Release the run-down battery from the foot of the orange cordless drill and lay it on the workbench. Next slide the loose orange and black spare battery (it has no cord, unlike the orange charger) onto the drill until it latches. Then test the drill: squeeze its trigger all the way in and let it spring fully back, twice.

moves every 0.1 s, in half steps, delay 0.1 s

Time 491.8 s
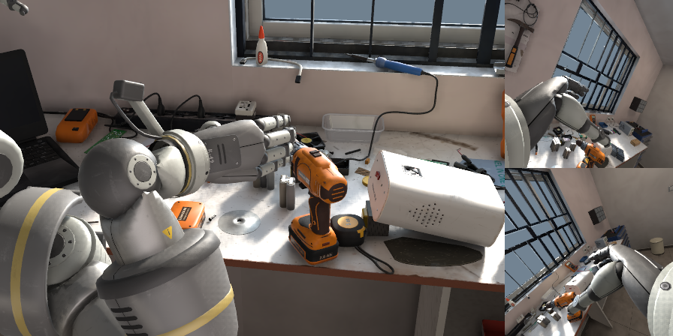C531 R496584416507535594599488497080t513490603i518589604m503590605r489590602l476588586e493645353 L423558481597522487479540411081t513510603i518411604m503411605r489410602l476412586e332608511

hold
R504500517494496503500 L505510507487502502500
R509498543486492506500 L512528519466506504500
R517498573476486508500 L521546533441510505500
R526498597469480510500 L525560541420512508500
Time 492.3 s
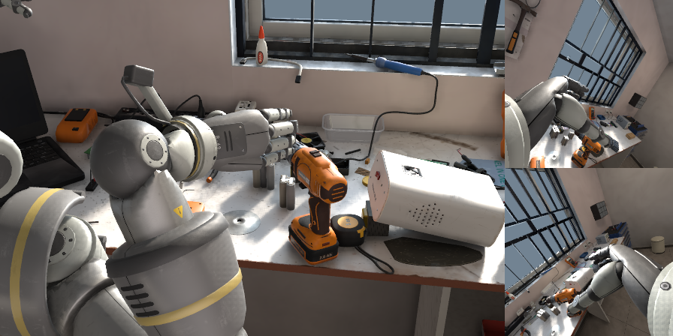C531 R497584422502542591600491502080t513490603i518589604m503590605r489590602l476588586e495641354 L424562484596521480476523406081t513510603i518411604m503411605r489410602l476412586e333610512

R530498609465476511500 L523568543410512510500
R533502612464476513500e536416544 L519568539407508510500
R539506609465476511500 L516566533407506510500
R544510606469474510500 L513562531408502511500
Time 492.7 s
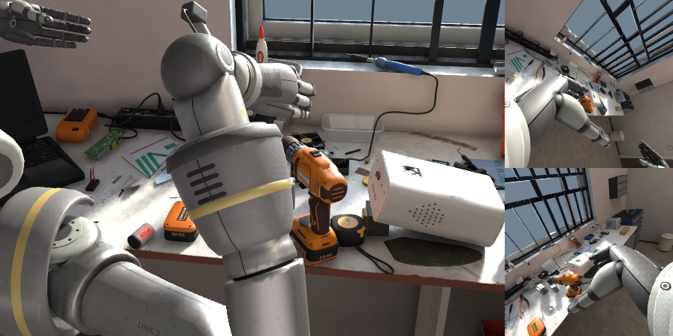C531 R504585445482564575598503521080t513490603i518589604m503590605r489590602l476588586e503624362 L429576492593506463469456415081t513510603i518411604m503411605r489410602l476412586e338623514

R551518604472472510500 L510560531409500514500
R554524598472470510500 L510558528410498513500e517558499
R555528585476470508500 L505552524416496512500e515556498
R557534571482472505500 L502546521421496512500
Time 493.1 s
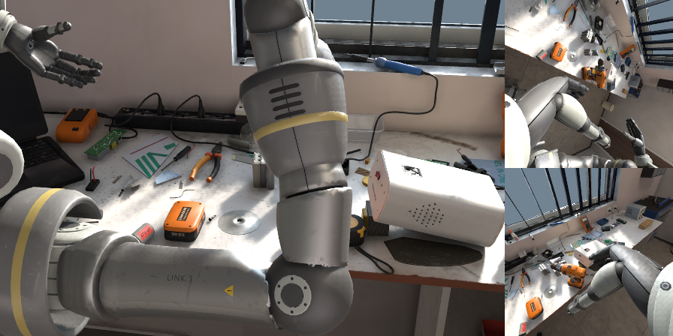C531 R514589466462576553590517540080t513490603i518589604m503590605r489590602l476588586e513615382 L431589498593488465475410464081t513510603i518411604m503411605r489410602l476412586e341636515

R559538562486474506500 L501542517423496513500
R566548558490472508500 L501544517419494515500
R573562553496470507500 L500548521413492518500
R577572543503470506500e519554556 L500548524410492521500
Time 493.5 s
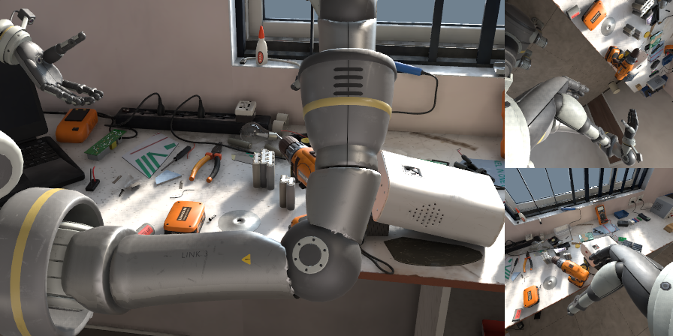C531 R527599480448578536578526557080t513490603i518589604m503590605r489590602l476588586e517615395 L431599503596481480486404523081t513510603i518411604m503411605r489410602l476412586e342646513

R574578532510472507500e522598580 L495544523410494521500
R562580521513476509500e514610583 L495538520417494519500
R549576515516480509500e501594561 L495534520426494519500
R546580509519482512500e493580540 L492532520426496519500
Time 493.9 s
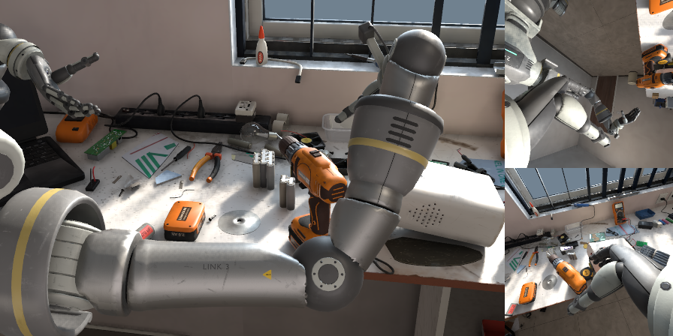C531 R542616486437572530563525573080t513490603i518589604m503590605r489590602l476588586e521633410 L431608508599488496496437577081t513510603i518411604m503411605r489410602l476412586e342656511

R544592508525482514500e489580533 L491534522419496521500
R539606514529484519500 L491536527412498522500
R528612517531486523500 L491536530409498522500
R514610523534488525500 L489534530410500524500
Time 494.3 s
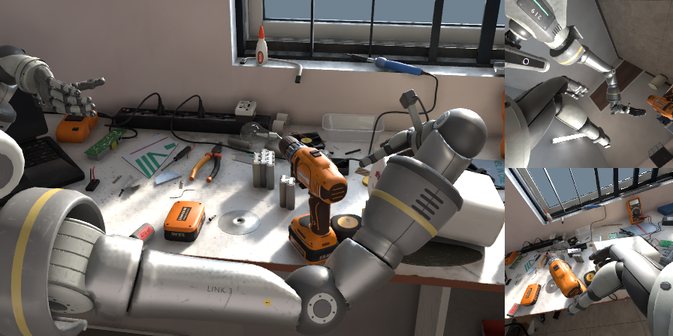C531 R551637489424556534550517585080t513490603i518589604m503590605r489590602l476588586e518651418 L429616514600503501499496600081t513510603i518411604m503411605r489410602l476412586e340665507

R500608530534490528500 L484534532410502524500e491538478
R489608539531492531500 L485536537409502522500
R479604546528492534500 L483536542409504520500
R474592549524494533500 L483534542414504517500
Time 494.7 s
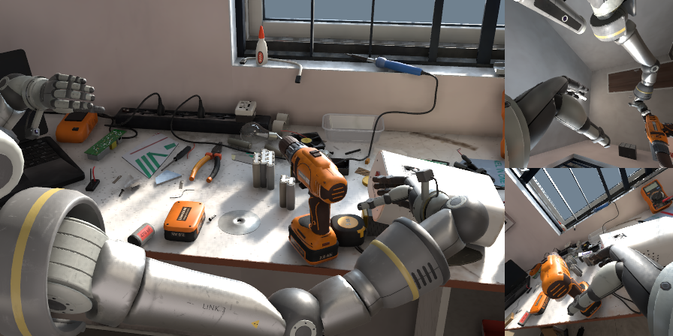C531 R550660496412528538541505591080t513490603i518589604m503590605r489590602l476588586e512667425 L425624521598518492495561579081t513510603i518411604m503411605r489410602l476412586e338673503

R471576547520496529500 L483532539424504515500
R474560541514496523500 L486526533438504511500
R479540532509496517500 L490520526454504506500
R487526520505498510500 L495512514470504503500
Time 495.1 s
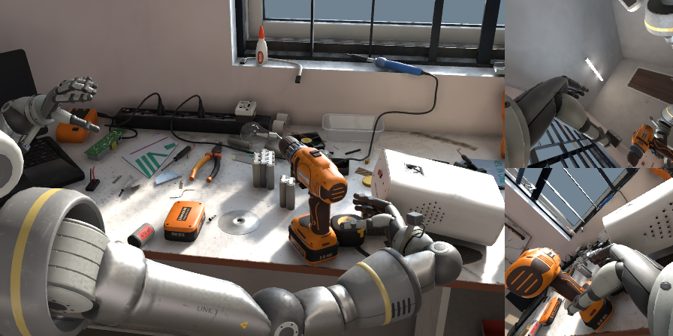C531 R543675505407504537537501593080t513490603i518589604m504589605r489590602l476588586e505675435 L422631529596519478490592537081t513510603i518411604m503411605r489410602l476412586e334679499

R495512509 L497506506
R499502501501500501500
hold
R500500500
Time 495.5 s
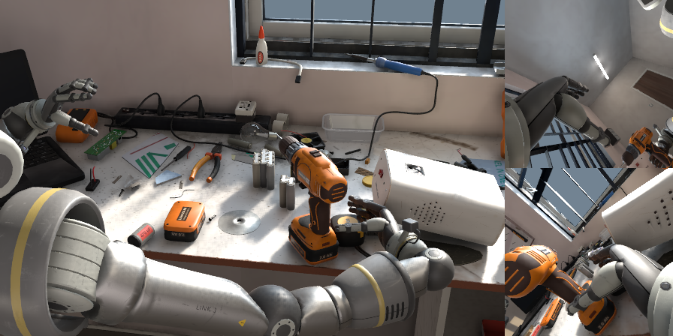C531 R542677507407500537537500593080t513490603i518589604m503590605r489590602l476588586e504676437 L421632530595518475490595529081t513510603i518411604m503411605r489410602l476412586e333680498

R493500502
R475498507
R455498513
R443498515
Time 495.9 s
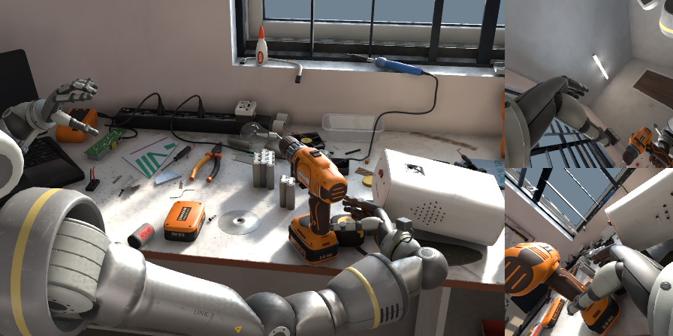C531 R538677508407500537537500593080t513490603i518589604m503590605r489590602l476588586e502679436 L421632530595518475490595529081t513510603i518411604m503411605r489410602l476412586e333680498

R441496514
R448496512
R458498510
R471500508
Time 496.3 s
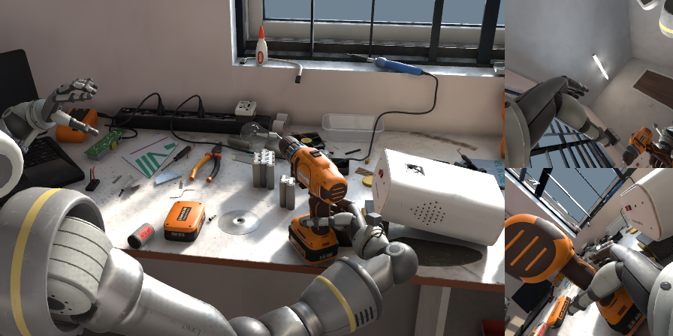C531 R526676511407500537537500593080t513490603i518589604m503590605r489590602l476588586e493689434 L421632530595518475490595530081t513510603i518411604m503411605r489410602l476412586e333680498

R483498506
R492500503
hold
hold
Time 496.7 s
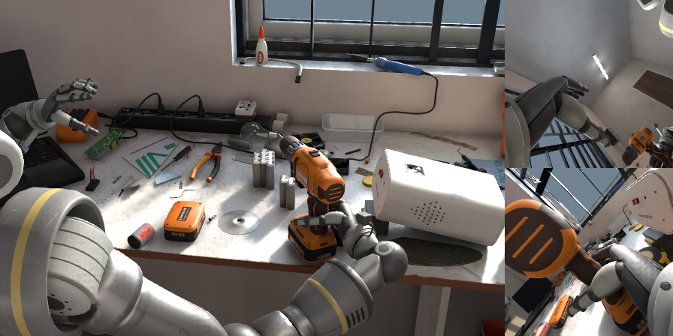C531 R523676512407500537537500593080t512488603i518589604m503590605r489590602l476588586e490692434 L421632530595518475490595530081t513510603i518411604m503411605r489410602l476412586e333680498

hold
Rm500490500r500494501l500492504
Ri501492502m500485501r500485503l498490505
Ri501485503m499486501r498485502l497487506
Ri503485503m499485499r497485501l497486504
Ri502485501m500486498r498485500l498486503
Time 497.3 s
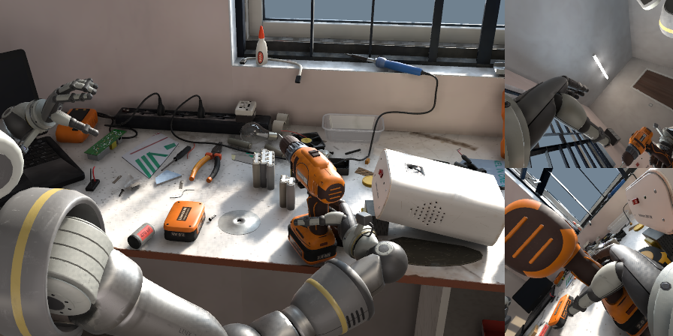C531 R523676512407500537537500593077t512489603i518581606m503576606r489577605l474578591e490692434 L421632530595518475490595530081t513510603i518411604m503411605r489410602l476412586e333680498

Rt501506502i501485500m501486497r500485499l499486502
Rt503515502i500485499m501486496r501486498l500486501
Rt504523503i499485498m501487495r502486497l500486500
Ri499485497m501487494r502486496l500486499
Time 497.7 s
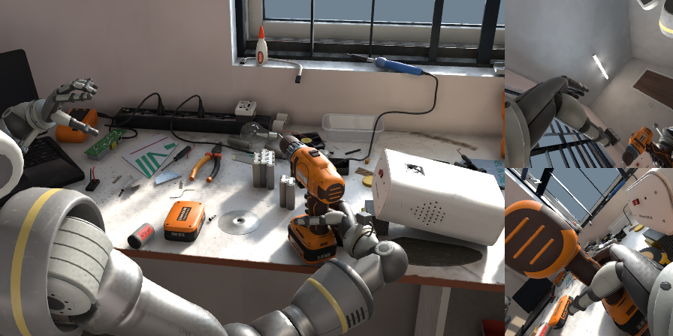C531 R523676512407500537537499593055t513493604i520562607m504559603r488559604l475563594e490692434 L421632530595518475490595530081t513510603i518411604m503411605r489410602l476412586e333680498

Ri499486497m500488494r502487495l500487498
Ri498486496m500488493r502487494l501487498
Ri498486496m500490494r502488493l502488497
Rt501512501i498486495m500492495r502488493l503489497 Lt500505498i501493497m500491499r499492497l500504503
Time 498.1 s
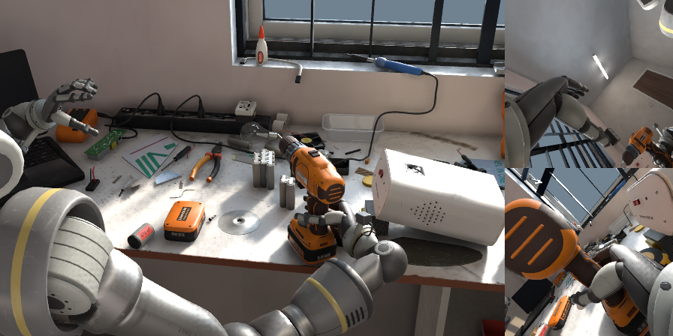C531 R523676512407500537537499593039t515501605i520555606m504550600r490546600l477552593e490692434 L421632530595518475490595529081t513510603i518411604m503411605r489410602l476412586e333680498

Lt501511495i501492496m500489497r498486494l499511505
Li501492496m500489497r498486494l496513506
Li501493497m500493498r498487492l497513505
Ri498487495l503489496 Lt500502499r499490494l498514503
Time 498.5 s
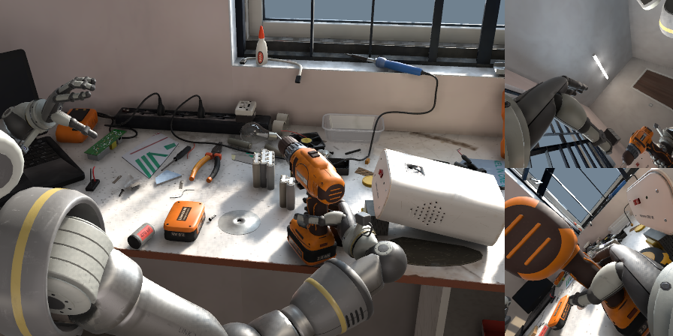C531 R523676512407499537537499593038t516499604i520551604m503549599r492544599l479549592e490692434 L421632530595518475490595529081t513519600i518406602m503400603r488397597l475422590e333680498

Li500495497l499514503
Lr500497498l500514501
Ll502513500
Ll502507500
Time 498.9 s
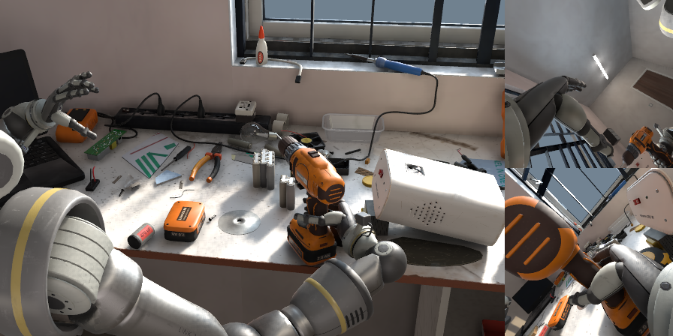C531 R523676513407499537537498593037t517499604i520550604m503549599r492544599l479549592e490692434 L421632530595518475490595529081t513521599i519400599m503396602r487388591l472439595e333680498

Ll502506499
hold
hold
R501470501 L503500500l501503499
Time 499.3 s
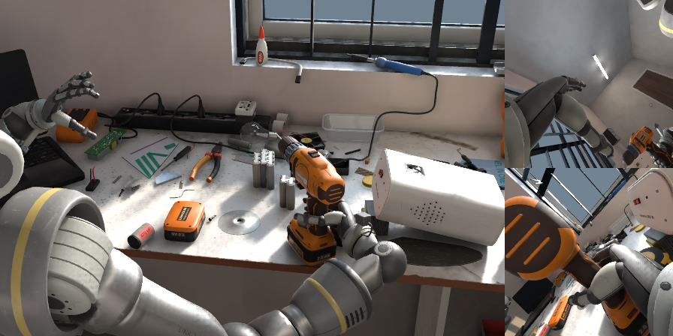C531 R523676513407499537537498593037t517499604i520550604m503549599r492544599l479549592e490692434 L421632530595518475490595529081t513521599i519399598m503396602r487387591l475449594e333680498

R500438506 L507500501
R501398511499500501500 L509498502l501502499
R495374514499500507500t495514501l505493497 L507496501l501502499
R481386521498498523500l505492497 L509498502l501502498
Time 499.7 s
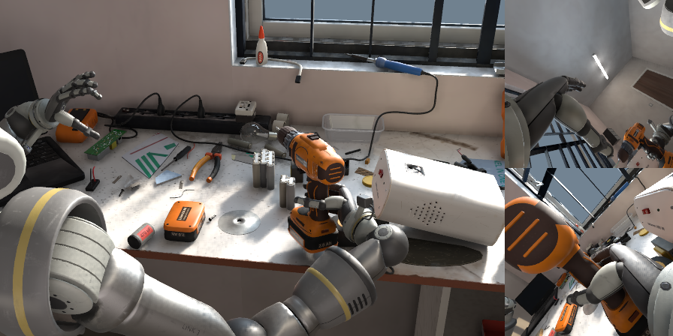C531 R523665514407499537537501593037t520499604i519551604m503548599r492542598l478545591e492690436 L423632531595518475490595529081t513521599i519399598m503396602r487387591l476452593e334680498

R464418524497494538500t494513501l505492496 L510500504
R454452526497494548500l505491496 L512500505
R450470522497494551500t494512501 L510498504
R450482519497494551500 L510498501
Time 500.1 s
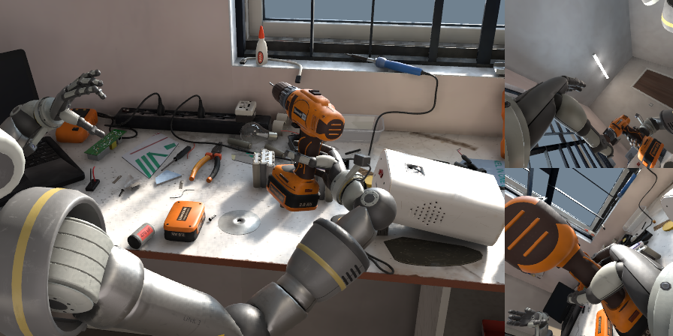C531 R517646519409476534532512594036t519501604i519551604m503548598r492542598l478545591e490689441 L425632532595518475490595530081t513521599i519399598m503396602r487387591l477454591e337678499

R450482519497494551500 L511500502
R450482519497492551500 L511500502
R447482519497492551500 L510498504
R446482518495494550500 L510498504
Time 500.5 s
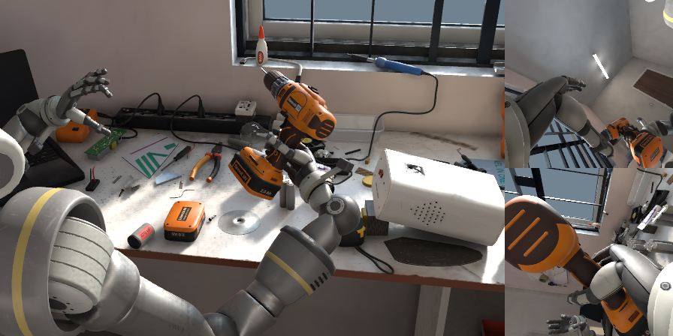C531 R507642524424443531519526595036t519501604i519551604m503548598r492542598l479545591e478697444 L428631533595518475490595529081t513521599i519399598m503396602r487387591l477454591e339678500

R446480518497494548500 L510498501
R447478519498494550500e449524494 L510498501
R446478521497494551500e465524476 L510500504
R447478519495494550500e475520469 L511500502
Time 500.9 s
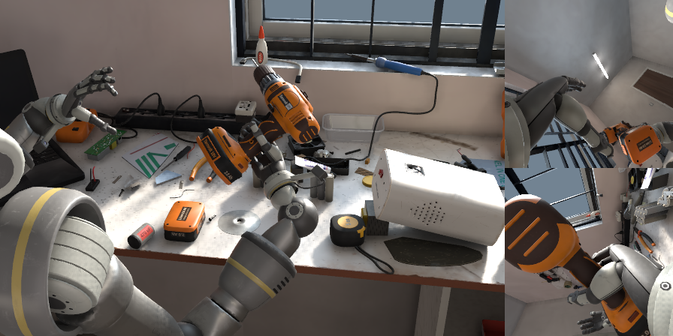C531 R497638528450419531503534594035t519501604i519551604m503548598r492542598l479546591e465703444 L431631534595518475490595530081t513521599i519399598m503396602r487387591l477454591e341676501

R448476518497494548500e483516471 L511498502
R453478516499494543500e490512475 L509496502
R461480513497494536500e499508480 L507498501
R472482510497496527500e505504486 L504498501
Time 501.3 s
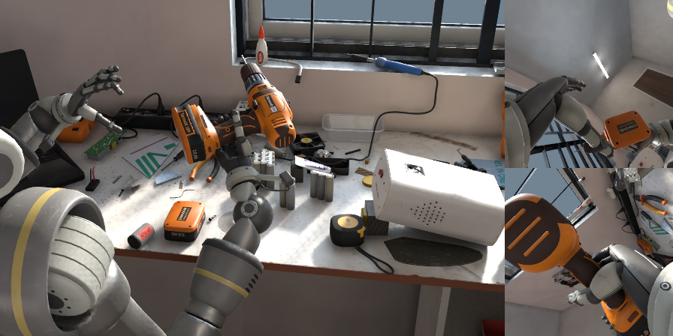C531 R487635532481407532485535592035t519501604i519551604m503548598r492542598l479546591e461707438 L433631535595518475490595529081t513521599i519399598m503396602r487387591l477454591e344675502

R479484505499498518500e508502488 L503500500
R489488503500500508500e507500493
R496492502e503500497
Re501500499
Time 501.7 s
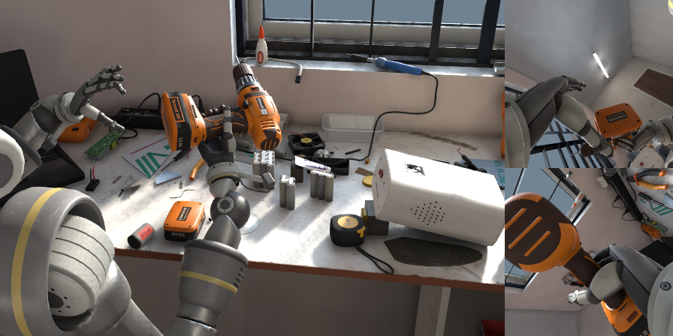C531 R482633534495406534478534591035t519501604i519551604m503548598r492542598l479546591e462707436 L434631535595518475490595530081t513521599i519399598m503396602r487387591l477454591e345675502

hold
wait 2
R499490499 L498498496
R497488497
hold
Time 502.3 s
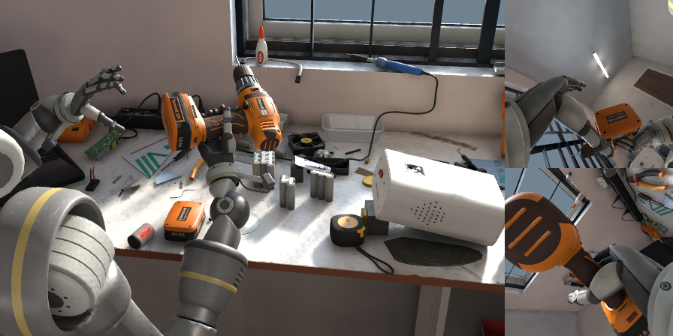C531 R483634534495406534478534591035t519501604i519551604m503548598r492542598l479546591e462707436 L434631535595518475490595529081t513521599i519399598m503396602r487387591l477454591e344675502

hold
hold
L513500498499498501500
L531502499496496502500e522504496
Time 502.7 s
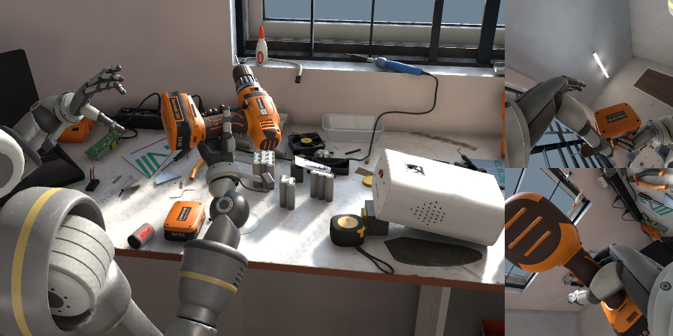C531 R482633534495406534478534591035t519501604i519551604m503548598r492542598l479546591e462707435 L435631535595518475489595529081t513521599i519399598m503396602r487387591l477454591e344675502

L549504496496494502500
L559506497496492502500
L557506497496492502500
L548506498494494500500
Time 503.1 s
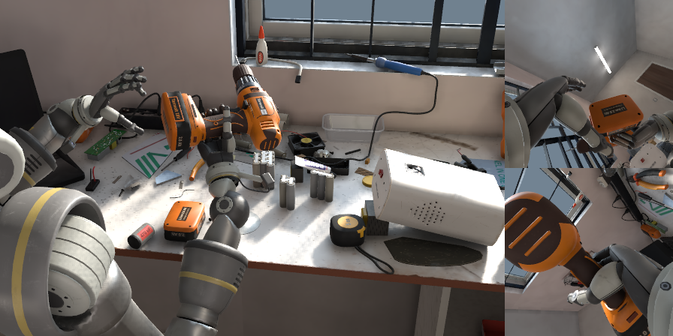C531 R482633534495406534478534591035t519501604i519551604m503548598r492542598l479546591e462707435 L446632535596519479487596525081t513521599i519399598m503396602r487387591l477454591e351675501

L541504500497496500500
L536504503
L528502502
L521502498
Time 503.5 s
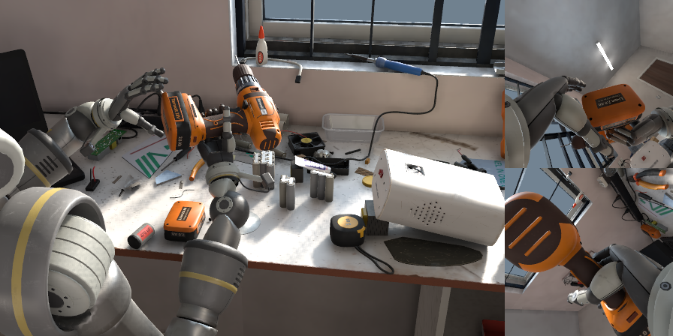C531 R482633534495406534478534591035t519501604i519551604m503548598r492542598l479546591e462707435 L455633536596519481486596523081t513521599i519399598m503396602r487387591l477454591e358674501

L514502494
L510504492
L506506487
L503506481
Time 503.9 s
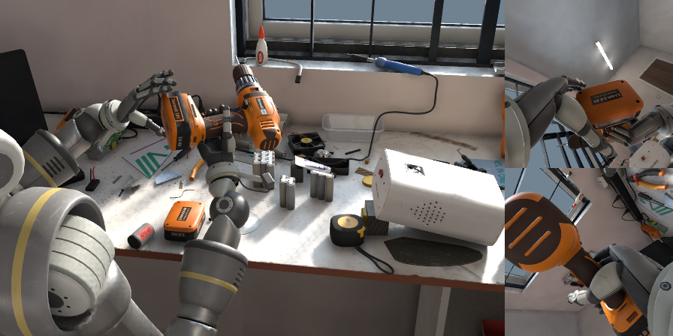C531 R482633534495406534478534591035t519501604i519551604m503548598r492542598l479546591e462707435 L458634535596519481486596523081t513521599i519399598m503396602r487387591l477454591e361673500

L503504481
R499490499503500500500 L505504480l502501500
L506506478l504502500
L505508480l506503500
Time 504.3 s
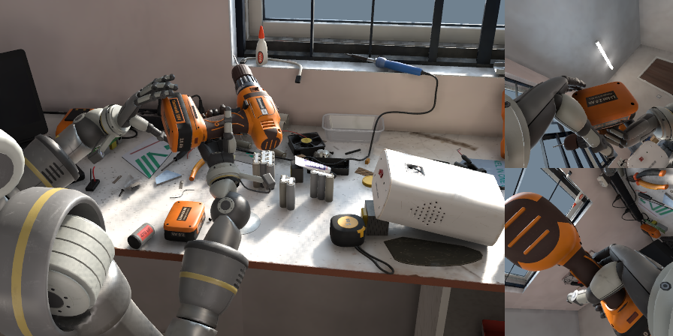C531 R483633533495406533477533591035t520501604i519551604m503547598r492542598l479545591e462707435 L459635532597518482486596523081t513521599i519399598m503396602r487387591l473454591e360675499

L505506483
L505504486l508504499
Ll509504498
Ll508503498
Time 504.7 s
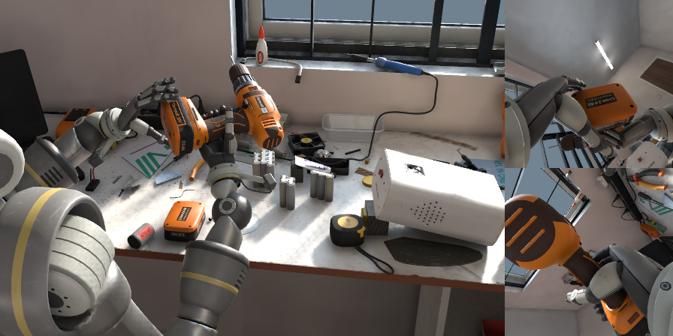C531 R483634533494406533477534591035t522501604i519551604m503547598r492541597l480544590e462707435 L459636530597518482486596523081t513521599i519399598m503396602r487387591l472456591e360677498

Ll507500498
Ll505498499
Ll504497500
Lt500502499i499506503m500510502l503497501
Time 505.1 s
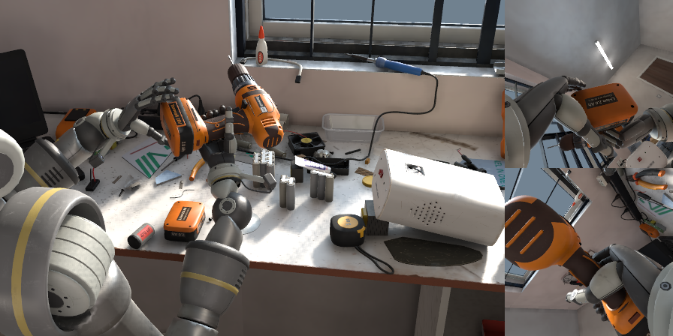C531 R483633533494406533477534591035t522501604i519551604m503547598r492540597l480544590e462707435 L460636530597518482486596523081t513521599i519399598m503396602r487387591l472456589e360677498

Lt500494503i499514506m500515505l504497502
Lt499485506i500514506m500515504l507500501
Lt498482505i502515504m499515502l508500501
Lt498474505i503515503m499515501l507499501
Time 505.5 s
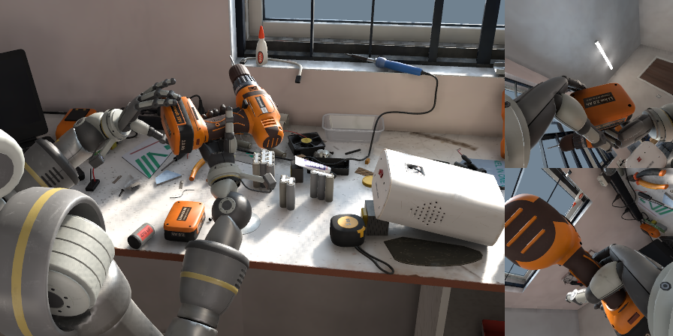C531 R483633533495406533477534591035t522501604i519551604m503547598r492540597l480544590e462707435 L460636530597518482486596523081t513512602i518413604m503412607r487387591l470454591e360677498

Lt499468503i499503501m499515500
Lt500469501i498505500m501505499l507499500
Lt499470499i498512501m501515500l508500500
Lt497470498
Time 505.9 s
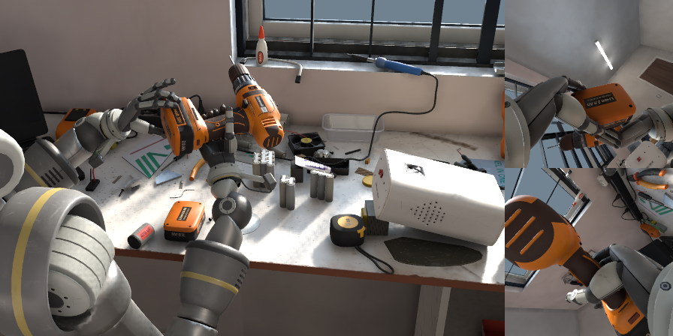C531 R483633533494406533477533591035t522501604i519551604m503547598r492540597l480544590e462707436 L459637530597519482486596523066t511494606i519417605m503415606r487387591l471454591e360677498

R494492503 Lt496469497m500517500l509503499
Lt494469497l510505498
Lt493468497l510507497
Ll511508497
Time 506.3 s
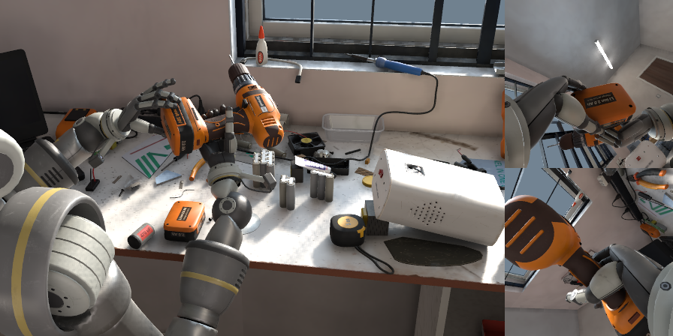C531 R483633533494406533477533591035t522501604i519551604m503547598r492540597l480544590e462707436 L459637530597519482486596523065t510494607i520417605m503415607r487387591l471453591e359677498

Lt493468496l511509496
hold
L501500490
L497498489
L492498488
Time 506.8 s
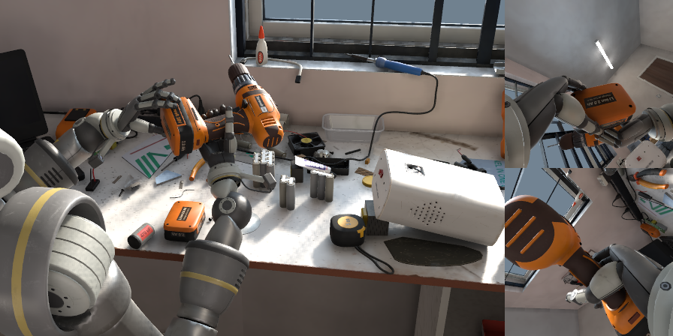C531 R483633533494406533477533591035t522501604i519551604m503547598r492540597l480544590e462707436 L459637530597519482486596523065t509494606i520417605m503415607r487387591l471453591e359677498

L488498486
L485498484
L481498482
L478498483
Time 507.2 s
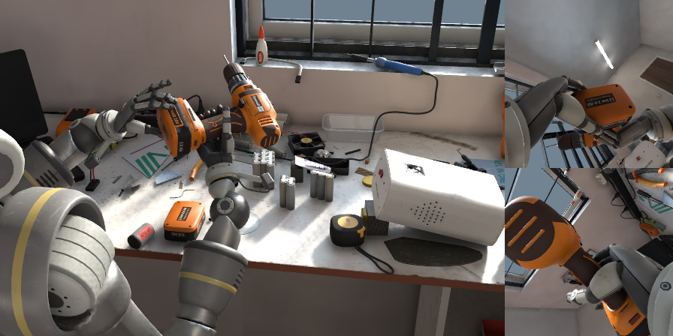C531 R481633533494406533476533591035t521501604i518551604m503547598r492540597l479543590e461707435 L457637529597519483485596522065t508494606i519417605m503415607r487387591l471453591e357678498

L475498483
L474496481t502470498l507501499
L477496490l507503499
Rm500495497 L483494492l508504498
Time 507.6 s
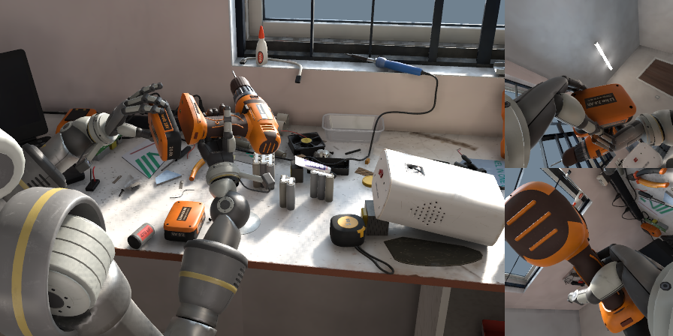C531 R483633534496406533477533591034t519502604i519552604m503546597r492541597l481545591e462707436 L453637526596519482486596523065t509495606i520418605m503416607r487387591l471454591e353680497

Rm501493496 L485494492t500469497l509505498
Rm501493495 L488496495t497469497l510506498e496506496
Rm501493495 L491498498t495469497l510506497
Rl502491496
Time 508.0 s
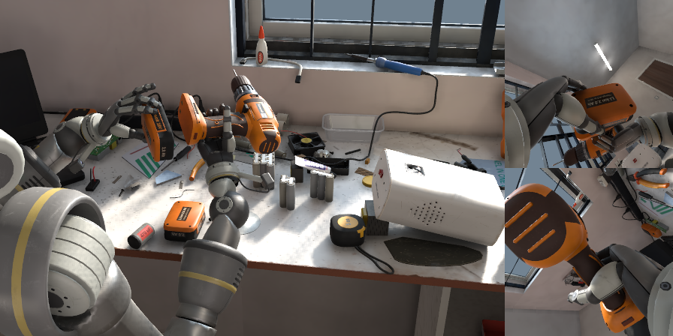C531 R483633534496406533478533592034t519502604i519552604m504545597r492541597l481546591e462707436 L451637525596519481486596523065t511495607i520418605m503416607r487387591l471455591e351682497

R499492499
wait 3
L499496499
L499494499
hold
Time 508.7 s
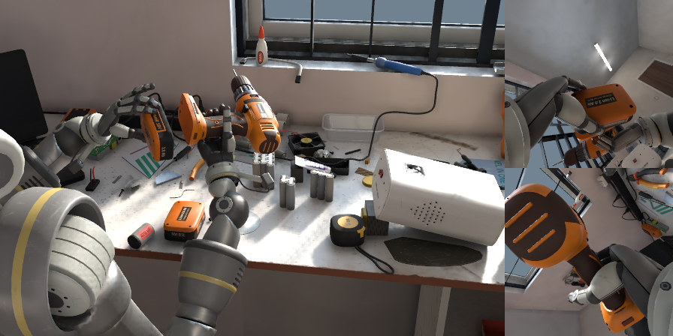C531 R483633534496406533478533592034t519502604i519552604m504545597r492541597l480545591e462707436 L450636525596519481486596523065t510495607i520418605m503416607r487387591l472455590e351682496

hold
L473496488
L445498483500500503500
L434510489495502517500
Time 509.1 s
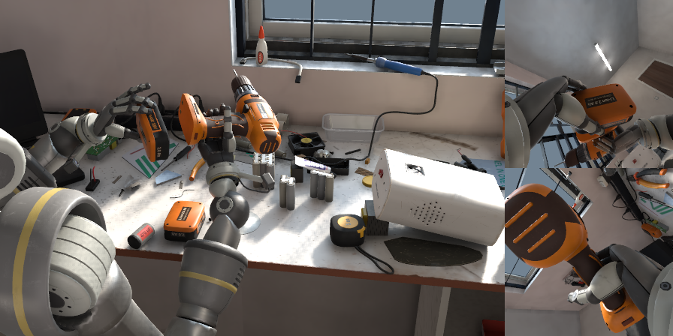C531 R483633534496406533477533592034t519502604i519552604m504545597r492541597l480546591e462707436 L447636524596519481485596523065t510495607i520418605m503416607r487387591l472455590e349682496

L442524501489504536500
L460536515486504544500
L475540521485504549500
L484542523484504550500
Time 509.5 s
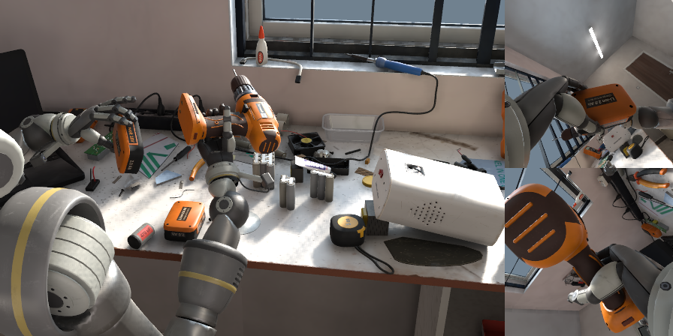C531 R482633534496406533478533592034t519502604i519552604m504545597r492541597l480545591e462707436 L436644525587543476460590516065t510495607i520418605m503416607r487387591l472455590e332677500

L483542525484504550500
L483544525485504552500e490442526
L486542525485504552500
L487542526485504549500
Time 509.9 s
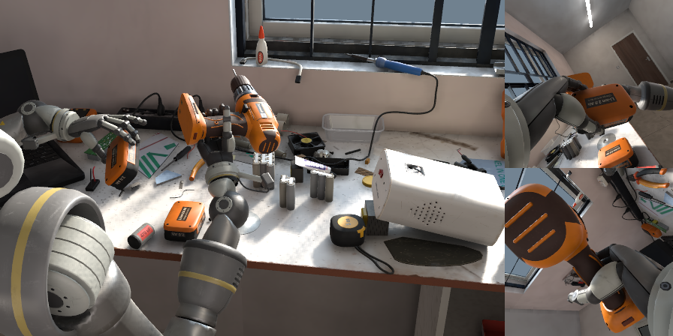C531 R482633534496406533478533592034t519502604i519552604m504545597r492541597l480545591e462707436 L432655530564569467429570508065t510495607i520418605m503416607r487387591l472455590e326664506

L487542526485504549500
L486544525485504552500
L487544523485504552500
L487546523487504550500
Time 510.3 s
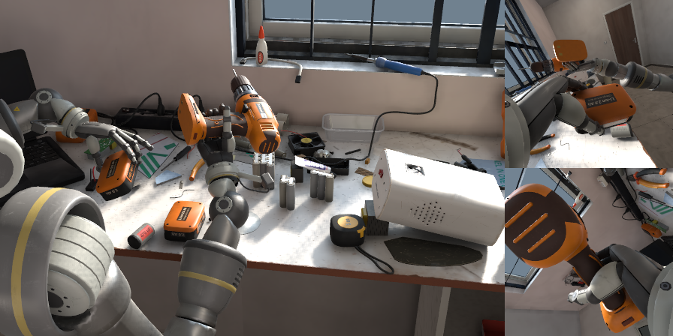C531 R483633534496406534478533592034t519502604i519552604m504545597r492541597l480545591e462707436 L428666536533584456408538504065t510495607i520418605m503416607r487387591l472455590e331652511

L488548525485506549500
L487564523485504546500t500470498l506499501
L490580520489504542500t499470498
L493580510494502524500t498470497l507500501
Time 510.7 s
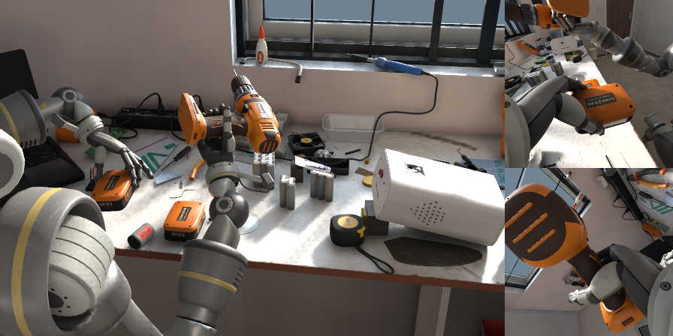C531 R483633534496406534478533592034t519502604i519552604m504545597r492541597l480546591e462707436 L424680541500584446400503505065t510494607i520418605m503416607r487387591l471454591e344645513

L499568501498500509500t497470497l508502500
L497552500l509504498
L499536499t497470497
L500524500
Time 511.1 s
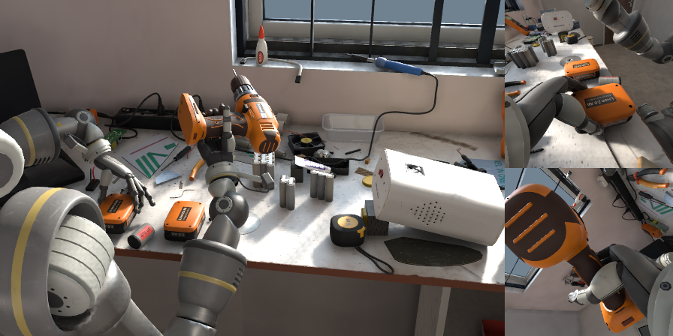C531 R483633534496406533478533592034t519502604i519552604m504545597r492541597l480545591e462707436 L423694542493583444400496506065t509494606i520417605m503416607r487387591l471454591e352649512

L500514500
L499504499
hold
hold
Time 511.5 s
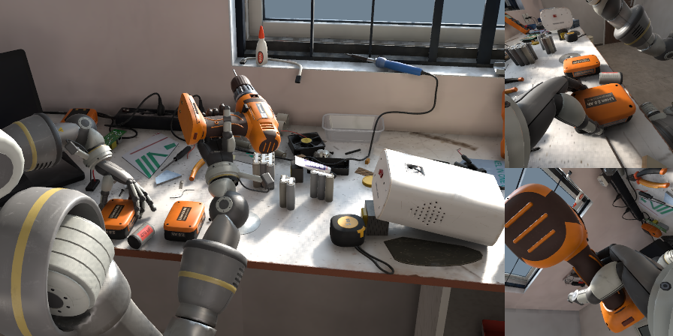C531 R483633534496406533478533592034t519502604i519552604m504545597r492541597l480545591e462707436 L424696542494583444400496506065t509494607i520417605m503416607r487387591l471454591e353651511

Lt505497501i500499501m500493500r501505504l507500500
Lt513516497i501489497m500489499l508501499
Lt513525493i501486495m500487497l508502499
L500500497t512527490i500486494m500492498l508503499
Lt498509497i500492496m500501500r500501500l505503499
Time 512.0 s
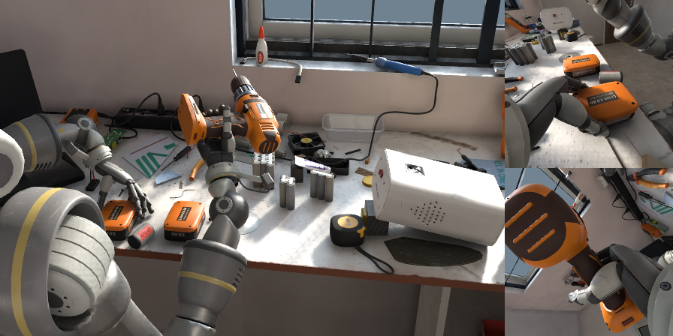C531 R482633534496406534477534591034t519502604i519552604m504545597r492541597l480545591e461707436 L423697542493583444400496506081t520507605i521407603m503406606r488392594l475455590e353651511

Lt492494502i500501500m500505501l503502500
Lt491488504i500504502m500505501l500500501
Lt495491503l498498501
Ll497496500
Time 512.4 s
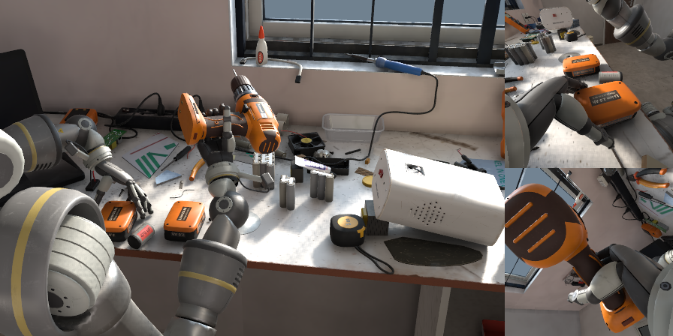C531 R482633534496406533478533592034t519502604i519552604m504545597r492541597l480545591e462707436 L423697542493583444400496506081t516512603i521405602m503407606r488393594l477456591e353651511

Lt499502500i499499500l500497500
Lt499507497m500500499l502499500
Lt499508497i498499499
Lt499506497
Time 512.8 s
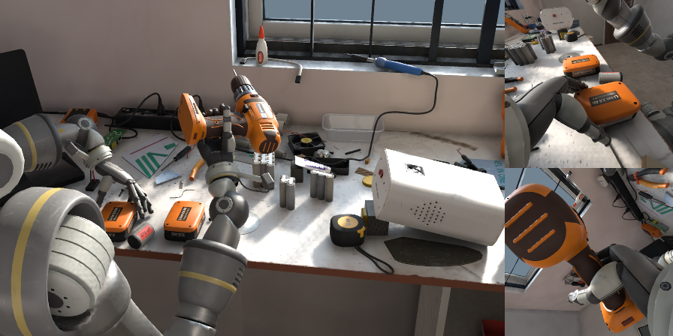C531 R483633534496406533478533592034t519502604i519552604m504545597r492541597l480545591e462707436 L424697542494583444400496506081t514511603i520406602m503408606r488393594l476453591e353651511

Lt500504499
Lt500502499l501501499
L500500500i500501501l501502499
hold
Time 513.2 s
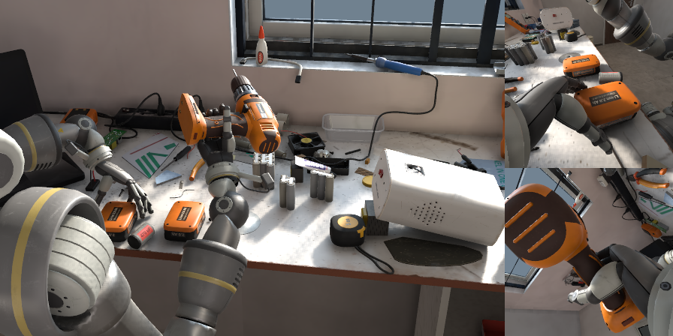C531 R483633534496406533478533592034t519502604i519552604m504545597r492541597l480545591e462707436 L424697542494583444400496506081t513518600i519405601m503408605r488393594l477454591e353651511

L499500499i500500501
Lt500501500l500499500
hold
L500484503l500499501
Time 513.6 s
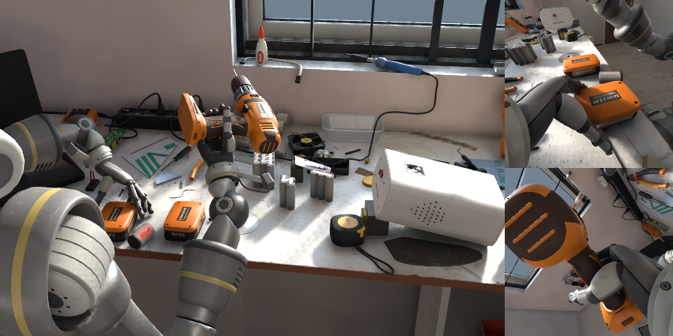C531 R482633534496406533478533592034t519502604i519552604m504545597r492541597l480545591e462707436 L423697542493583444400496506081t513518600i518406602m503408605r488393594l478455590e353651511

L502460510i500498499
L513432515506502500500
L528412514513504498500
L552420499525506496500
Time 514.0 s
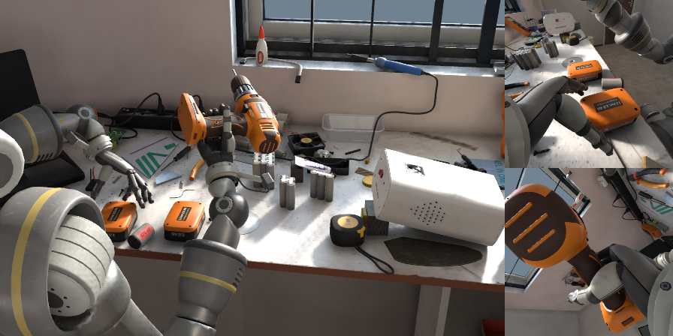C531 R482633534496406533478533592034t519502604i519552604m504545597r492541597l480545591e462707436 L425689544493583445400496506081t513519600i518407603m503408605r488393594l478454591e355647512

L575452474539508493500
L589480456549508491500
L593492452550508489500
L587492455548510489500
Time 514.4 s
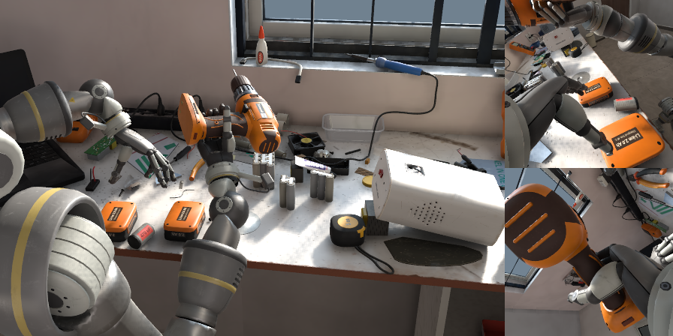C531 R482633534496406533478533592034t519502604i519552604m504545597r492541597l480545591e461707436 L440678541495595470401498511081t513519600i518406602m503408605r488393594l478454591e357639513

L576496458541508491500
L559496468534506493500
L543498477524504495500
L528498485514502497500
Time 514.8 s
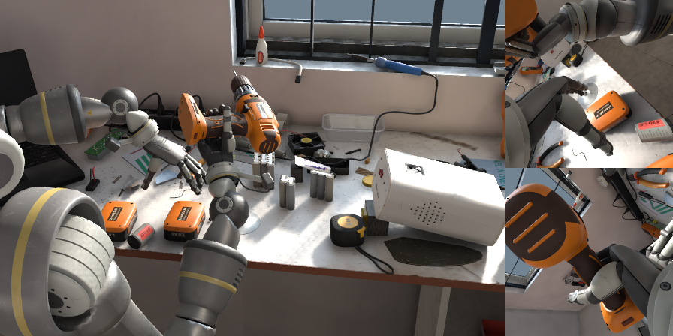C531 R483633534496406533477533592034t519502604i519552604m504545597r492541597l480545591e461707436 L457677534500600502401500516081t513519600i518406602m503408605r488393594l478454591e362635512

L511498494507502498500
L500498497
hold
hold
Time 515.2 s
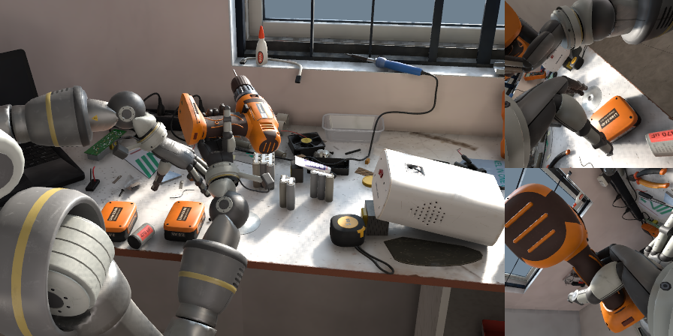C531 R483633534496406533478533592034t519502604i519552604m504545597r492541597l480545591e462707436 L461677532502600509402500518081t513519600i518406602m503408605r488393594l478454591e363634512

L499516501
L500534503
L502548504
L502554504
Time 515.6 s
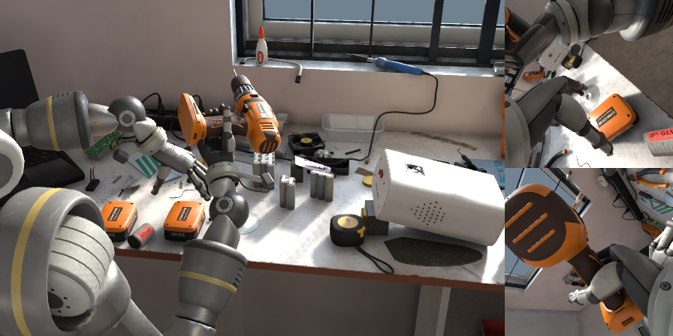C531 R482633534496406533478533592034t519502604i519552604m504545597r492541597l480545591e462707436 L461681532502600509402500518081t513519600i518406602m503408605r488393594l478454591e364636512

L499550504500502500500
L497540503
L499528501
L500520500
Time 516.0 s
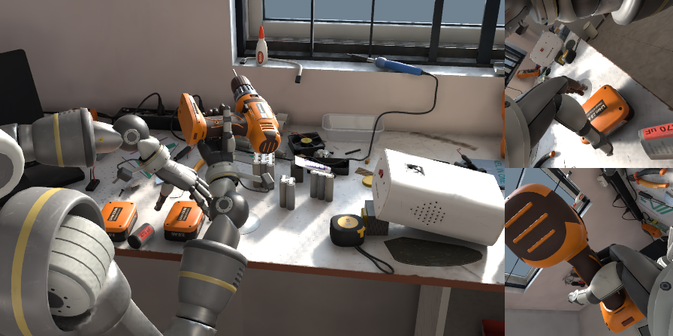C531 R483633534496406533478533592034t519502604i519552604m504545597r492541597l480545591e462707436 L461691533502600508402500519081t513519600i518406602m503408605r488393594l478454591e365642511

hold
L499502499
hold
hold
Lt499492503i499506502m500507500r501506504
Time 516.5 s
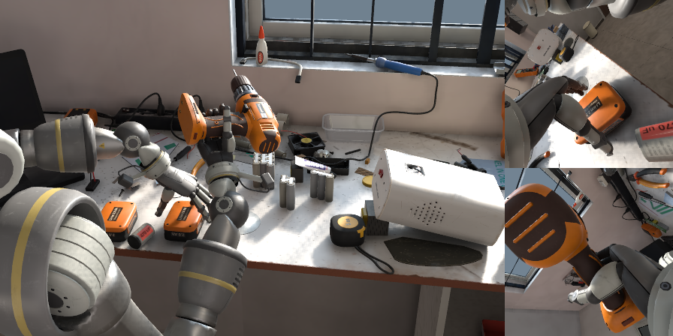C531 R482633534496406533478533592034t519502604i519552604m504545597r492541597l480545591e462707436 L461694534502600508402500519081t513519600i518406602m503408605r488393594l478454591e365644510

Lt499482505i500505502m500515502r501514507
Lt498478505i500513504m500515501r501514507
Lt498473504i502515503m499510502r499515505
Lt499484503i502515503m500515499r496515504
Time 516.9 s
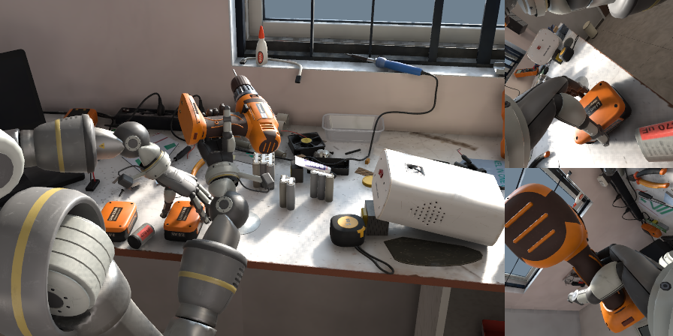C531 R483633534496406533478533592034t519502604i519552604m504545597r492541597l480545591e462707436 L461694534502600508402500519075t512505604i518415606m503421607r489405601l478454591e365644510

Lt509518494i503515502m499515498r497515503
Lt512514496i503516502r499515502
Lt512501500i502516501r501515501
Lt501487502i500501500m500505499r502515500
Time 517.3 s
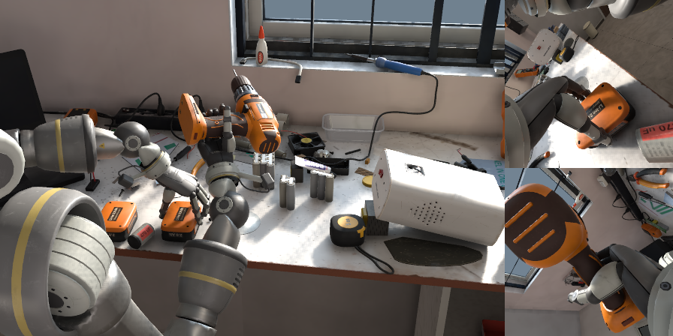C531 R483633534496406533477533592034t519502604i519552604m504545597r492541597l480545591e462707436 L461694534502600508402501519069t518514602i521431609m502433606r486423605l478454591e365644510

Lt488473504i497493499m500506499r502515499
Lt488472504i496500500m500508498r502514498
Li497515499m501511497r502514497
L500494500t495477503i499515499
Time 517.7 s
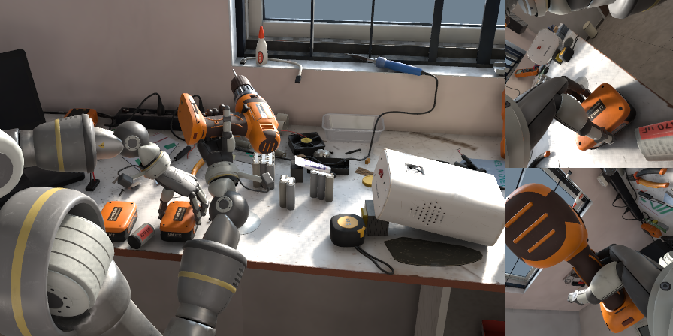C531 R482633534496406533478533592034t519502604i519552604m504545597r492541597l480545591e462707436 L461694533502600508402500519065t518509603i520430608m501434605r487435605l478454591e365644510

L500472500t497476504i500515499
R500492497 L500440500t499474504i500515499r502512498
R500490494503502497500 L497406497501500496500t499472504i500515498m501508498r501511498
R500492494504504498500 L491386495502500491500i499515498r501510498
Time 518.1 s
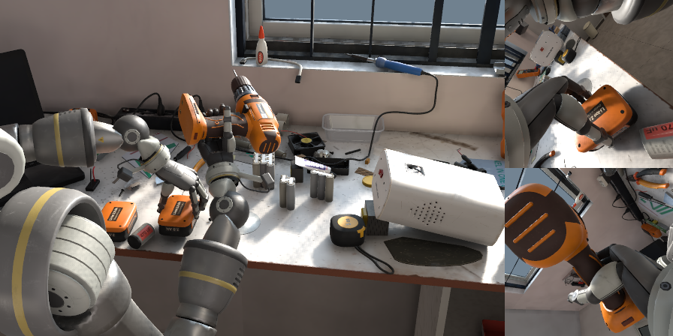C531 R483633534496406533477533592034t519502604i519552604m504545597r492541597l480545591e462707436 L461688534502600508402500519064t517513603i520436609m502436605r487437605l478454591e365641511

R500494497504504498500e496502499 L481392494506500476500t498471504r501509498
R500494497504502498500e504500496 L473408494508500461500
R500492497504502498500e507500495 L467426492511500456500
R500492497504502498500e504500496 L468436490511498453500
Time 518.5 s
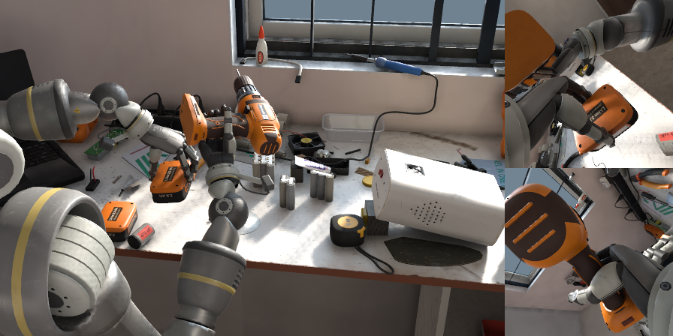C531 R483633533498405532480532593034t519502604i519552604m504545597r492541597l480546591e461708435 L458666533519597513403517519064t519513603i520436609m502437605r487438605l478454591e353633514

R500492497503504497500e499502499 L467442489511498453500
R500492497503504497500e493502502 L466442490512500451500
R498492496506502497500e496502499 L467444492512500451500
R501492496506502497500e500502497 L468446490511500453500
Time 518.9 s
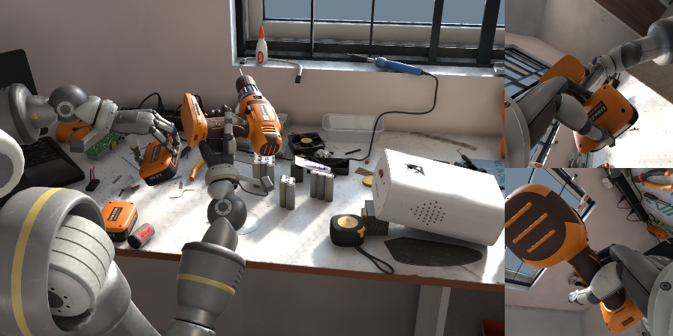C531 R484633532499405531482531593034t519502604i519552604m504545597r492541597l480546591e461708434 L452653531552583521415548521064t520513602i520436609m502437605r487438605l478454591e334639514

R501492496504502498500e503502497 L470446489511500453500
R500492497504502498500e503502497 L471446490511500453500
R500492497504504498500e496502499 L471446490512500451500
Re492502500 L473446491512500451500
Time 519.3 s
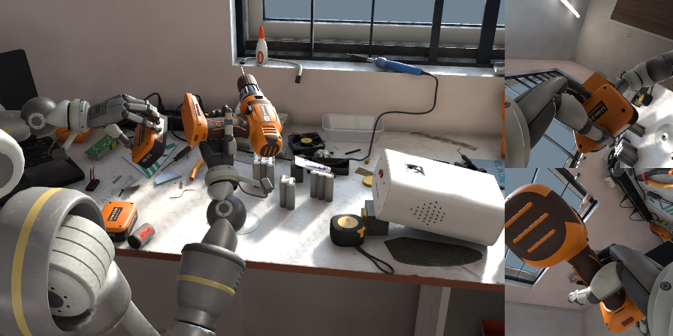C531 R484633532499404529483528594034t519502604i519552604m504545597r492541597l480546591e462708434 L447640530578557527437573526064t520513602i520436609m502437605r487438605l478454591e324650510

R501494496504502498500 L477448490511500453500
R501494496504502498500e496504499 L485454492511498456500
Re505502494 L514470499508498464500
R500490497503502497500e506500497 L545488504507498477500
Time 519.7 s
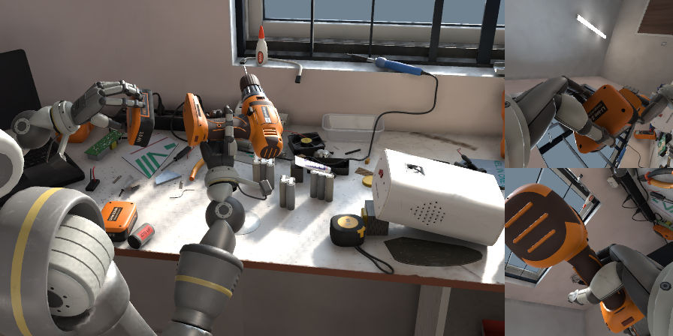C531 R485633531501404527485527595034t519502604i519552604m504545597r492541597l480546591e460708434 L442628528592524531466588533064t520513602i520436609m502437605r487439605l478454591e329673501

R501492496e501500499 L554498503505500488500
R500492497503502497500e497502500 L541504502
Re497502500 L520502499
hold
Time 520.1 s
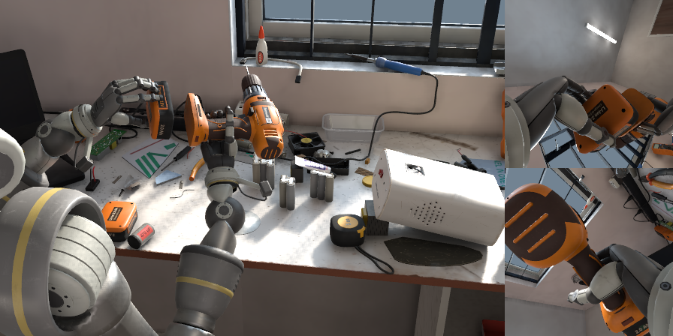C531 R485633531501404527487526596034t519502604i519552604m504545597r492541597l480546591e461708433 L452627530594512532476590536064t520513602i520436609m502437605r487439605l478454591e346683496

hold
hold
L499498499
L500498497
L507496495496502502500
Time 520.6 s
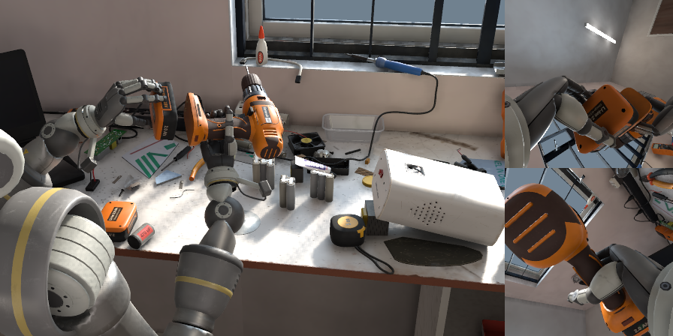C531 R485633531501404526487526596034t519502604i519552604m504545597r492541597l480546591e461708434 L453628530594513532476590536064t520513602i520436609m502437605r487439605l478454591e347683496

L511494494492504503500
L517498496493504502500
L518502498
L521502498
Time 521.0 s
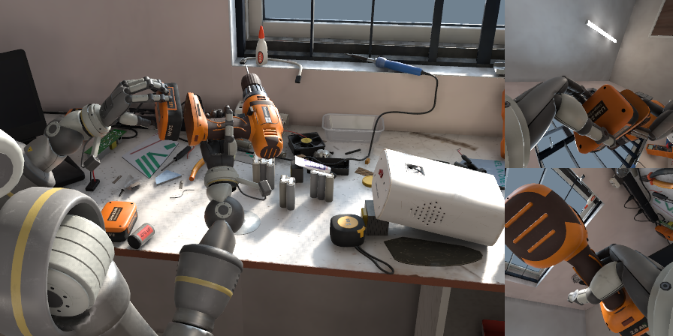C531 R485633531501404526487526596034t519502604i519552604m504545597r492541597l480546591e461708434 L456628529594515529475591532064t520513602i520437609m502437605r487439605l478454591e347680498

L518502498
L515502495
L512502492
L507502490
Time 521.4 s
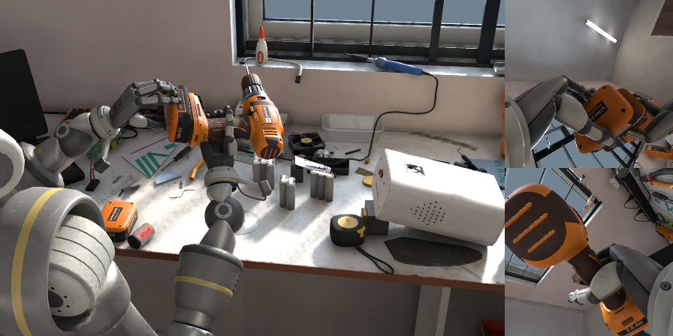C531 R485633531501404526487526596034t519502604i519552604m504545597r492541597l480546591e461708434 L460629529594515529475591532064t520514602i520437609m502437605r487439605l478454591e351681497

L504504487
L504504484
L504502484
R496492499 L504502487
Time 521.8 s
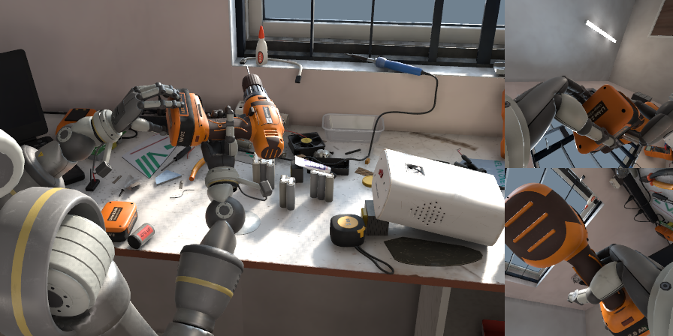C531 R485633531501404526487526596034t519502604i519552604m504545597r492541597l481546591e461708434 L461630526594515529475591532064t520514602i520437609m502438605r487439605l478454591e351681497

R496492499 L502500491
L500500494
L496496499
L490494499
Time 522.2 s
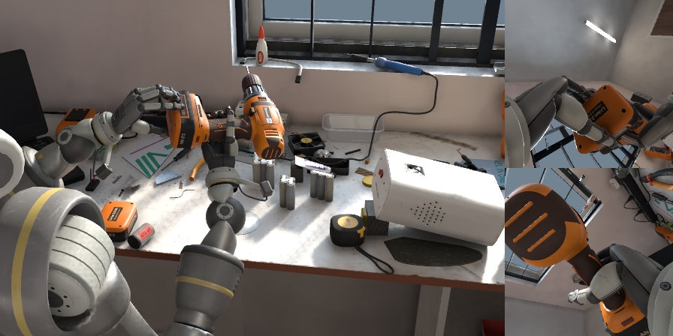C531 R485633531501404526487526596034t519502604i519552604m504545597r492541597l481545591e461708434 L461630525594515529475591532064t520514602i520437609m502438605r487439605l478454591e351681497

L484494496
L483494495
L483494495
L486494498
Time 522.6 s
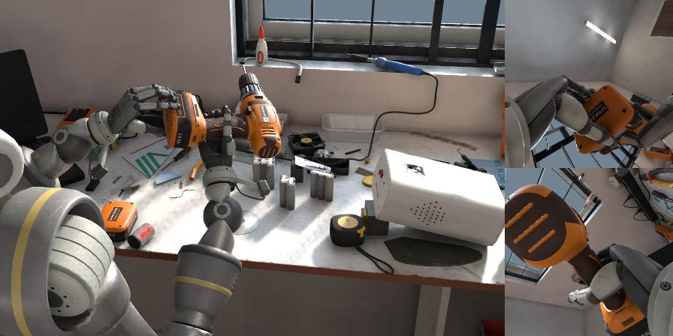C531 R484633531501403526486526596034t518502604i519552604m504545597r492541597l480545591e461708434 L460630525594515529475591532064t520513602i520437609m502437605r487439605l478454591e349681497

hold
hold
Lt497498501i501493500m500493500r499493500
Lt494509496i500495500m499486501r499485501
Lt494513493i502485498m499485501r499485500
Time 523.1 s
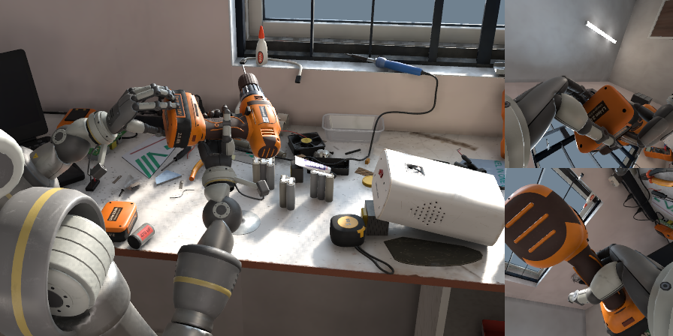C531 R484633531502404526486526596034t518502604i519552604m504545597r492541597l480545591e461708433 L459629525595515529476591532066t519513602i521434609m502434605r487436605l478454591e349681497

L497500497t495513493i500485498m500485501r500485499
Lt496506496i499485497m501485499r501485497
Lt497501499i498485496m502485498r502485497
L499500499t498499500i498488496m502485497r502485496
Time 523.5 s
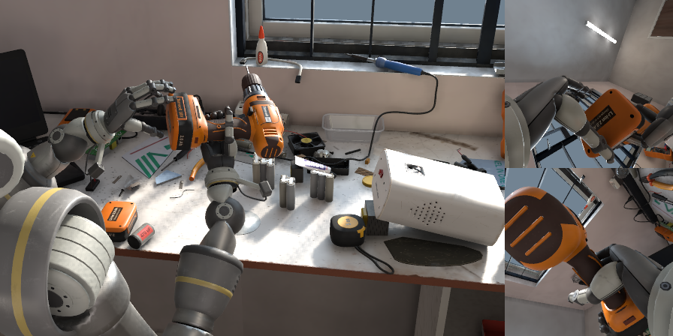C531 R485633531500404526487526596033t518502604i519552604m504545597r492540597l480546591e460708434 L458629525594515529475591532081t512525596i520417606m502414606r487415604l478454591e347681497

Li499488495m501488497r501486495
Li500490495m501491498
Li500492496m500494499r500495497
hold
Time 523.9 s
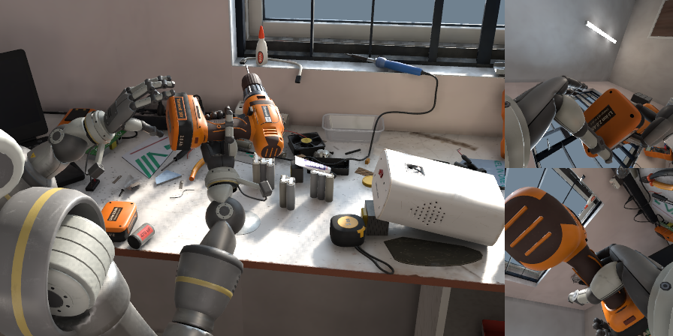C531 R485633531500404526487526596033t518502604i519552604m504545597r492540597l480546591e460708434 L458629525594515529475591532081t511524596i519404601m503399603r488399599l478454591e347681497

Lm500498500
L494498497
L473494491
L448492485497500500500e442494507
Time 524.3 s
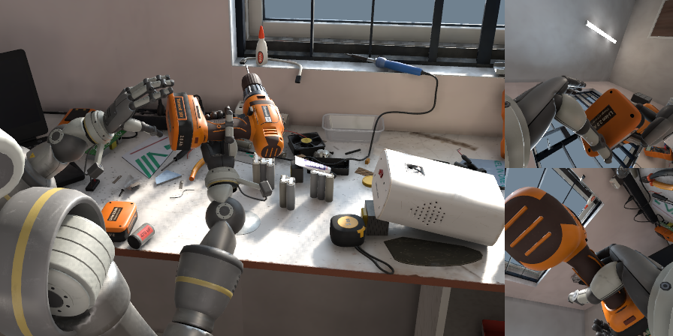C531 R485633531500404526487526596033t518502604i519552604m504545597r492540597l480546591e460708434 L457629525594515529475591532081t511524596i519399599m503396602r488398598l478454591e347681497

R501494496502502491500e501500499 L437498483485502502500
R510500492505502480500e508498497 L447508484469502501500
R517508491504504469500e513498498 L483518492456504501500
R522514488504506460500e516496501 L517528502448504501500
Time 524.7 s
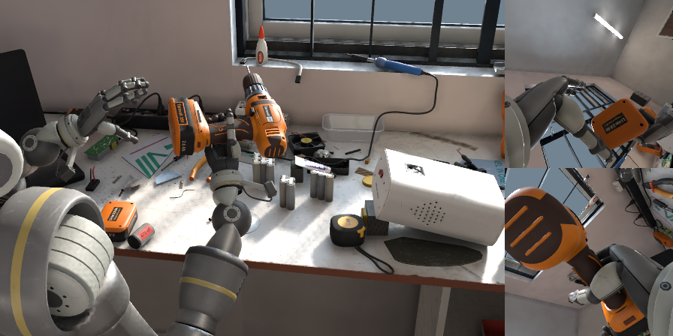C531 R486635530491404525491526596033t518502604i519552604m504545597r492540597l480546591e461708433 L446630522594520526475595517081t511524597i519399599m503396603r488398598l478454591e330675501

R523518486505506453500e524494500 L532536510445504504500
R526516483506508446500 L532536510445504504500
R526516483507508444500 L531534507443504503500
R526516483506508446500 L533534506445504504500
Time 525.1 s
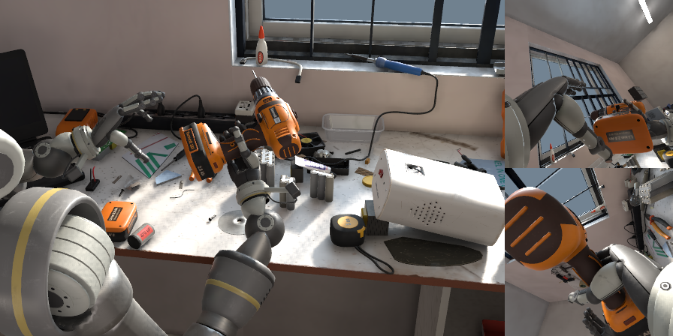C531 R490641527458413524505524597033t518502604i519552604m504545597r492540597l480546591e466707433 L453638523595530511473594477081t511524597i519399599m503396603r488398598l478454591e328662507

R525518482506508446500 L533536506445504504500
R525516482505508445500 L533534506443502503500e529484507
R523516483505508445500 L533534506443502503500e529484507
R523516483505506445500 L531534507446504502500e530488506
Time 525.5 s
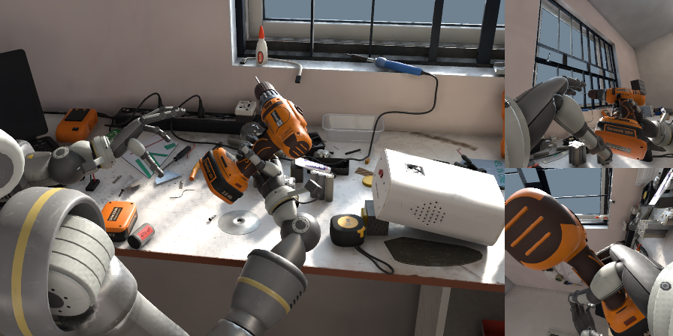C531 R496647523428436525519515597033t518502604i519552604m504545597r492540597l480545591e475703432 L460646525594533495470575440081t511524597i519399599m503396603r488398598l478454591e333659509

R522516482506506446500 L531536507446504502500
R522514482507508444500 L533536508445504504500
R522516482506508443500 L531536507443504503500
R522518482505508445500 L531536507445504501500
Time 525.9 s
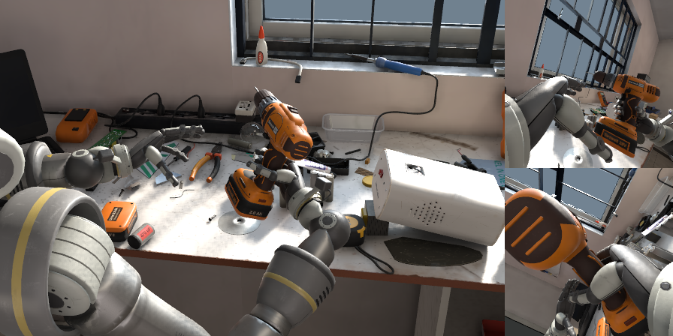C531 R500653520409469527528502596033t518502604i519552604m504545597r492540597l479545591e485697430 L468654526593529478467543416081t511524597i519399599m503396603r488398598l478454591e340657510

R520532481506508446500 L531538507446504502500
R519546479506506449500 L531536507445502504500e535496500
R512558484503504464500 L533536506445502504500
R504560490501502484500 L533536506446504502500
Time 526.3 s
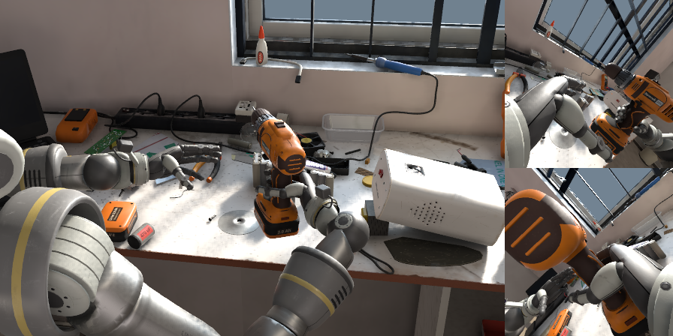C531 R505664516405504532531487594033t518502604i519552604m504545597r492540597l479545591e490694426 L475663528592518466464504407081t511524596i519399599m503396603r488398598l478454591e348656510

R497552494501500496500 L527532506452504502500e535484500
R498536496 L523526505459502500500e530486500
R498518496 L517520502469502501500e524486500
R497510497 L510514501479502502500e517484499
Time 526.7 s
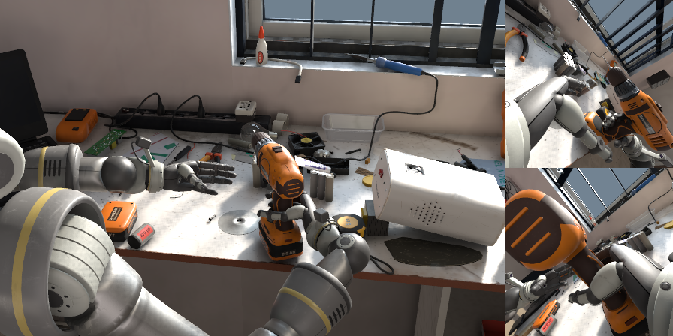C531 R505675515406506532531486594033t518502604i519552604m504545597r492539597l479545591e488697424 L481669529591506459462472412081t511524596i519399599m503396603r488398598l478454591e355653510

R497504500 L503506500489500501500e508488500
hold
R497502500 L500500500
R497502500
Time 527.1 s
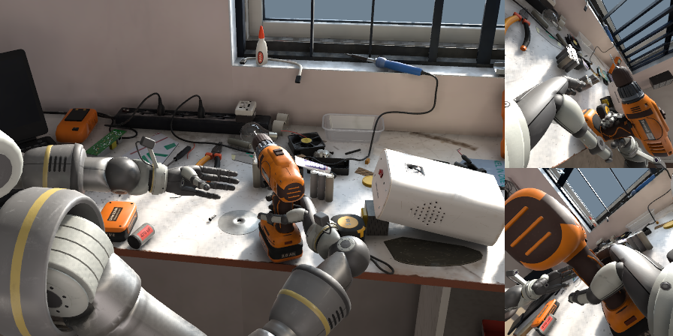C531 R505676515406506532531485594033t518502604i519552604m504545597r492540597l480545591e487697424 L482671529591503458462465414081t511524596i519399599m503396603r488398598l478454591e358651510

Ri500499499
Ri500507499
Ri500514502
Ri500514502
R496502502499500499500i500514501
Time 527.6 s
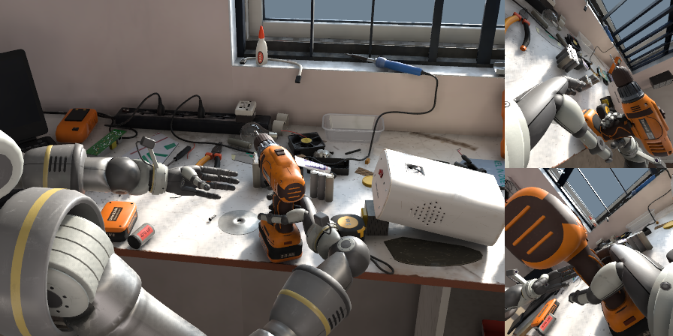C531 R505676514406507532531485594037t518502604i519559604m504545597r492540597l480546591e487697424 L482671529591503458462465414081t511524597i519399599m503396603r488398598l478454591e358651510

Ri501515500
Ri502515499
R499502501i502515498
Rt496510501i502514497
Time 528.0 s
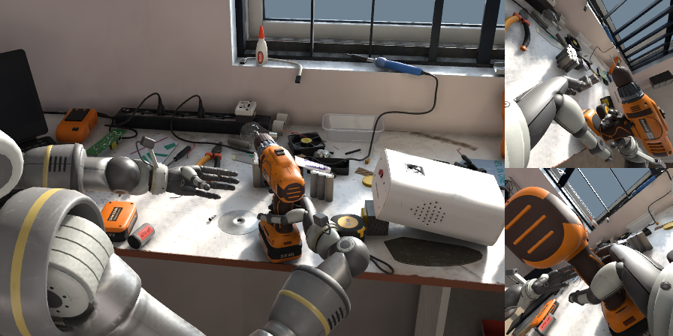C531 R505676514406507533531484594046t518502604i520578605m504545597r492540597l479546591e487697424 L482670529591503458462465414081t511524596i519399599m503396603r488398598l478454591e358651510

Ri501511497
hold
hold
Lt501500501
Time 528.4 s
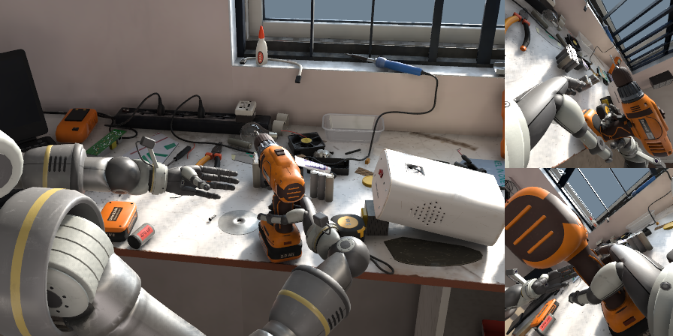C531 R505676514406507533531484594054t518502604i522593602m504545597r492540597l479546591e487697424 L482670529591503458462465414081t511524596i519399599m503396603r488398598l478454591e358651510

Lt514492505i500497498m500498499
Lt542467503i501490492m500492496r500496498l498496501
Lt553440489i502487489m500485492r499491494l493483501
Lt537418471i503485487m500481487r498488491l488462495
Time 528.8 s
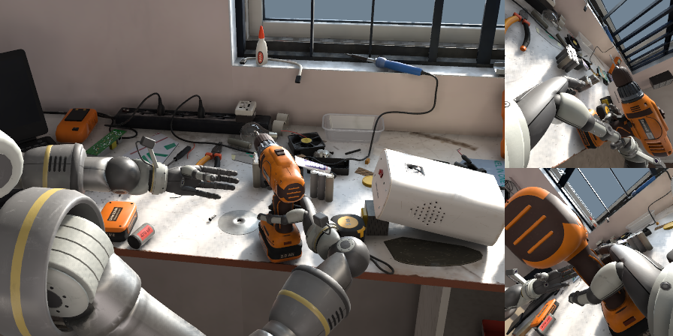C531 R505676514406507533531484594054t518502604i522594602m504545597r492540597l479546591e487697424 L482670529591503458462465414081t540505602i520395596m503391600r488396596l477452592e358651510

Lt499421463m500487490r498485487l490453484
Lm500492493r498490491l495462480
Lt481475486m500496496l499483488
Lt491494498i498504503m500503503r500500501l501493494
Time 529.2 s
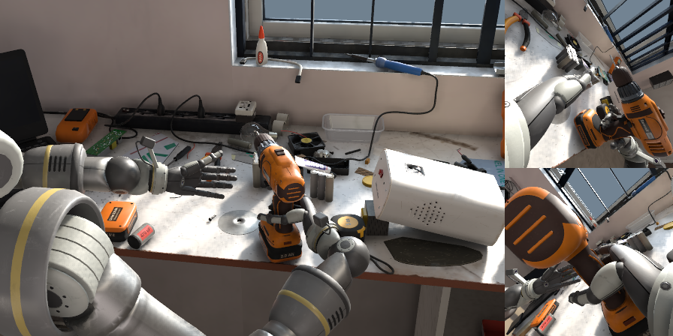C531 R505676514406507533531484594054t518502604i522594602m504545597r492540597l479546591e487697424 L482670529591503458462465414028t555419566i522384586m503374588r486381584l466402577e358651510

Lt495509506i492529518m500536518r500517512l501504503
Lt490522510i493557521m500575506r503561513l505534513
Lt481533506i495565511m502579474r506581483l512562497
Lt474536497i499543501m502551458r506563461l513558473
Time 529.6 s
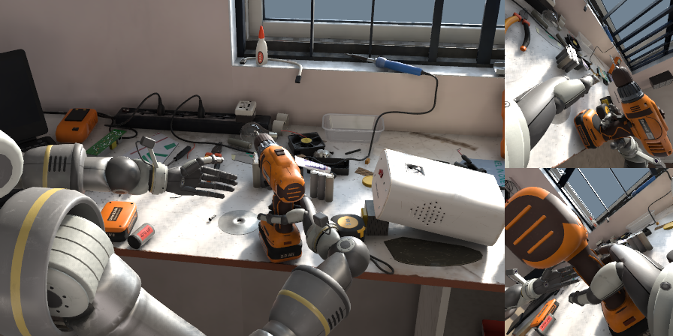C531 R505676514406507533531484594054t518502604i522594602m504545597r492540597l479546591e487697424 L482670529591503458462465414000t543430573i514425608m503431603r487422600l470421586e358651510

Lt480527496r504526461l504533465
Lt488516495r501504481l504508477
Lt495505498i500502499m500501496r500500493l503500492
L503500500t498502499i500503499l502500497
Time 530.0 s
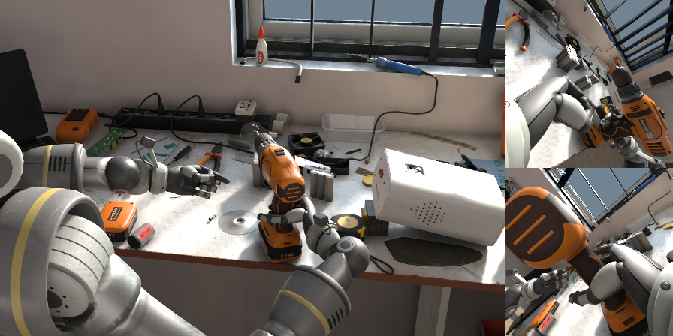C531 R505676514406507533531484594054t518502604i522594602m504545597r492540597l479546591e487697424 L482670529591503458462465414000t520461569i514456606m505463564r492466557l480468552e358651510

L521500498t498501499i500503499
L542500495i501503499
L556500495
L563500493500498500500i500501500
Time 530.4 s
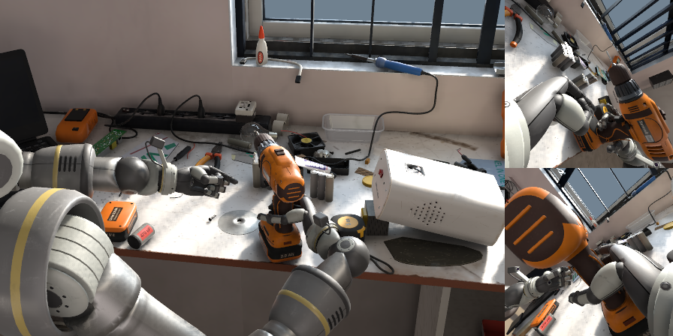C531 R505676514406507533531484594054t518502604i522594602m504545597r492540597l479546591e487697424 L489670528591503458462465414000t518462568i515460604m505464562r492466556l482468550e363650509

L566500487
L563500482500498500500
L550500478
L534502474
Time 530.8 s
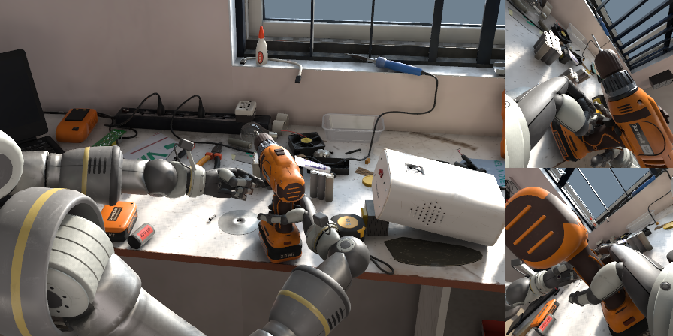C531 R505676514406507533531485594054t518502604i522594602m504545597r492540597l479546591e487697424 L502670525591503459462465414000t518463568i514460605m505464562r492466556l482468550e378649504

L521500474
L512498473
L509500473
L509500470
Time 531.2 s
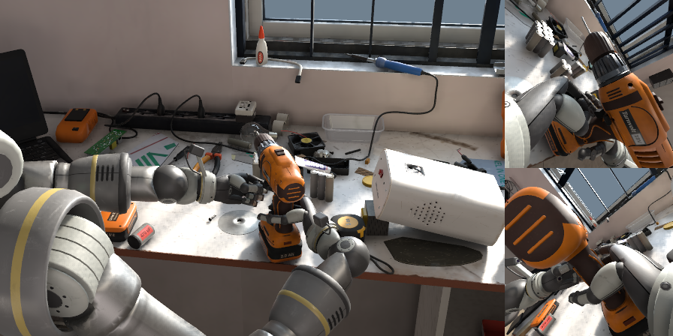C531 R505676514406507533531485594054t518502604i522594602m504545597r492540597l479546591e487697424 L507670519591503460463465414000t518463568i514459605m505464562r492466556l482468550e382652501

L510500466
L511500464
L514502467
R496502504 L513502474
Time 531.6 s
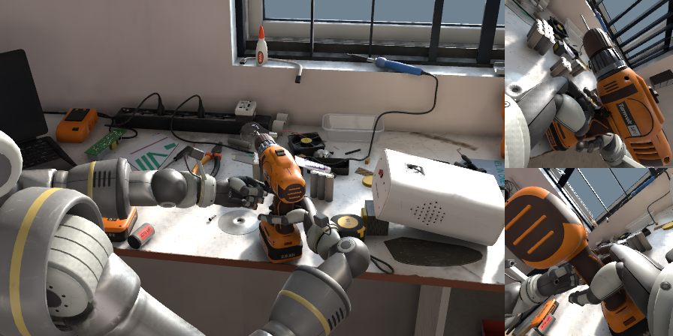C531 R506676514406507533532485594054t518502604i522594602m504545597r492540597l479546591e487697424 L507670517592503461465465413000t518463568i514454606m505464562r492466556l482468550e381657500

L509502487
L506502503i501507498
L502502515i501508497
L497502524i501509497
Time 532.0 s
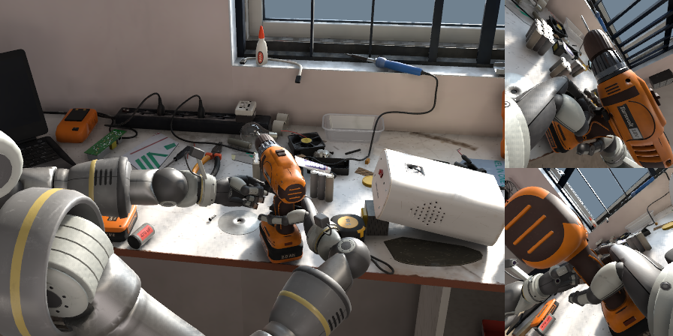C531 R506676514406507533532485594054t518502604i522594602m504545597r492540597l479546591e487697423 L507670518592503460464465414000t518463568i514457606m505464562r492466556l482468550e382656500

L493500526
L490498523
L495498512i500498501
L501502496i500498501
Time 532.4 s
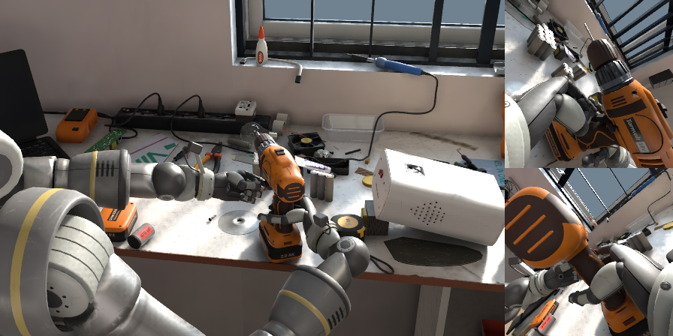C531 R505676514406507533531485594054t518502604i522594602m504545597r492540597l479546591e487697424 L505670523591503459463465414000t518463567i515463603m505464562r492466556l482468550e382651501

L506502481
L509500476i500498501
L507498474
L509500470
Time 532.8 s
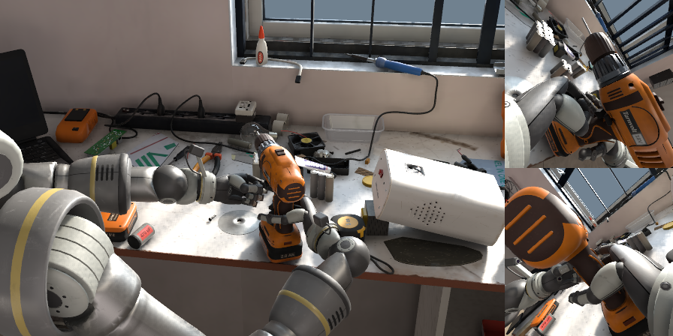C531 R505676514406507533531485594054t518502604i522594602m504545597r492540597l479546591e487697424 L507670519591503460463465414000t518463567i515460605m505464562r492466556l482468550e382653501

L511500467
L514500467i500502499
L514500467
L514500472
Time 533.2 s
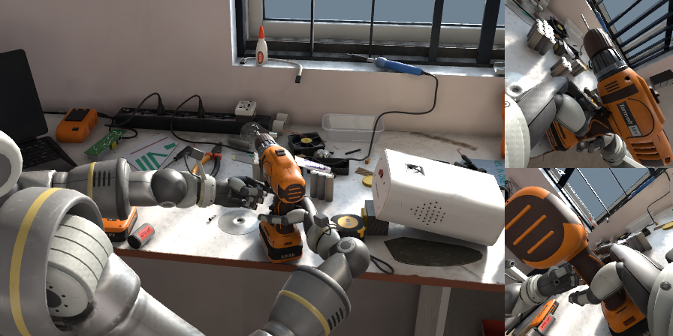C531 R506676514406507533532485594054t518502604i522594602m504545597r492540597l479546591e487697423 L507670517592503461465465413000t518463567i515455606m505464562r492466556l482468550e381657499

L512500487
L507500501i500506498
L502500513i500505498
L495500526i500504499
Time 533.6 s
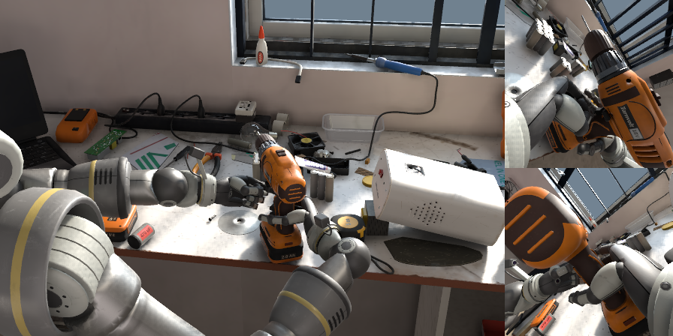C531 R506676514406507533532485594054t518502604i522594602m504545597r492540597l479546591e487697423 L507670518592503460464465414000t518463567i515459605m505464562r492466556l482468550e382656500

L486500530
L475498534i500502499
L459498533i500499500
L449498529i500498501
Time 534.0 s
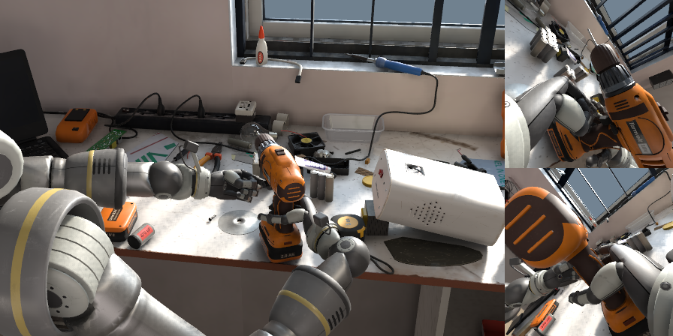C531 R505676514406507533531485594054t518502604i522594602m504545597r492540597l479546591e487697424 L503670524591503459463465414000t518463567i515463603m505464562r492466556l482468550e380651502

L446496524
L450492514
L468496506
hold
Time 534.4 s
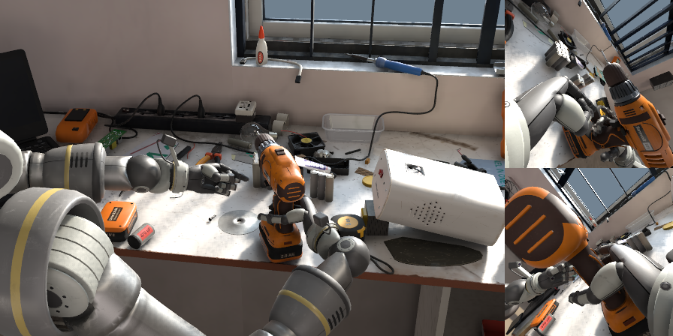C531 R505676514406507533531485594054t518502604i522594602m504545597r492540597l479546591e487697424 L492669529591503460463465414000t518463567i515460605m505464562r492466556l482468550e369651507

hold
hold
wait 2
L501502501
L502502504
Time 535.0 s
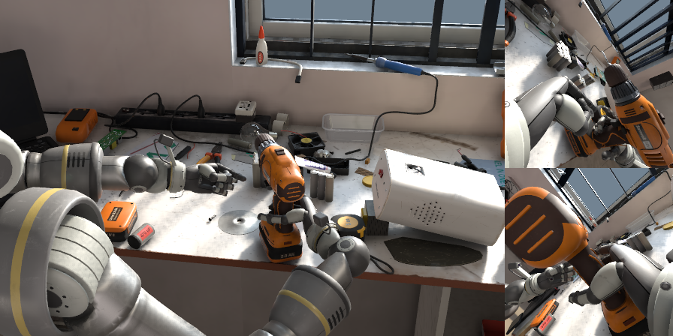C531 R505676514406507533531485594054t518502604i522594602m504545597r492540597l479546591e487697424 L491669528591503459463465414000t518463567i515460605m505464562r492466556l482468550e367651508

hold
hold
L500502500
hold
R500500503 L493494496
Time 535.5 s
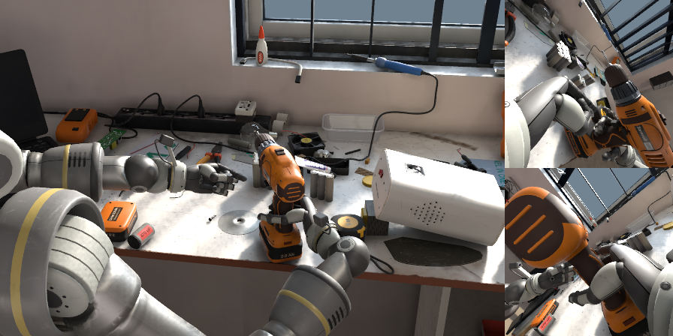C531 R505676514406507533531485594054t518502604i522594602m504545597r492540597l479546591e487697424 L492669529591503459463465414000t518463567i515460605m505464562r492466556l482468550e368651508

R509496502 L478482491
R521492500 L463470485
R537492498 L451462477
R548494495 L449458473e441498514
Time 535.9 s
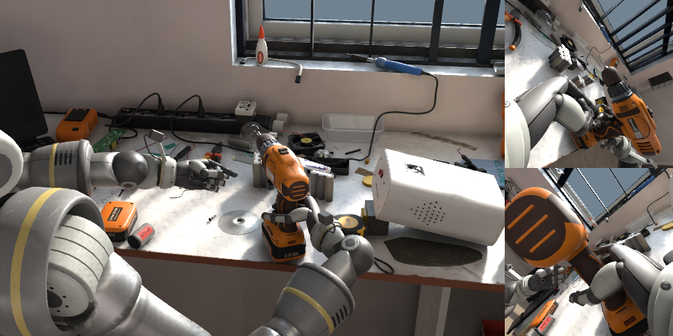C531 R508675515405507532531485594054t517503604i522594602m504545597r492540597l479545591e488696425 L486665526591503459463465414000t518463567i515460605m505464562r492466556l482468550e362652509

R549496494 L452460475
R541500497 L461468481
R530506497 L472478486
R517508499 L484488491
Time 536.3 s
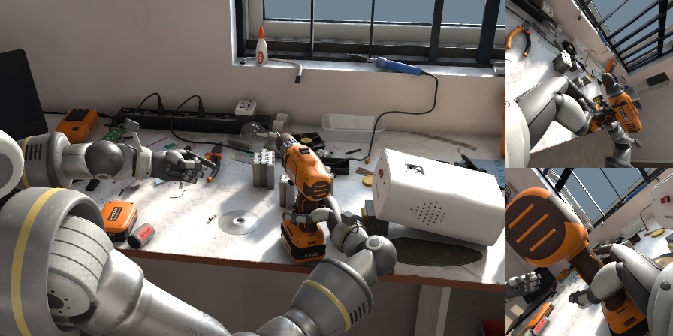C531 R517676514405506532531485594053t517503604i522594602m504545597r492540597l479545591e493691428 L476657521591503460463465414000t518463567i515460605m505464562r492466556l482468550e350652511

L493496496
R503504500
hold
hold
Rt493488499i497502500m500509502r502510503l502510501
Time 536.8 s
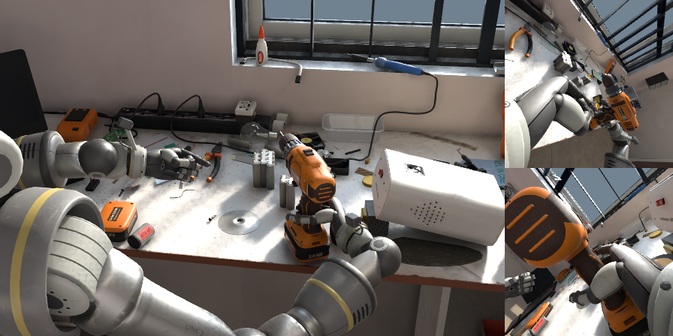C531 R519676514405506532531484594053t517503604i522594602m504545597r492540597l479546591e494690428 L474656520591503459463465414000t518463567i515460605m505464562r492466556l482468550e348652512

Rt493484498m500508501l501513502
Rt493483496i497503499m501510503r502513505l502513501
Rt495482491i499503499m501513505r502514504l502513500
R499506501497500500500t497484490m501513504r502514503l501513499
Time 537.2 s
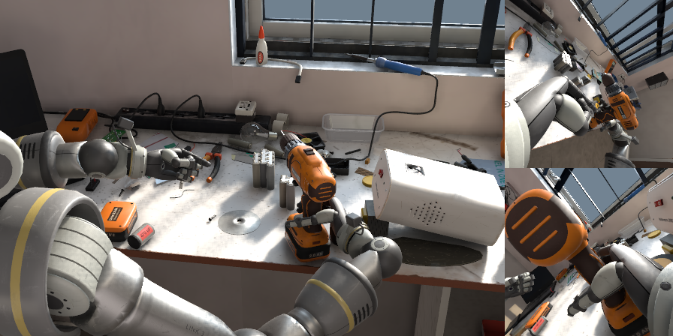C531 R519676513406507532531485594075t511487602i519596601m504554599r494550601l480557593e494690428 L475656520591503459463465414000t518463567i515460605m505464562r492466556l482468550e348652512

R499504501m500514503r502514502l500513498
Rt495494495m500514502r502515501l499513497
Rt493498496m500514501r502515500l499512496
Rt494500498m500515500r502515499l498512496
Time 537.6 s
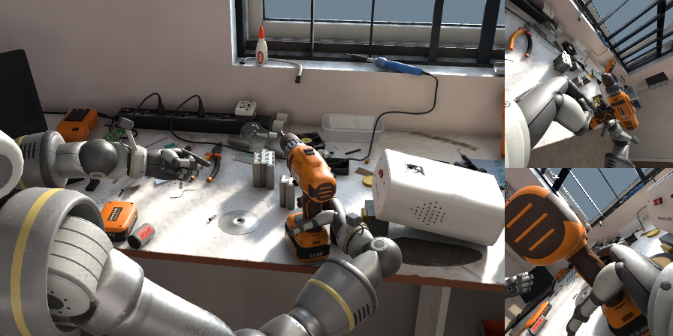C531 R519677514406507532531486594080t507472593i519597601m505572604r496568604l481574591e495690428 L475656520591503459463465414000t518463567i515460605m505464562r492466556l482468550e348652512

Rm500515499r502515498l498511495
Rm499513497r501515497l498508496
Rt499500500m499511496r501514496l499507496
Rm499509496r501512495l500504498
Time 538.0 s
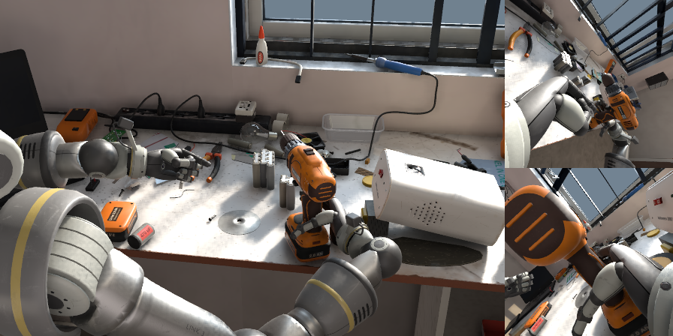C531 R519677514406507532531486594080t501471591i519597601m506591603r497586603l479588585e494690428 L475656520591503459463465414000t518463567i515460605m505464562r492466556l482468550e348652512

Rr501509496l500503498
R506500497
R517500494499502501500
R531498487499506504500m499499501
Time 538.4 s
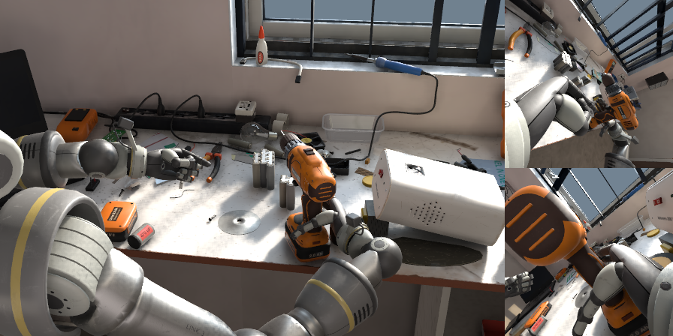C531 R519677513406507532531486594080t501472591i519597601m506601599r497597599l478592583e495690428 L475656520591503459463465414000t518463567i515460605m505464562r492466556l482468550e348652512

R543496482499506504500m498500502r496502499l499501499
R555492475496508504500m498498503r494502500l498501499
R565486470496510504500m498498503r494502500l497502499
R564484469496508504500m499500502r496501500
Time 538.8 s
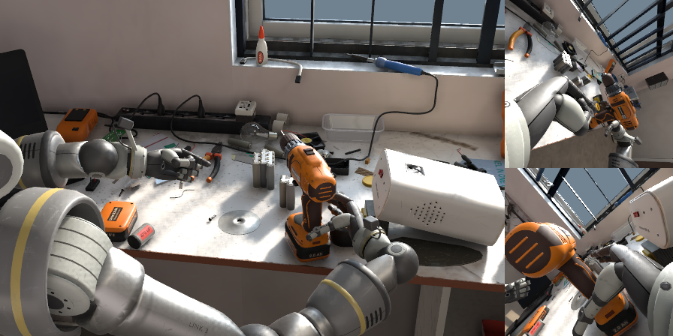C531 R529676510407505537536489593080t501472591i519597601m505601601r494599598l478590584e498686427 L475656521591503459463465414000t518463567i515460605m505464562r492466556l482468550e348652512

R555480472497506503500m499501501r497500500l498502499
R543482477497506503500
R532486483l499500500
R518490489
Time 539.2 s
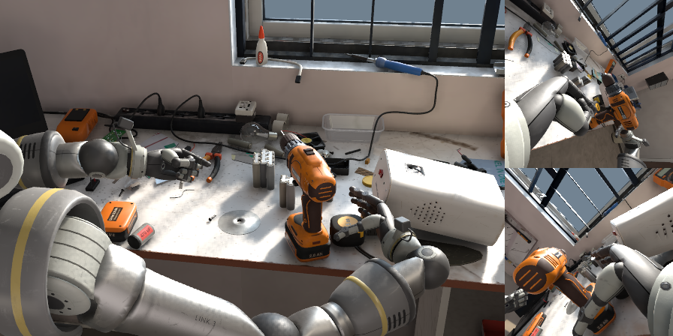C531 R541672504409503542541492591080t501472591i519597601m504601603r489600599l475593583e504680426 L475656520591503459463465414000t518463567i515460605m505464562r492466556l482468550e348652512

R507496495
hold
hold
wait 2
R500502503
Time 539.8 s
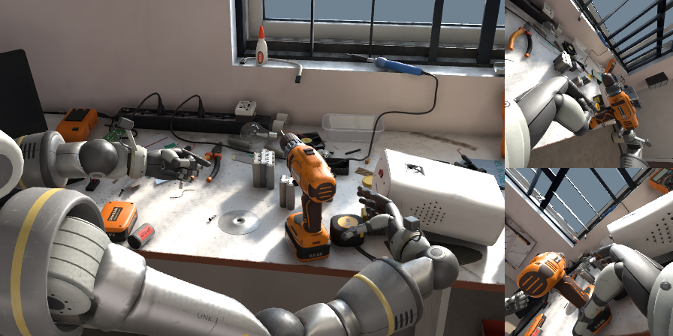C531 R543670502409503542542492591080t501472591i519597601m503601603r489600599l474592583e505678426 L475656520591503459463465414000t518463567i515460605m505464562r492466556l482468550e348652512

hold
hold
hold
hold
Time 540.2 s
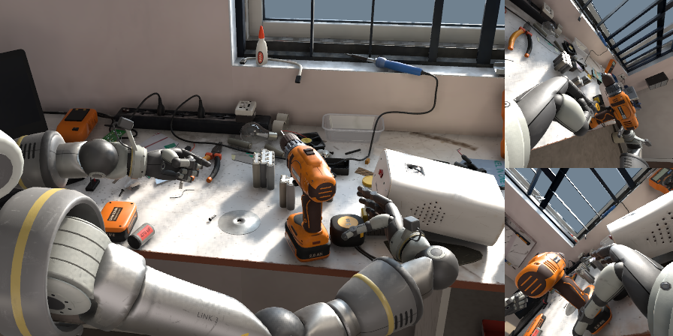C531 R544671503409503542542492591080t501472591i519597601m503601603r489600599l474592583e505678427 L475656520591503459463465414000t518463567i515460605m505464562r492466556l482468550e348652512

hold
hold
hold
hold
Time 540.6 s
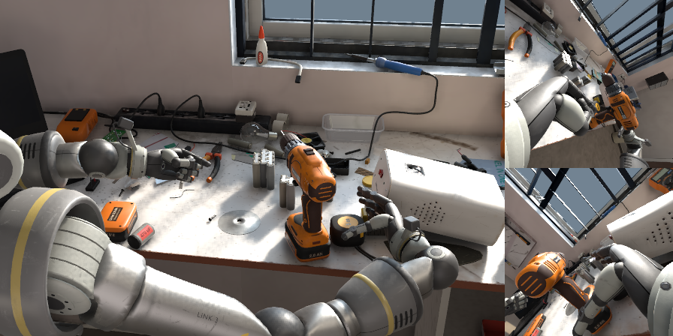C531 R544671503409503542542492591080t501472591i519597601m503601603r489600599l474592583e505678427 L475656520591503459463465414000t518463567i515460605m505464562r492466556l482468550e348652512

hold
hold
hold
hold
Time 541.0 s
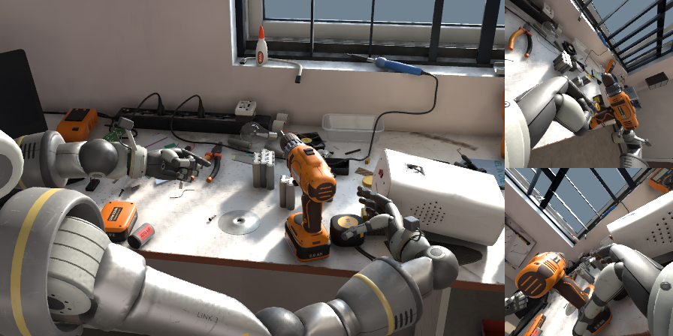C531 R543671503409503542542492591080t501472591i519597601m503601603r489600599l474592583e505678427 L475656520591503459463465414000t518463567i515460605m505464562r492466556l482468550e348652512

done
